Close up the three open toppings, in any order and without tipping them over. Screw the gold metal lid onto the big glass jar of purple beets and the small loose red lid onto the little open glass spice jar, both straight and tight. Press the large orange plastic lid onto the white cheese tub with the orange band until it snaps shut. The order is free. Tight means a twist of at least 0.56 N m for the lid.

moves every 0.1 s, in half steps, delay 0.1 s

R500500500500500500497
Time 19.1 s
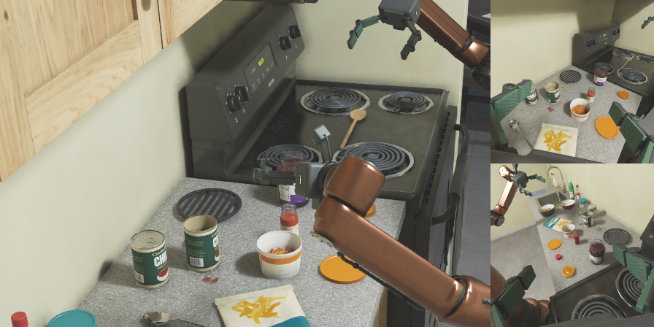C527 R572682746448547428418496557138e664715790 L510685588467538587594522526138e594720520

R499510491507498498500 L500506513
R493528477516496497491 L502514532499502497497
R487554456528494492500 L504528560497504497500
R482578438539490489491 L506542586497506495497
R478596424548486486500 L507552605495508494500
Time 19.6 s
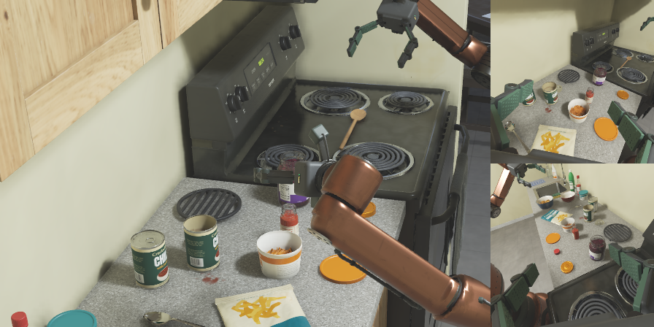C527 R571688741452557433416492553126e662713790 L510689596469539587595521524132e593721522

R477608415554482483490 L507558618496510492500
R473612412556480482500e423470484 L508560622496510492500e470528549
R474614410556480482490e410472474 L508560626496510492496e468532555
R474612410557478480500e398474464 L508562626496510492500
R474612410555478480491e390468455 L508560626496510492496
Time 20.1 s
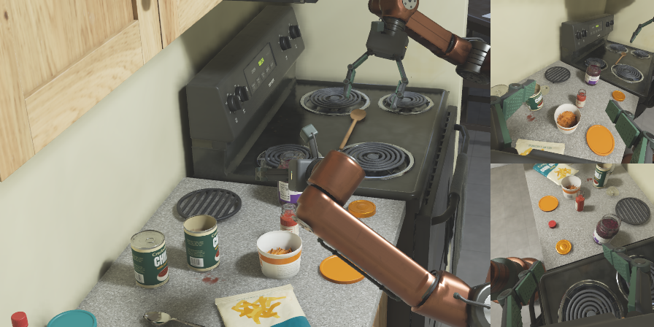C527 R566709725467581452409485539110e651709788 L511700618476543587597517518128e588726529

R474610410553476477500e387458447 L508562626498510493500
R474612410552474475491e383444440 L508562626498510493500
R475612412550474474500e381434431 L508562626498510493500
R477614415548474473495e382444416 L510562627496510492496
R479610426541478477500e397468413 L510560627496510492500
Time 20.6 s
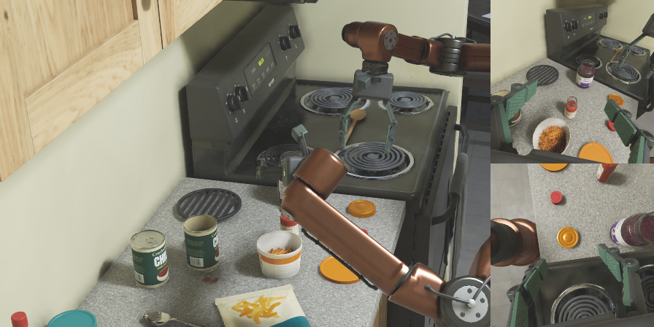C527 R560731706488598482402491517096e628700777 L512712643485546588599512511124e581731542

R485602443533482481500e421478425 L508560626496510492497
R491586463521488488500e451486449 L508560626498510493500
R496564480513494493500 L510560629498510493500
R499540491 L510560629498508493497
R501522498 L510560627498508493495
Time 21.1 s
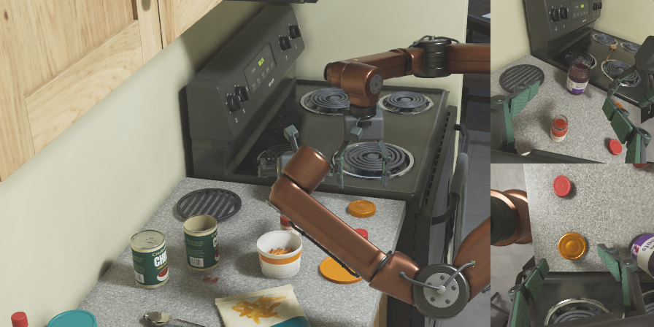C527 R558749697500600500400500507095e613695763 L513725669494548588600507503118e575734559

L508562626498508493500
L508560626498510493500
L509558618497510495500
L507550605497508495500e491504587
L506540582e496504572
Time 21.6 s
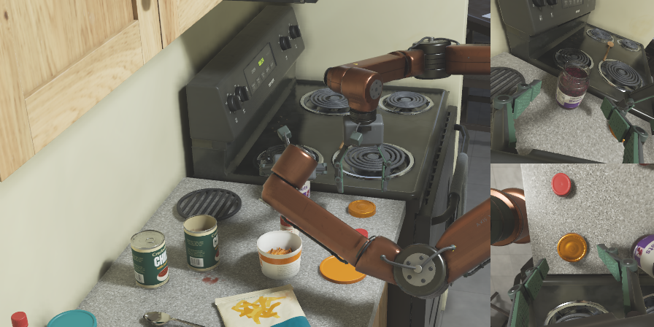C527 R558751697500600501400500507095e613695763 L514737694502550587600502496114e571736577

R501498498 L505528558499504497500
L504518535
L503508518
hold
hold
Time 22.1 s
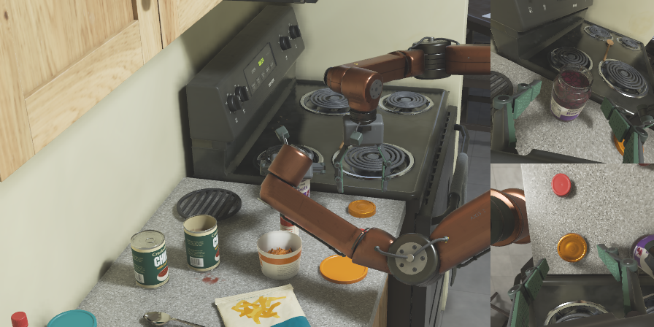C527 R558751697500600500400500507095e613695763 L515742703505550586600500494114e570736588

hold
R500514500 L501508509
R500528500 L501520517
R500546500 L501532530
R500556500 L501538536
R500556500 L503536537
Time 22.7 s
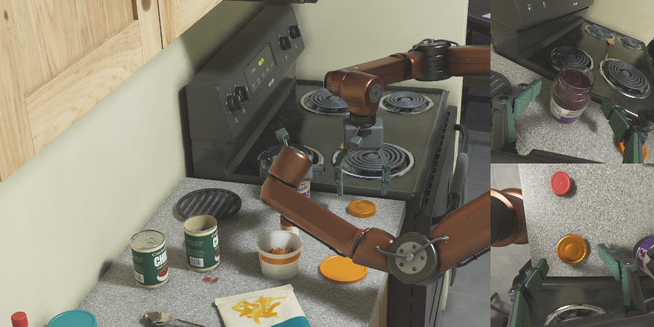C527 R558755697500600500400500507095e613697763 L515744706505550586600500494114e570737590

R500550500 L502530534
R502538501 L502520528
R502526501 L502514520
hold
hold
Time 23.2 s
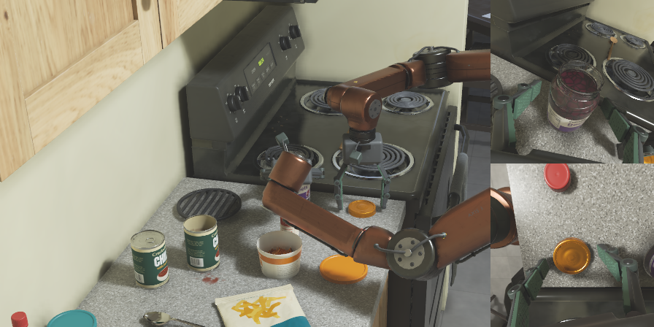C527 R558764697500600500400500507095e614701762 L515750712505550586600500494114e571737595

hold
R500500500500500500460 L500500500501500498460
R500500500500500500460 L500500500501500498460
R500500500500500500461 L500500500500500500460
L500498500500500500460
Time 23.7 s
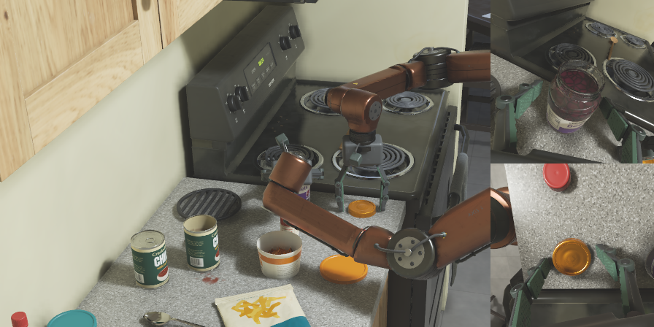C527 R557765697500600500400500507087e614702762 L515750713505550586600500494107e571737595

L500498500500500500466
hold
hold
hold
hold
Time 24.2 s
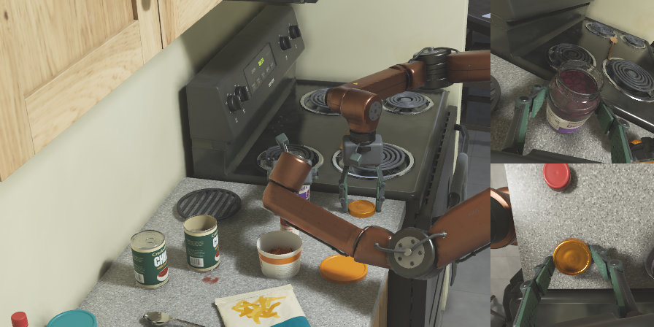C527 R558765697500600500400500507071e614702762 L516750713506550586600500494081e571737595

hold
R500496500
R500476500
R497450501
R495416503500498500500
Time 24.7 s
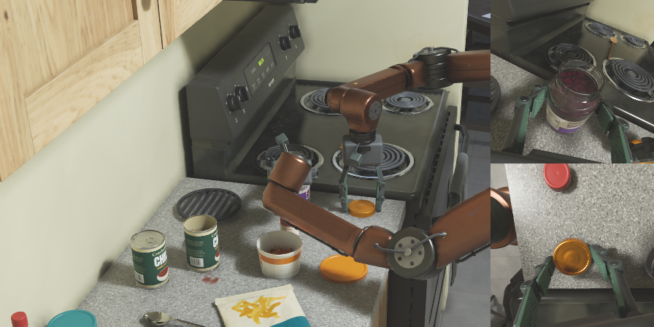C527 R558763697500600500400500507070e614700763 L515750713506550586600500494081e571737595

R490390505
R484370505500496500500
R476362509500496500500e480416491
R457368516500492500500e479404487
R435382526500490500500e479410481
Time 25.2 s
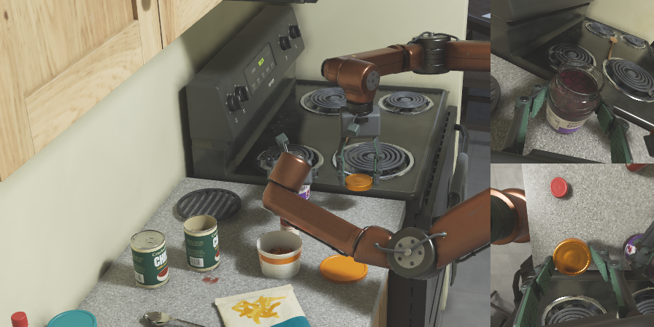C527 R555743698500600500400500505070e611690763 L515750713506550586600500494081e571737595

R408412538500484500500
R387442546500482500500
R373470550500480500500
R368488553501482503500
R377500549501486503500
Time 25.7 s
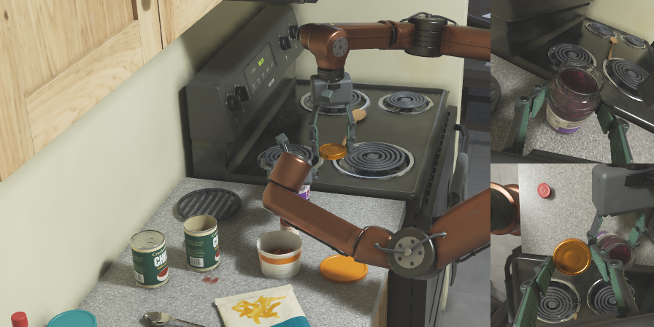C527 R537726705501600499400501495070e605676755 L515750713505550586600500494081e571737595

R394508542
R421512532
R445512522
R469508513
L500500500
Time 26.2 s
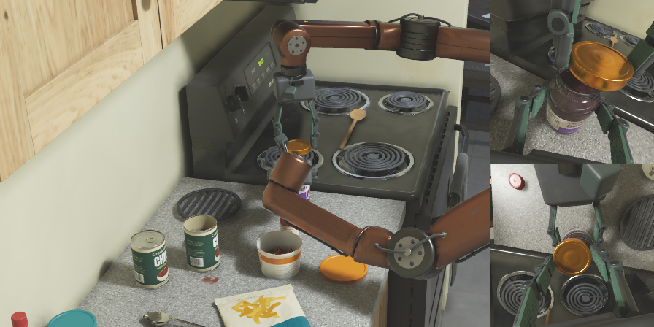C527 R517727712501600499401501489070e598673741 L515750713506550586600500494081e571737595

hold
hold
hold
R500508500
R500516500
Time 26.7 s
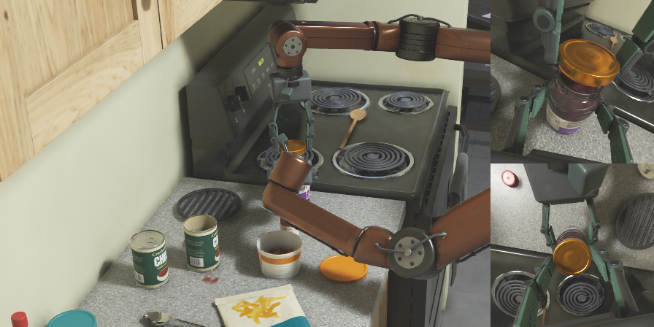C527 R516727713500600500401500489070e597673739 L515750713505550586600500494081e571737595

R500520500
R500518500
R500514500
R500510500
hold
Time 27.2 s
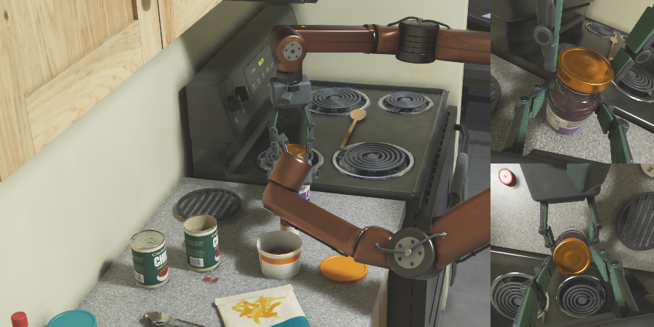C527 R515731713500600500401500489070e597674739 L515750713505550586600500494081e571737595

R502504501
R502506501
R502508501
R500508500
R500506500
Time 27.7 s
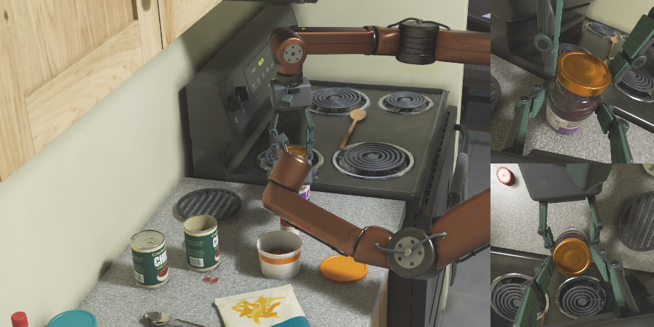C527 R516732713500600500401500489070e598675740 L515750713505550587600500494081e571737595

R500504500
hold
hold
hold
R500500500499474502500
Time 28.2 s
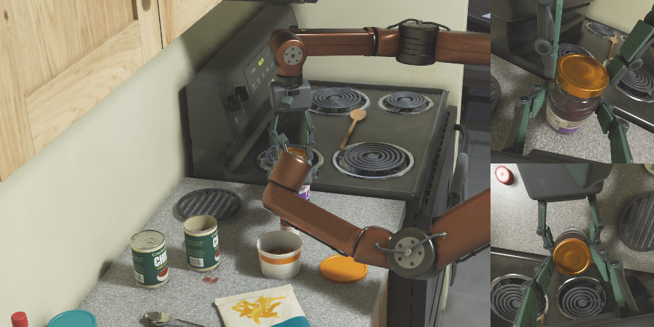C527 R516733713500600500401500489070e598676740 L515750713505550586600500494081e571737595

R500500500499448502500
R500500500500422500500
R500500500500408500500
R500500500500400500500
R500498500500398500500
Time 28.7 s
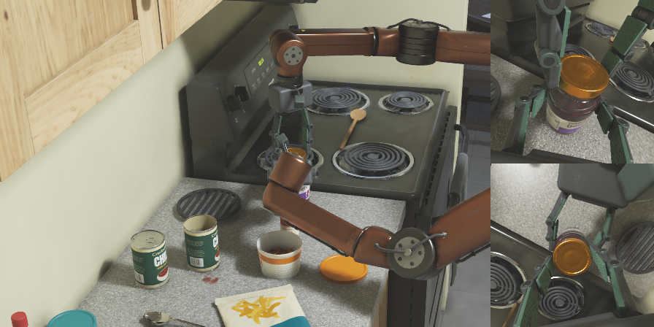C527 R515733713500600500418500443070e598676740 L515750713505550586600500494081e571737595

R502498501500404500500
R500500500500414500500
R500504500500440500500
R500508500
R500510500
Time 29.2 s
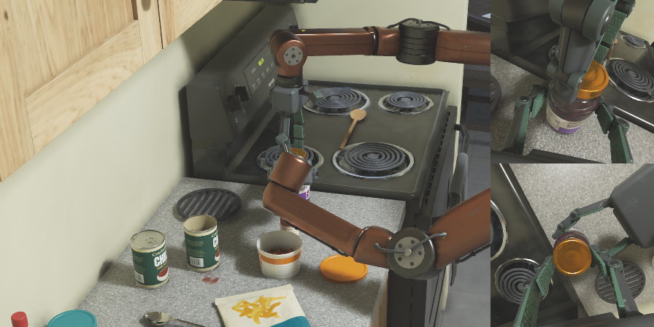C527 R515733713500600500456500410070e598675740 L515750713505550587600500494081e571737595

R502510501500502500500
R502510501500530500500
R502510501500564500500
R502510501500600500500
R502510501500624500500
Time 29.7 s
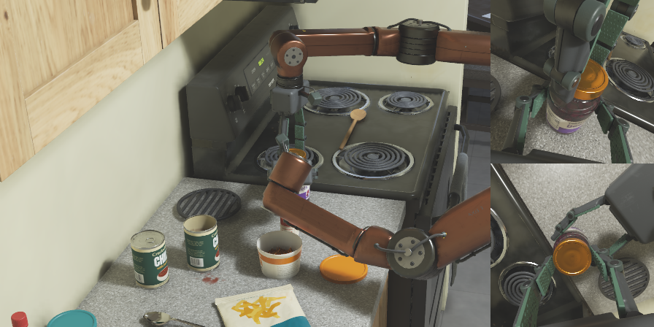C527 R515734713500600500442500418070e598675740 L515750713505550587600500494081e571737595

R502510501500636500500
R502510501500642500500
R502510501500644500500e501514503
R502510501500644500500
R502510501500646500500
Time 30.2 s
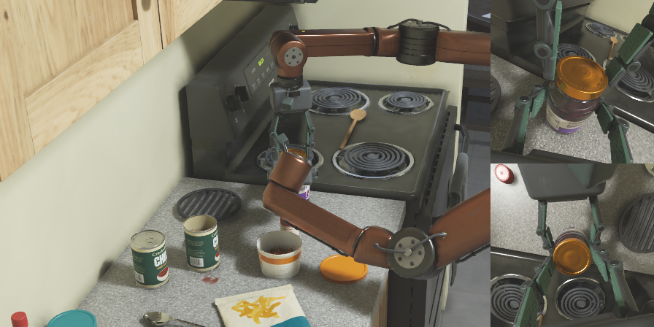C527 R515734713500600500400500507070e598676740 L515750713505550586600500494081e571737595

R502510501500646500500
R502508501500646500500
R502508501500644500500
R502508501500644500500
R502508501500646500500
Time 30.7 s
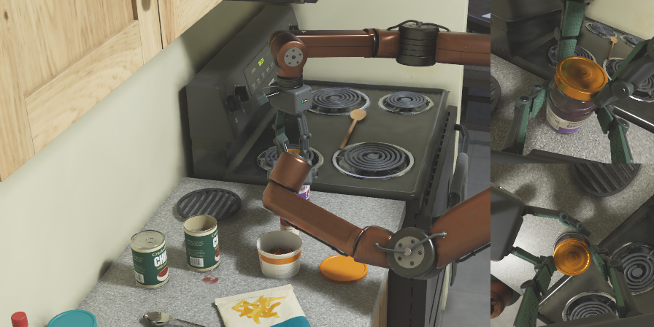C527 R515734713500600500450500587070e598677740 L515750713505550586600500494081e571737595

R502508501500646500500
R502508501500646500500
R502508501500646500500
R502510501500646500500
R502512501500644500500
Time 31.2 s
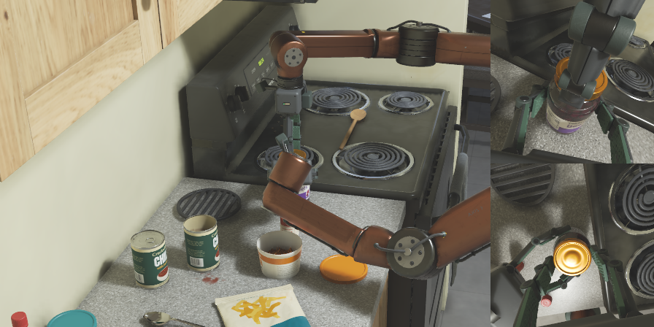C527 R515734713500600500536500593070e598677740 L515750713505550586600500494081e571737595

R502514501500644500500e501516503
R502514501500644500500e501518503
R502514501500646500500
R502514501500646500500
R502514501500644500500
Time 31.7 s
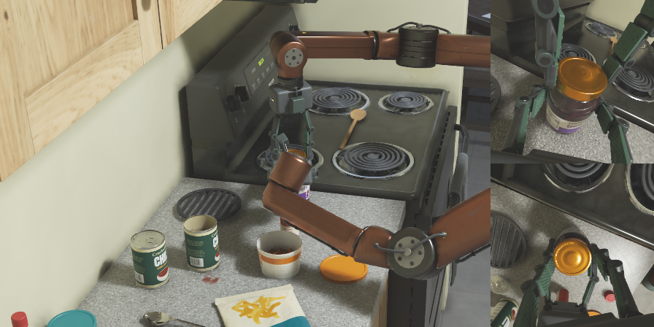C527 R515734713500600500597500522070e598678740 L515750713505550586600500494081e571737595

R502514501500640500500
R502514501500632500500
R500514500500622500500
R500514500500612500500 L500500500500494500500
R499512502498594499500
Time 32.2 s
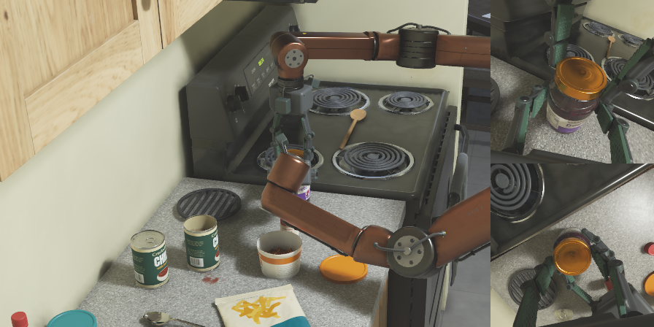C527 R515735713499600501580501440071e598679740 L516750713507550586600500491081e571737596

R501510503498576499500
R501508503498554499500 L497500501
hold
hold
hold
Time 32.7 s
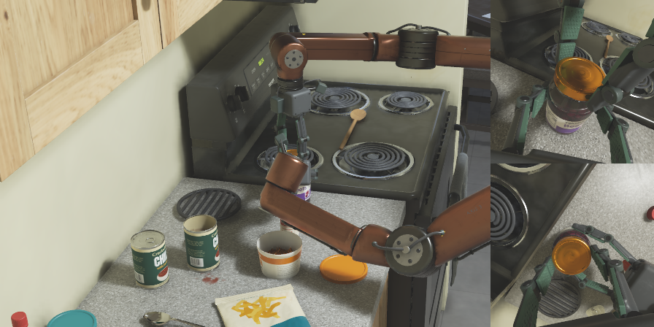C527 R515735713499600500553500415070e598679740 L516750713509550586599500490080e571737596

hold
hold
R501508503501510498519 L496500501500492500529
hold
hold
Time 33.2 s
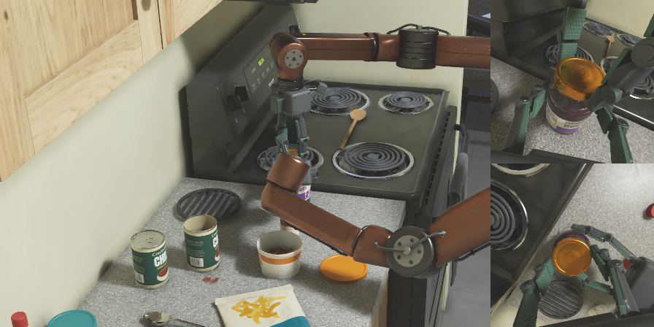C527 R516736713500600499551500414073e598679740 L516750713507550586600500491083e571737596

hold
hold
hold
hold
hold
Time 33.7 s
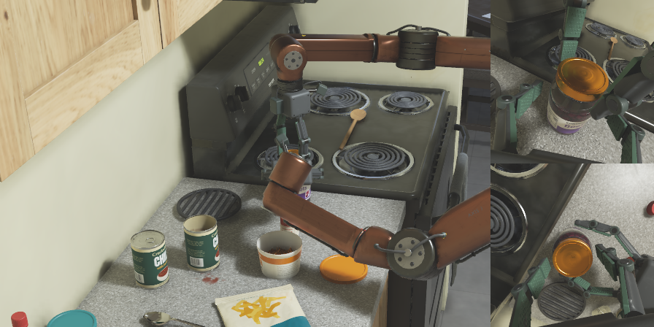C527 R516736713500600500549500413089e598680740 L515750713505550587600500494109e571738595

L499492489
L499478470
R503488499499498502500 L497458442
R506466495499492502500 L497440417499498497500
R517448486496472507497 L511432399495494490497
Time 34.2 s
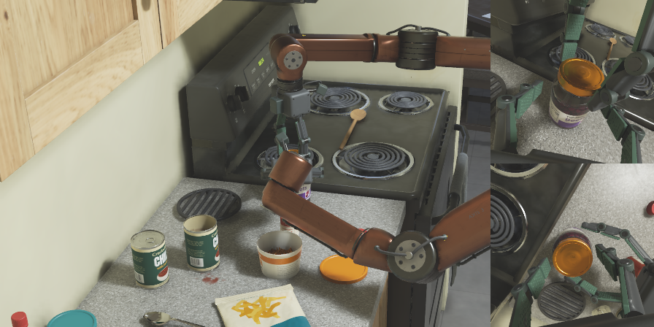C527 R516735713500600499550500413089e598679741 L515745706505550587600500495109e571737589

R534440471491442514500 L535434389488488479500e498488407
R553446458489414522497e543514583 L569452394478476464492e503490404
R566460450489394528500 L599474405466462447500e506488409
R572472445489386534500 L611494422457448432491
R573480441492384537500 L605508433451434424500
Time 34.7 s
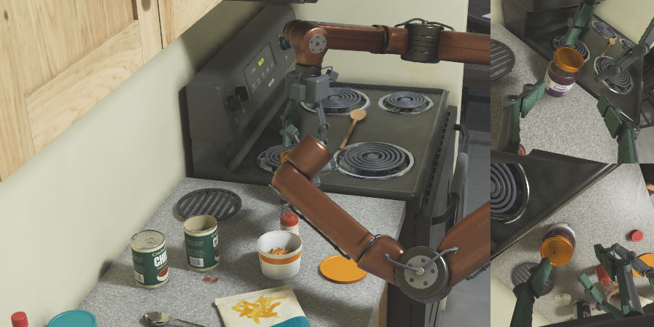C527 R523726707489599492584504445085e603680752 L525736687503559580597480511100e571735574

R574484439497384541497 L587514444445422422490
R574484439501384544500 L566516452442412423500
R567486441505384550500 L550514455441404427490e464448528
R553488445508384553500 L540514458441398433500e463452543
R532494453514386557496 L538514460441392441490e460438542
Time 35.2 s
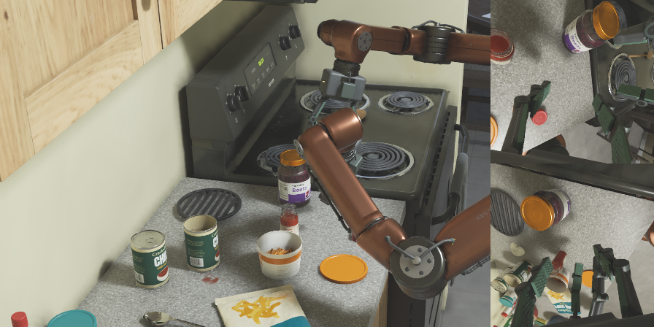C527 R537722695472593476592533521083e615687767 L541739677502583556554452569081e567727568

R503502463519390560500 L537514461442388452500e449402528
R473508473521392565500 L535512461441384460489e445376520
R447514481524396569500 L536514459443380469500e447360521
R432516489527398574496 L534520460448384479492e458372527
R423518492532402577500 L529534463454396487500e471400531
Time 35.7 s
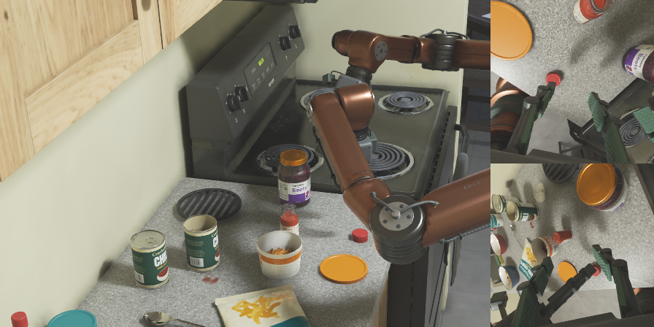C527 R535723688458582461532554578077e621694773 L549742669501598520473481594065e558709574

R420520494535408580500 L522544471464420493500e483436526
R418520493541412584500 L512546481478450497500e492472518
R422520494541420584500 L507536490
R430518495539430577500 L503522497496490499500
R442516496532446565497
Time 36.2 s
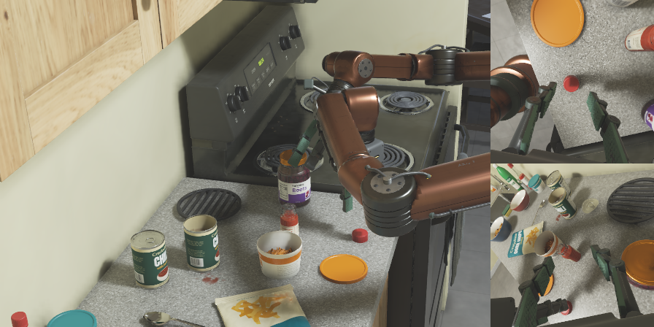C527 R518728687445565448449523583075e623707770 L552750665500600500434500575063e554697578

R459510497524462550500
R473508498517476533500
hold
R494500498503494509500
hold
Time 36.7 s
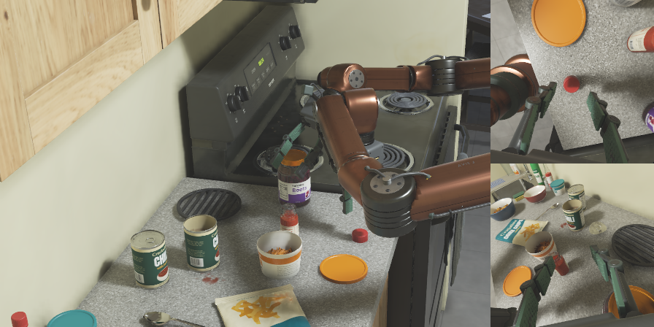C527 R512729686440558444432500573072e623711768 L552751665500600500434500575063e554697579

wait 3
L501500498
hold
hold
L500514500
L500528500
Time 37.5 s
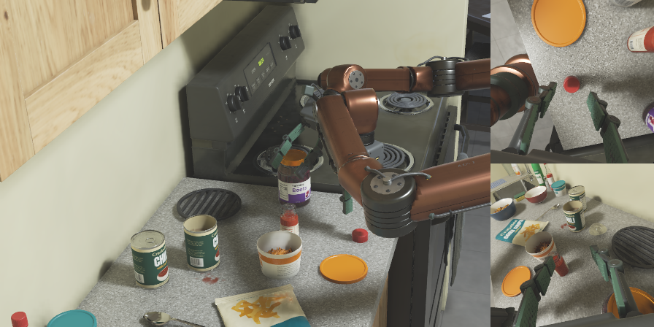C527 R512729686440557444431500573072e623712768 L552751665500600500434500575063e554697578

L502546501
L502556501
L503556499
L501550498
L501538498
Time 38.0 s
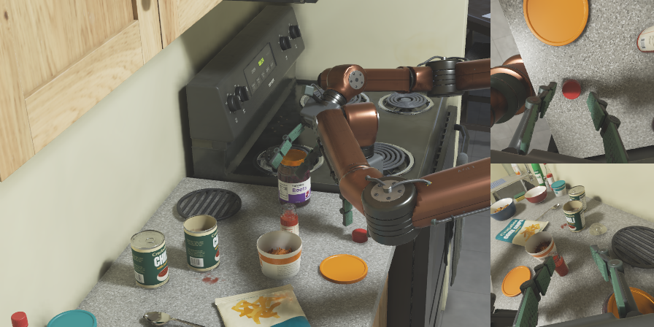C527 R512729686440557444431500573072e623712768 L552760665500600500434500575063e555701578

L500526500499500502460
L500514500499500502460
L502506501500500500460
L502502501
hold
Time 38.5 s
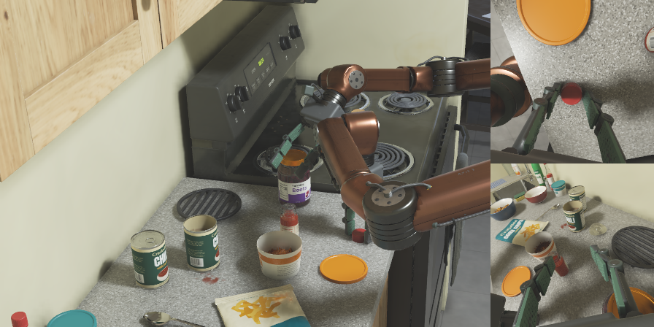C527 R512729686440557444431500573072e623712768 L552764665500600500434500575039e556703578

hold
hold
hold
L500496500
L500476500
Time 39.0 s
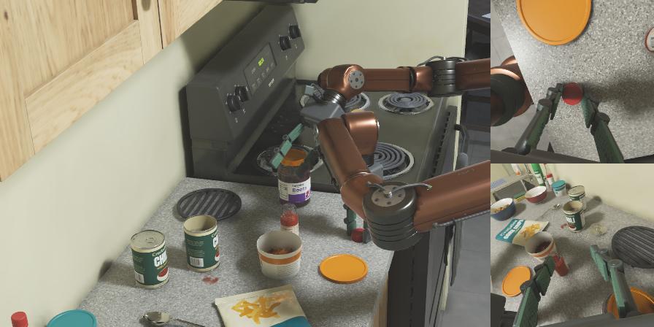C527 R512729686440557444431500573072e623712768 L552764665500600500434500575038e556704578

L498450499
L492416499500496500500
L482392498500488500500
L460380500500474500500
L437380499500460500500e487412508
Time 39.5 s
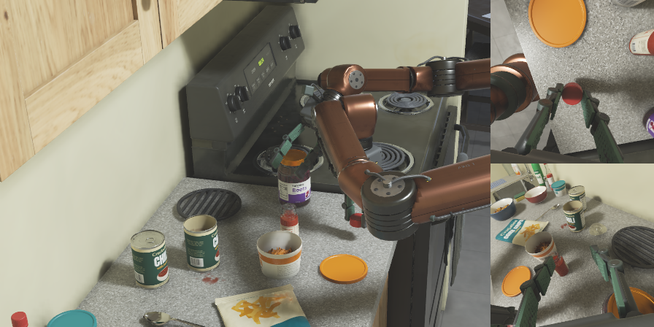C527 R512729686440557444431500573072e623712768 L549749665500600500430500571037e554696579

L410396499500444500500e489410509
L389416499500432500500e492428518
L373450498500428500500e495456523
L365480497499432502500
L373502498499448502500
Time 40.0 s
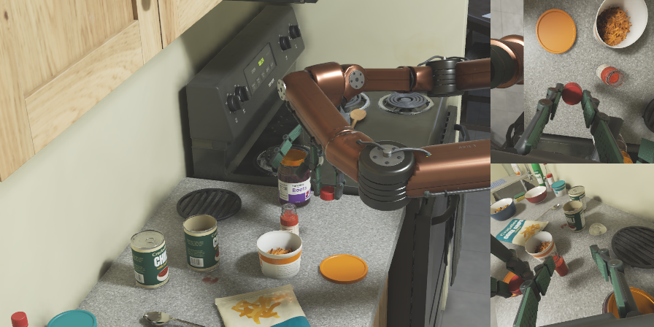C527 R512729686440557444431500573071e623712768 L528734664501600500406501535037e552683582

R503500499 L389514499499468504500
R519502491 L416514499501484504500
R538510480 L442514498
R558524464 L465508497
R564542451
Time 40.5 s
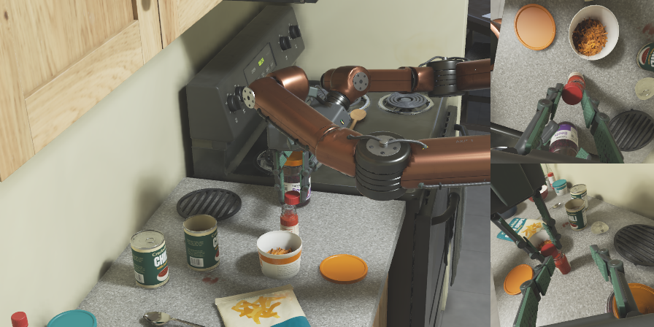C527 R517731684440557444431500573072e625713770 L511736664500600500402500521037e552682588

R545566443
R517586440
R488588446
R474582456
R474562469
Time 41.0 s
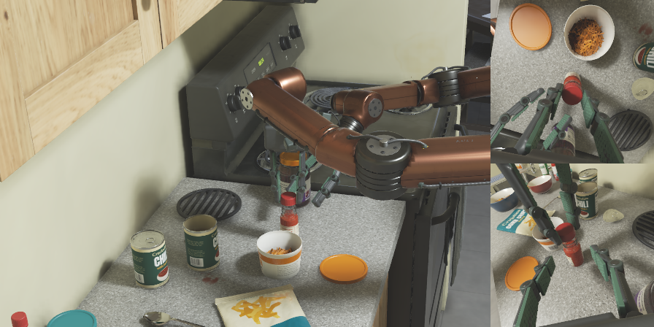C527 R521744674440557444431500573072e626719768 L510736664500600500402500521037e552682588

R481544479 L502500501
R489524488
hold
hold
R500500500
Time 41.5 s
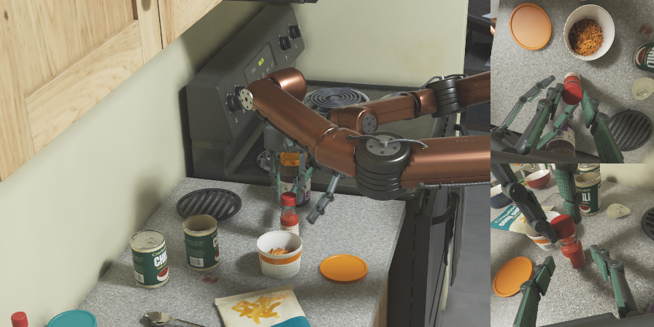C527 R517751670440557444431500573072e624723762 L510736664500600500402500521037e552682588

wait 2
R495510494
R488522490
R483534482
R477540480
R478540478
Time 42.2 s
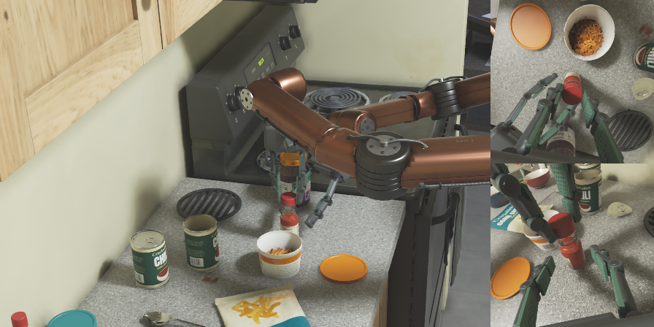C527 R516754669440557444431500573072e623724760 L510736664500600500402500521037e552682588

R479534479
R482524484
R487516488
hold
hold
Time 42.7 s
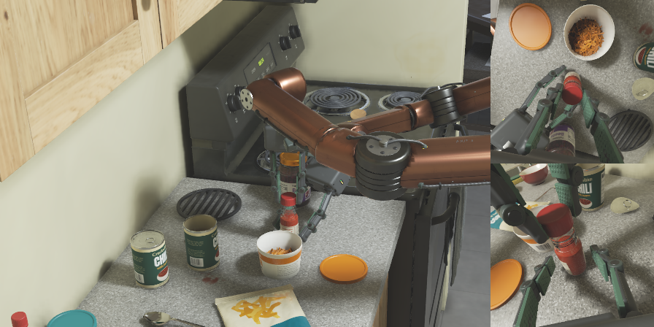C527 R512761665440557444431500573072e621727755 L510736664500600500402500521037e552682588

hold
R500498500501500498460
R500498500501500498460
R500498500500500500460
R500500500500500500461
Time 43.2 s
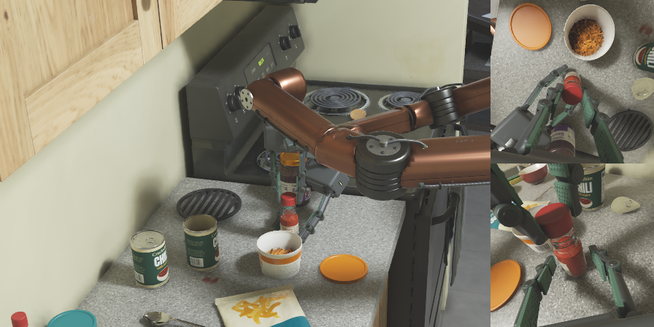C527 R511761665441557444431500573064e620727754 L510736664500600500402500521037e552682588

hold
hold
hold
hold
hold
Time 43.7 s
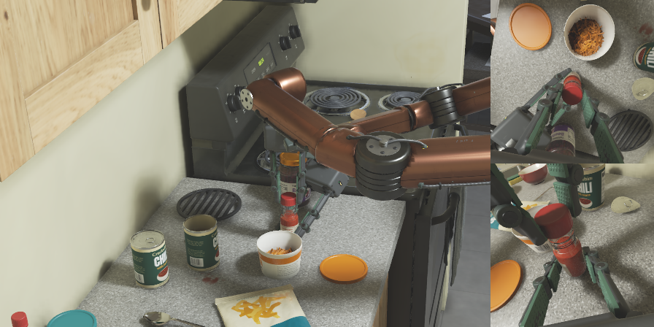C527 R511761665441557444431500573042e620727754 L510736664500600500402500521037e552682588

hold
hold
hold
L500504500
L499508502
L499512502
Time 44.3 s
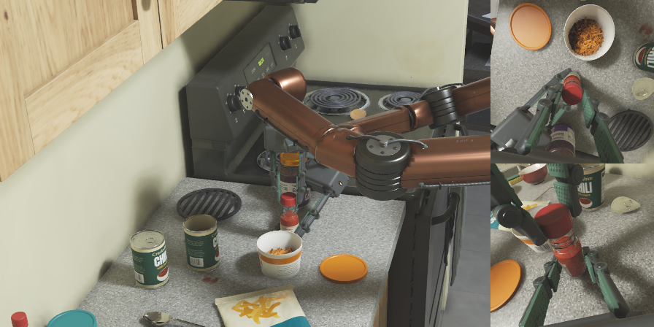C527 R511761665441557444431500573041e620727754 L510737664500600500402500521037e552682588

L501510503
L502508501
L502506501
L500506500
L500506500
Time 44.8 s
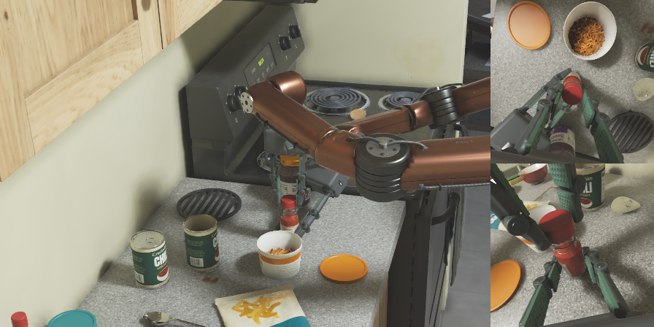C527 R511761665441557444431500573041e620727754 L510738664500600500402500521037e552683588

L500508500
L502508501
L502508501
L502508501
hold
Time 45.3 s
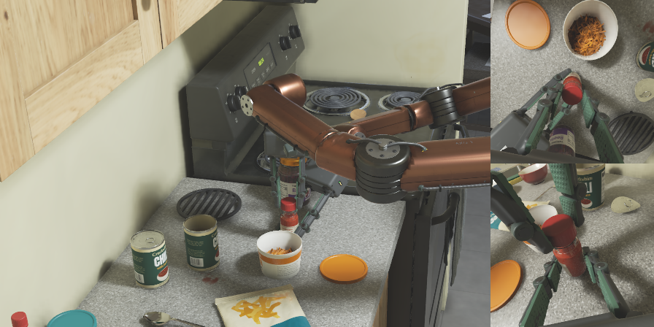C527 R511761665441557444431500573041e620727754 L510740664500600500402500521037e552684588

hold
hold
L501500498
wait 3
L500498500500492500500
L500500500500484500500
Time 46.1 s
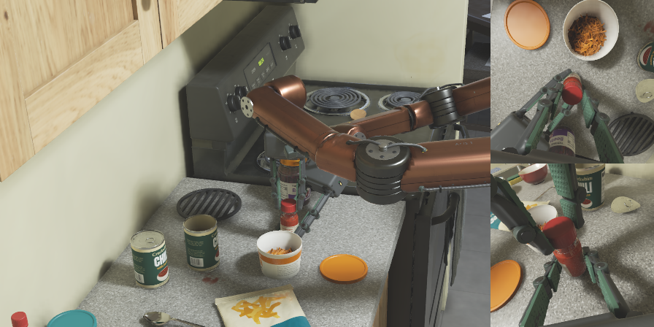C527 R511761665441557444431500573041e620727754 L510741664500600500402500520037e552684588

L500506500
L502512501
L502514501
L502514501500504500500
L500508500500530500500
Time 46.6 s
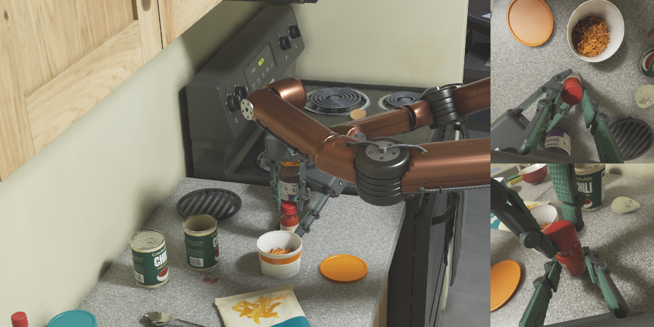C527 R511761665441557444431500573041e620727754 L510742664500600500401500515037e552685588

L500508500500562500500
L500508500500596500500
L500508500500620500500
L500508500500632500500
L500508500500638500500
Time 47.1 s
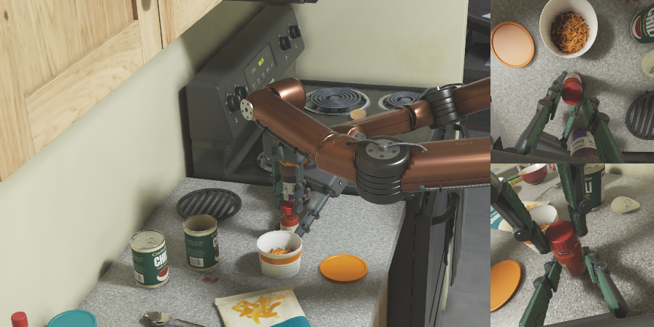C527 R511761665440557444431500573041e620727754 L510742664500600500421500562037e552685588

L500508500500640500500
L500508500500642500500
L500508500500642500500
L500508500500642500500
L500506500500642500500
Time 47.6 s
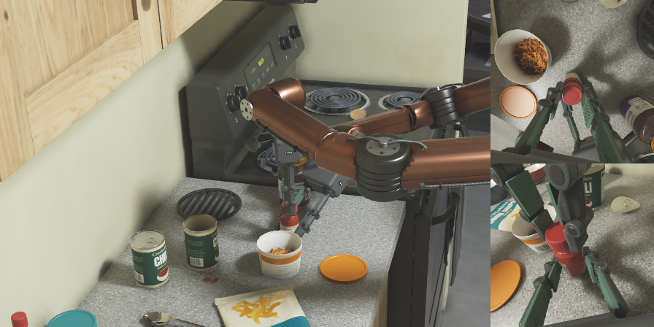C527 R511761665441557444431500573041e620727754 L510742664500600500515500599037e552683588

L500506500502642501500
L500506500502642501500
L500506500500642500500
L500506500500642500500
L500506500500642500500
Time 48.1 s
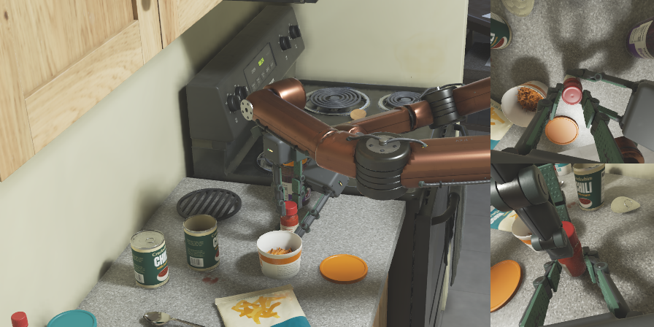C527 R511761665441557444431500573041e620727754 L510743664500600500585500553037e552682588

L500506500500642500500
L500508500500642500500
L500510500500642500500
L499512497500642500500
L497514497500642500500
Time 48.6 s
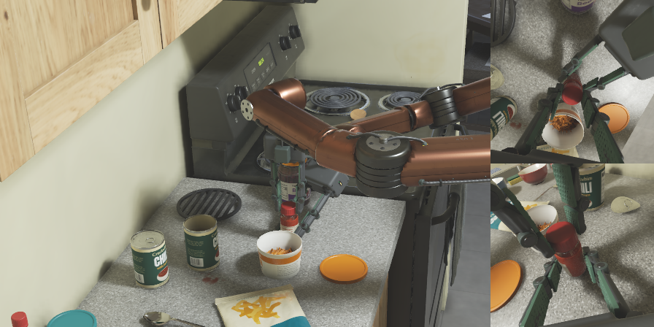C527 R511761665441557444431500573041e620727754 L510743664500600500587500451037e552681588

L495514494500640500500
L495514494500640500500
L495514494500640500500
L495514494500636500500
L495514496500628500500
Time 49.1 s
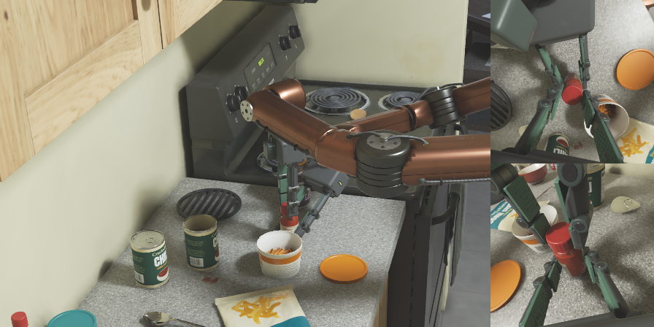C527 R511761665441558444432500573041e620727754 L510743664500600500520500402037e552681588

L497514497499618502500
L497514497499606502500
L497514497499588502500
L497514497499572502500
R501500503 L497514497499552502500
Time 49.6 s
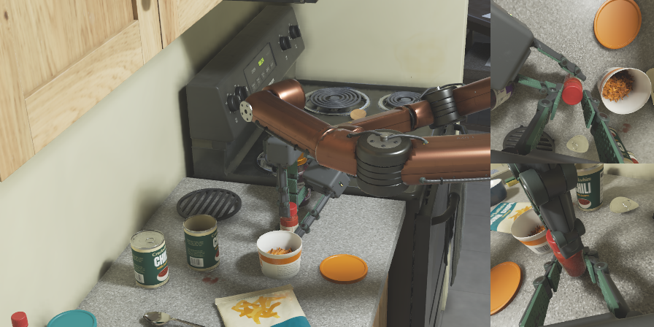C527 R511761665439557445433500575042e620727754 L510743664500600500449500414037e552680588

hold
hold
hold
hold
hold
L500506500
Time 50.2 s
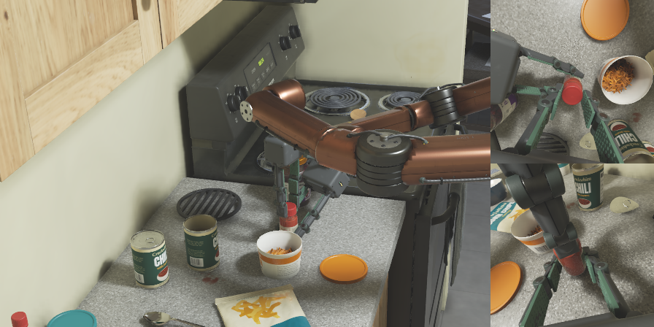C527 R511761665439557445433500574042e620727754 L510743663500600500439500421037e552680587

R502500501500496500528 L500500500500506500519
hold
hold
L502496501500502500500
hold
R500500500
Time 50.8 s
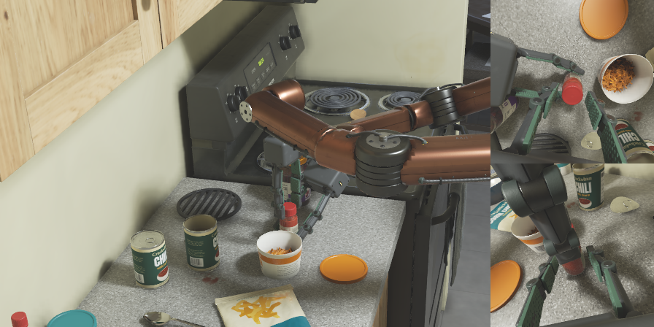C527 R511761665440557444432500573062e620727754 L510743664500600500437500422057e552680587

R501498503 L500496500
R513484512 L501476496500496500500
R528464526 L505450491502488501500
R547440542 L513422473505464504500e505472451
R564424550501502498510 L522404450511436506500e506468420
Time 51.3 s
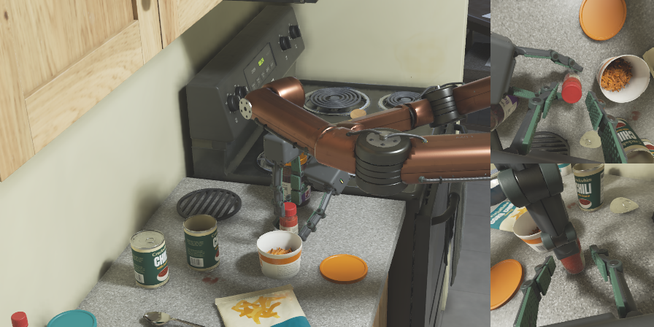C527 R513759666440557444431500573070e621726756 L510740663500600500439500421057e552679587

R581418530505504491500 L532404424517404507500
R593426498510508482525 L538414405523382507500
R588448452517514474500 L543428396528368505500
R578474418521518467527 L544440392532364500500
R571494395524522464500 L547452391535362494500
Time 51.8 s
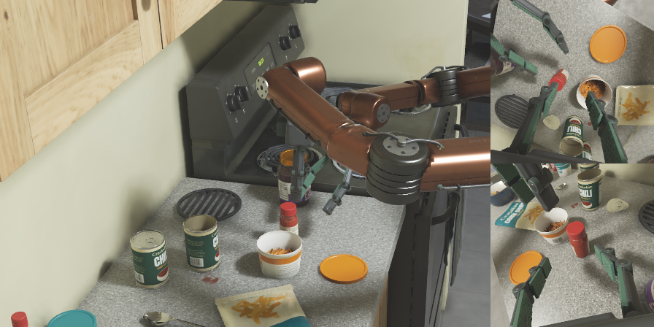C527 R529744669443565450435502576095e621714765 L516721647490599511506512401057e557672558

R564504384524524464525 L545460390538364491500
R563508381526524464500 L545464390542364488500
R561514381525524466515 L546466393545366485500
R549524392524522472500 L546470393548368480500
R533534410519518479500 L546476395551370476500
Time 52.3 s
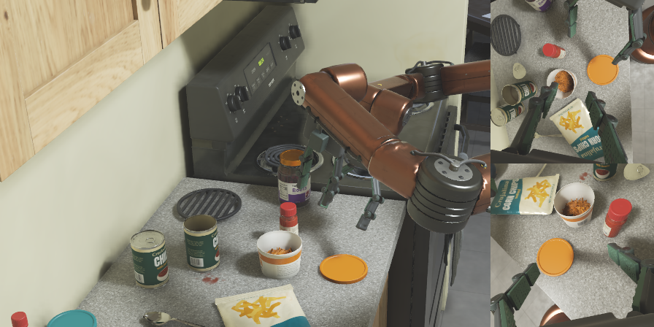C527 R541745648454583468448503585128e605706748 L524714628479595523578530444057e570669534

R514538437513512485500 L546484395555370473500e650442376
R503536463 L547492397555374471500
R499524483503504497500 L542498408553388471500
L537504422548406473500
L525504441538430480500
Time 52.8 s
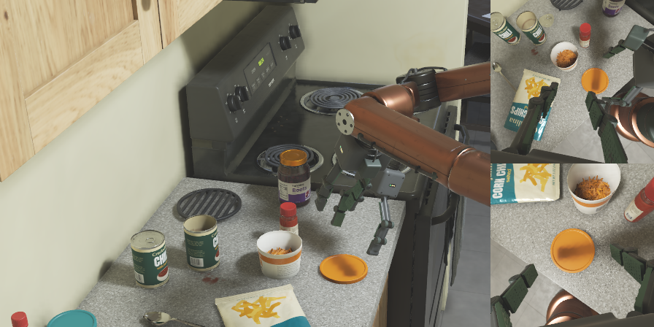C527 R544752635461590480456500590132e598704730 L534711607469588535592518535057e600658510

L518504457526450485500
L510502476516472490500
hold
hold
hold
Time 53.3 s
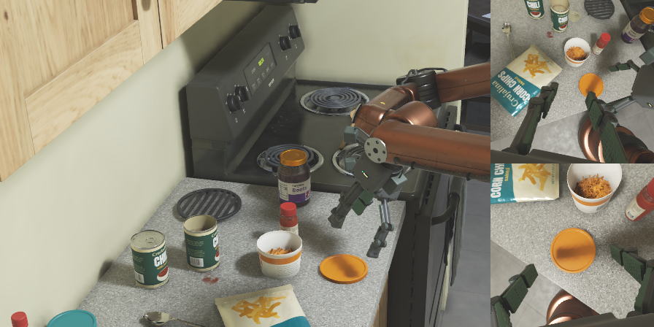C527 R544753635460590481456500590132e598705730 L537712598465585540575500566057e617648506

hold
hold
R494512498
R487528496
R480546491
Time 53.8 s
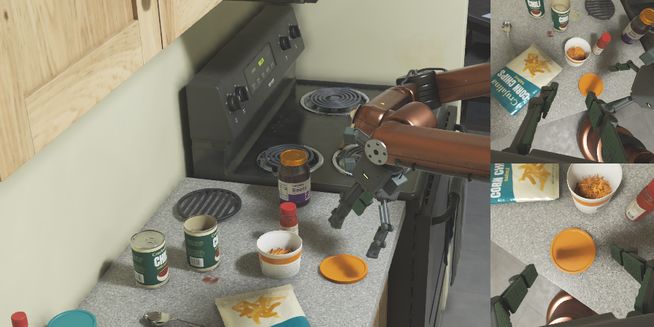C527 R544754635460590481456500590132e598705729 L537712598465585540575500566057e617648506

R476554488
R476554488
R478548489
R483536493
R489526494
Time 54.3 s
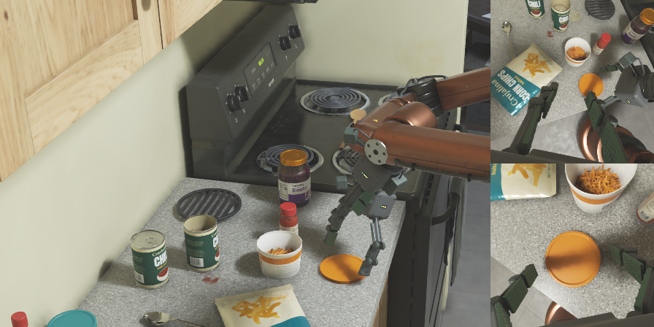C527 R539764633461590481456500590132e598709726 L537712598465585540575500566057e617648506

hold
hold
hold
R500500500500498500466
hold
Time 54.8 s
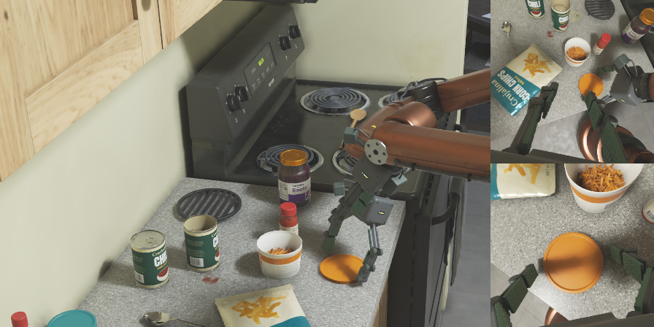C527 R538766632461590481456500590132e598710725 L537712598465585540575500566057e617648506

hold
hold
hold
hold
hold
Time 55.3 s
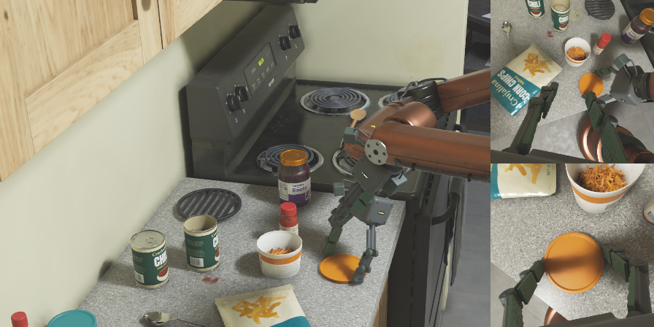C527 R538766632461590480455500590110e598710725 L537712598465585540575500566057e617648506

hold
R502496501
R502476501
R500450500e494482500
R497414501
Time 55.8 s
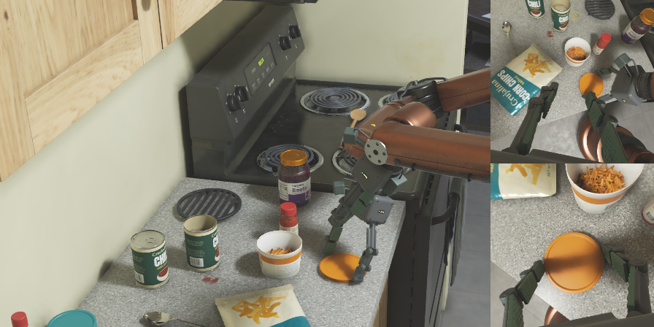C527 R538764632461590480456500590109e598710725 L537712598465585540575500566057e617648506

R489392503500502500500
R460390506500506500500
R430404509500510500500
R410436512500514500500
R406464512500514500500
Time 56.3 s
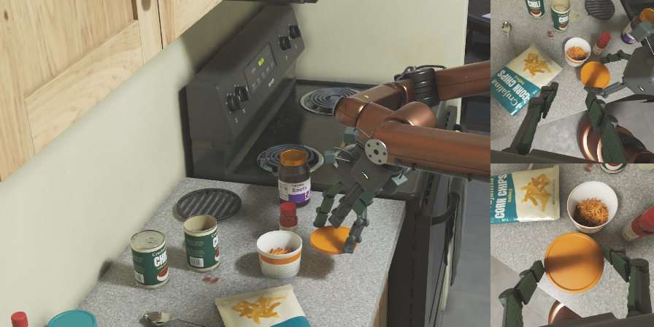C527 R531745633460590482458500591111e595700724 L537712598465585540575500566057e617648506

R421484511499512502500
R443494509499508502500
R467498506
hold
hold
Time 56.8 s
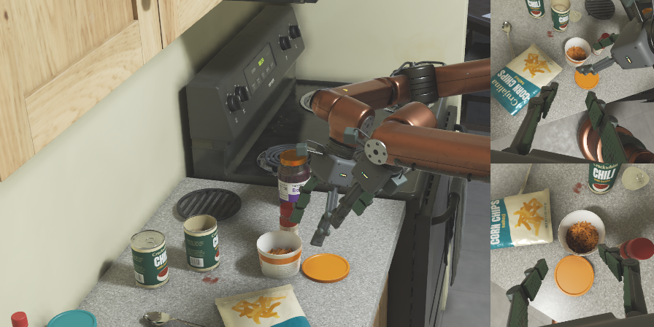C527 R518742635460590484465500593098e593695717 L537712598465585540575500566057e617648506

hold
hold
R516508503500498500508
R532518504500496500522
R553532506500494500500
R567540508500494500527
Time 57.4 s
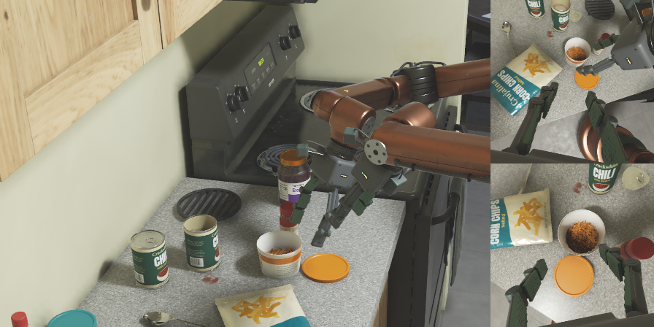C527 R520743635459590484464500593103e593696718 L537712598465585540575500566057e617648506

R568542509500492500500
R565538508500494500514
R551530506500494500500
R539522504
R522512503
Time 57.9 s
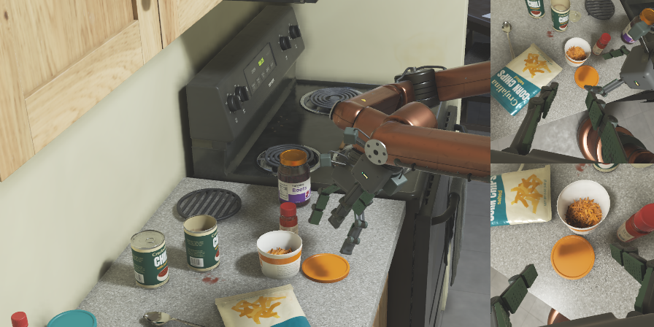C527 R532751636459590482460500592133e596702726 L537712598465585540575500566057e617648506

hold
hold
hold
hold
R495512496
R487528494
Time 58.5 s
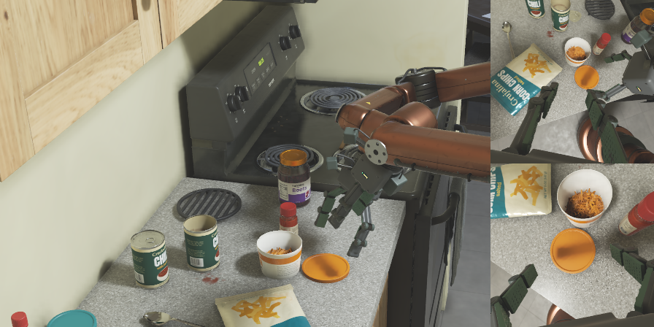C527 R534753637460590482459500591133e597703728 L537712598465585540575500566057e617648506

R480546491
R476554490
R476554490
R480548490
R485538493
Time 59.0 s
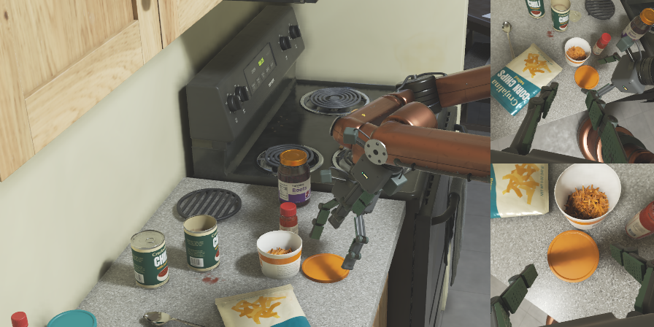C527 R530762635460590482459500591133e597707724 L537712598465585540575500566057e617648506

R489526494
hold
hold
hold
R499500502500500500466
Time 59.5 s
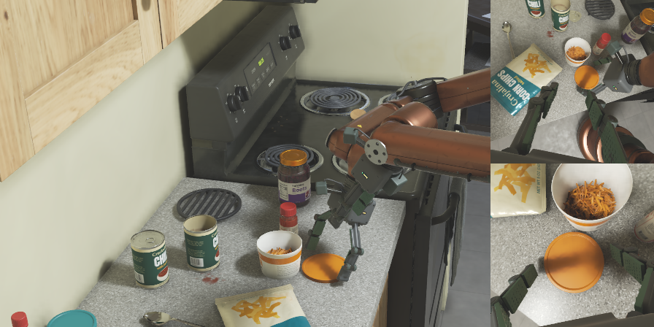C527 R528766634460590482459500591133e597709722 L537712598465585540575500566057e617648506

hold
hold
hold
hold
hold
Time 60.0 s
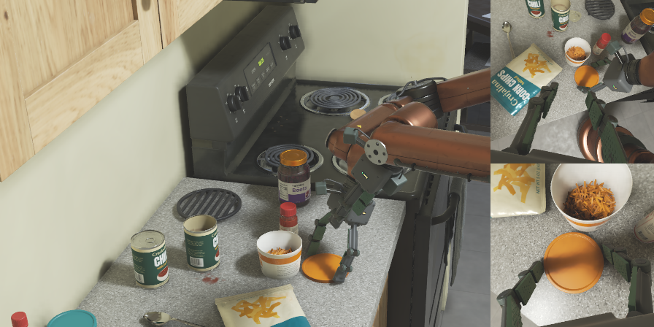C527 R528766634460590482459500591110e597709722 L537712598465585540575500566057e617648506

hold
R502500501
hold
hold
R502498501
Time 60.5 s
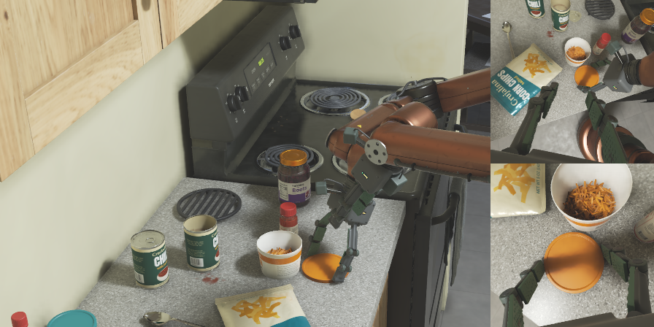C527 R528766634460590482459500591109e597709722 L537712598465585540575500566057e617648506

R508490501
R515476498
R524458497
R530442497
R528426496
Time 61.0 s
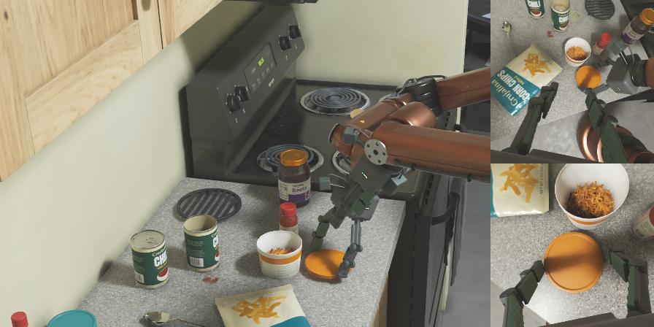C527 R531762634460590482459500591109e597708723 L537712598465585540575500566057e617648506

R520414498
R509404499e488454498
R496406501e487454494
R470428503500504500500
R443456507500508500500
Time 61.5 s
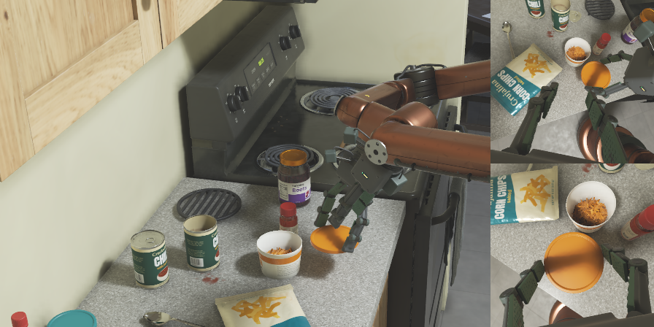C527 R532744633460590482459500591109e595698724 L537712598465585540575500566057e617648506

R428482509500508500500
R428500509500508500500
R441506507
R456506505499506502500
R473504504
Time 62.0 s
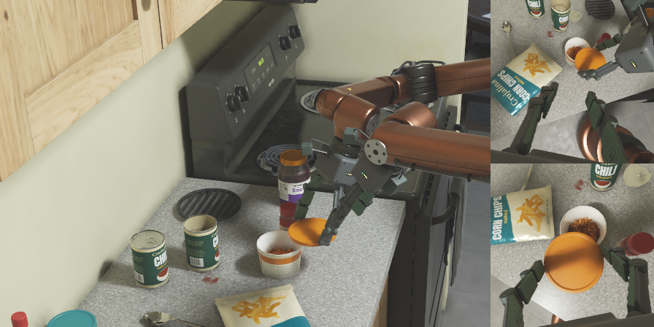C527 R521742635460590484463500593109e593695719 L537712598465585540575500566057e617648506

hold
hold
hold
hold
R486502504
R469504505
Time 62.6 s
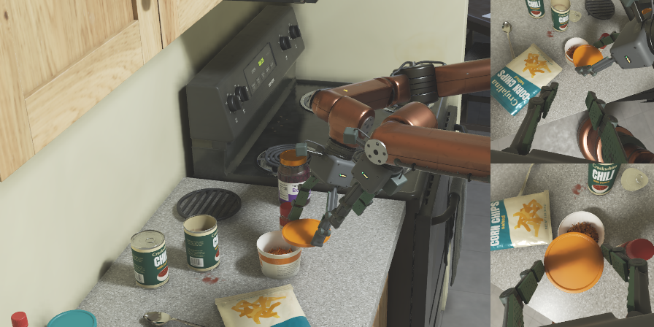C527 R518743635459590484465500594109e593695717 L537712598465585540575500566057e617648506

R454508506
R446508506
R443508507
R446508506
R454508506
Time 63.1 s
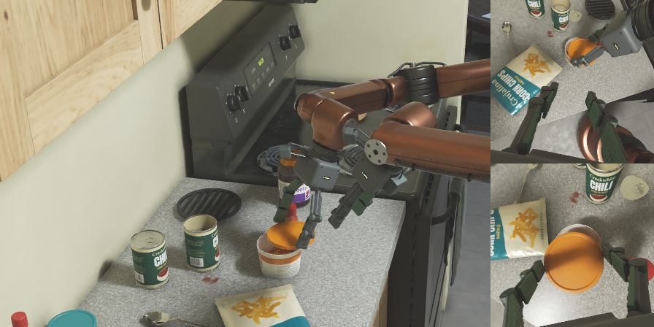C527 R507744636460590484465500594109e592693711 L537712598465585540575500566057e617648506

R467506504
R480508502
R491510501
R497512501
R500512500
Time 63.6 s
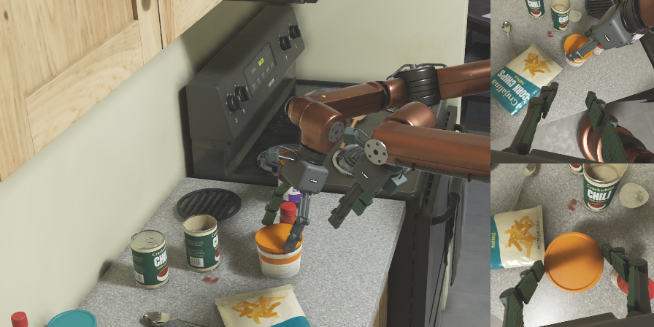C527 R503746636459590484465500594109e592693708 L537712598465585540575500566057e617648506

R500512500
R500514500
R502514501
R501514503
hold
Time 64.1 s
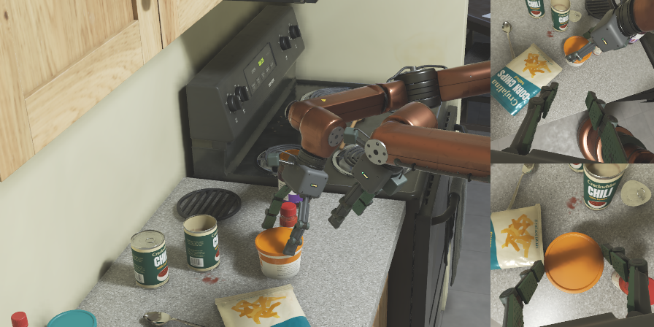C527 R503748636459590485465500594109e592694708 L537712598465585540575500566057e617648506

R499510502
hold
hold
hold
hold
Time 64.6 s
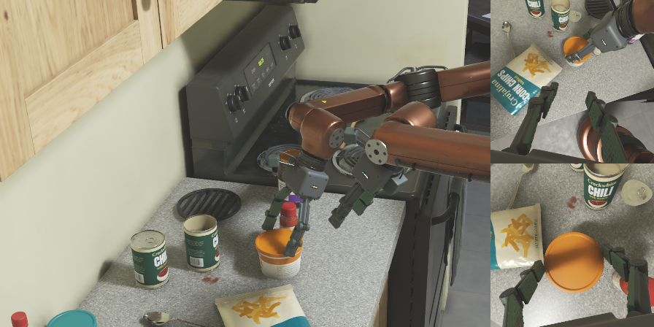C527 R503749636459590484465500594109e592695708 L537712598465585540575500566057e617648506

R501512503
R501518503
R501524503
R499532502
R499534502
R499538502
hold
R499534502
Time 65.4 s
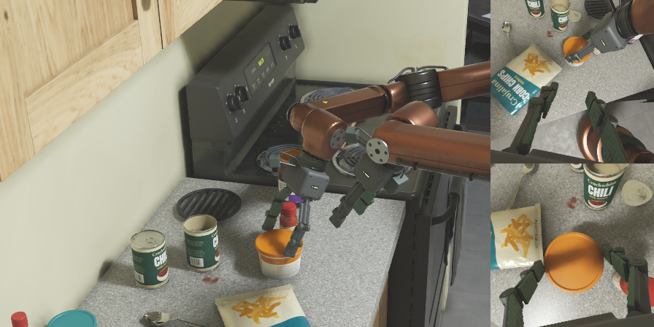C527 R503749636458589484465500594109e592695708 L538712598465585540575500566057e617648506

R499526502
R499516502
R499506502
R499498502
R500492500
R500486500
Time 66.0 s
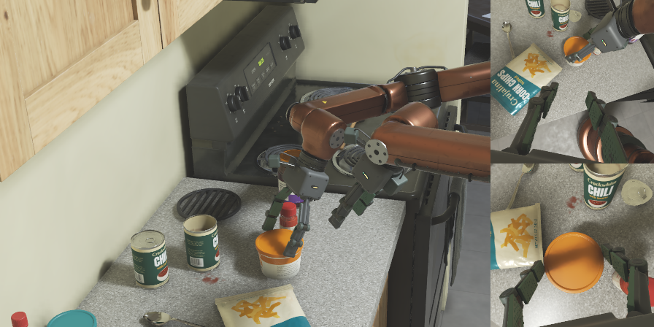C527 R503749636459590484465500594109e592695708 L537712598465585540575500566057e617648506

R502484501
R502484501
hold
hold
hold
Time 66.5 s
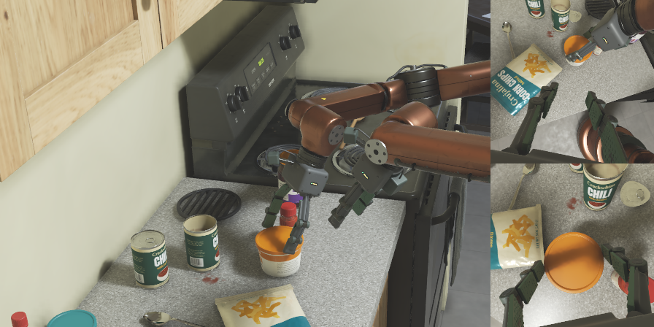C527 R503747636459590484465500594109e592694708 L537712598465585540575500566057e617648506

hold
hold
hold
R502498501
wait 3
R502504501
R502510501
R502514501
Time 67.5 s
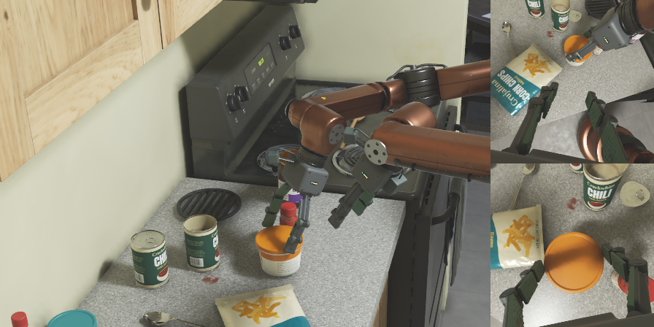C527 R503747636459590484465500594109e592693708 L537712598465585540575500566057e617648506

R500512500500500500518
R500508500
hold
hold
hold
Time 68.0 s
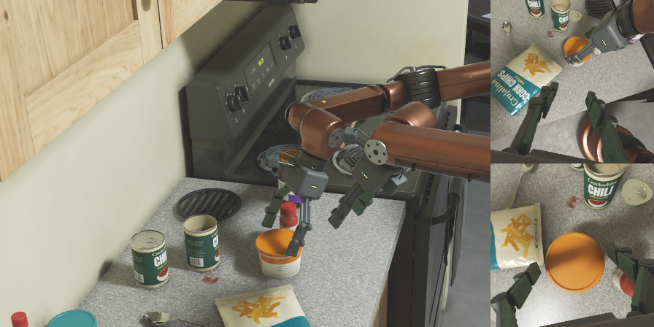C527 R503749636459590484465500594127e592694708 L537712598465585540575500566057e617648506

hold
R503498503
R511482506
R520462510e502496526
R536436518
R551418525
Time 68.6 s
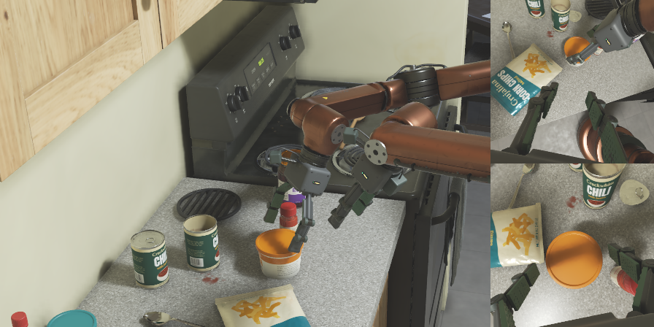C527 R505746637459590484465500594127e592694709 L537712598465585540575500566057e617648506

R563408533
R570406537
R568414538
R563426534
R548444528
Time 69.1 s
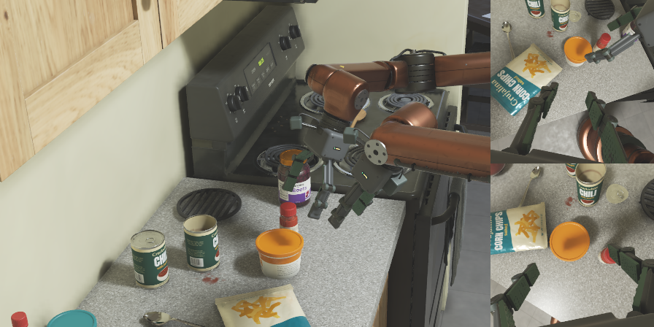C527 R517729644458589484465500594127e593689722 L537712598465585540575500566057e617648506

R534462519
R520478510
hold
hold
hold
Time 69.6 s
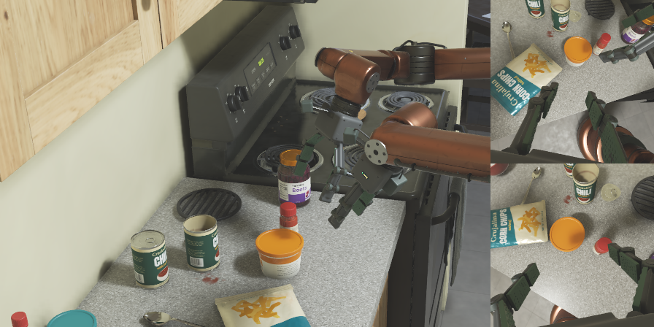C527 R522723647459590484465500594127e594686728 L537712598465585540575500566057e617648506

hold
hold
hold
hold
hold
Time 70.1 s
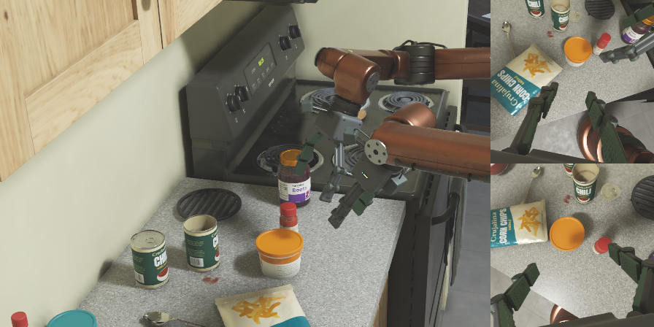C527 R522723647459590484465500594127e594686728 L537712598465585540575500566057e617648506

hold
hold
hold
hold
hold
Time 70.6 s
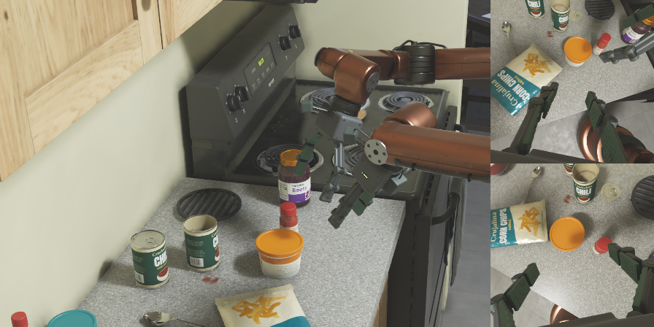C527 R522723647459590484465500594127e594686728 L537712598465585540575500566057e617648506

done
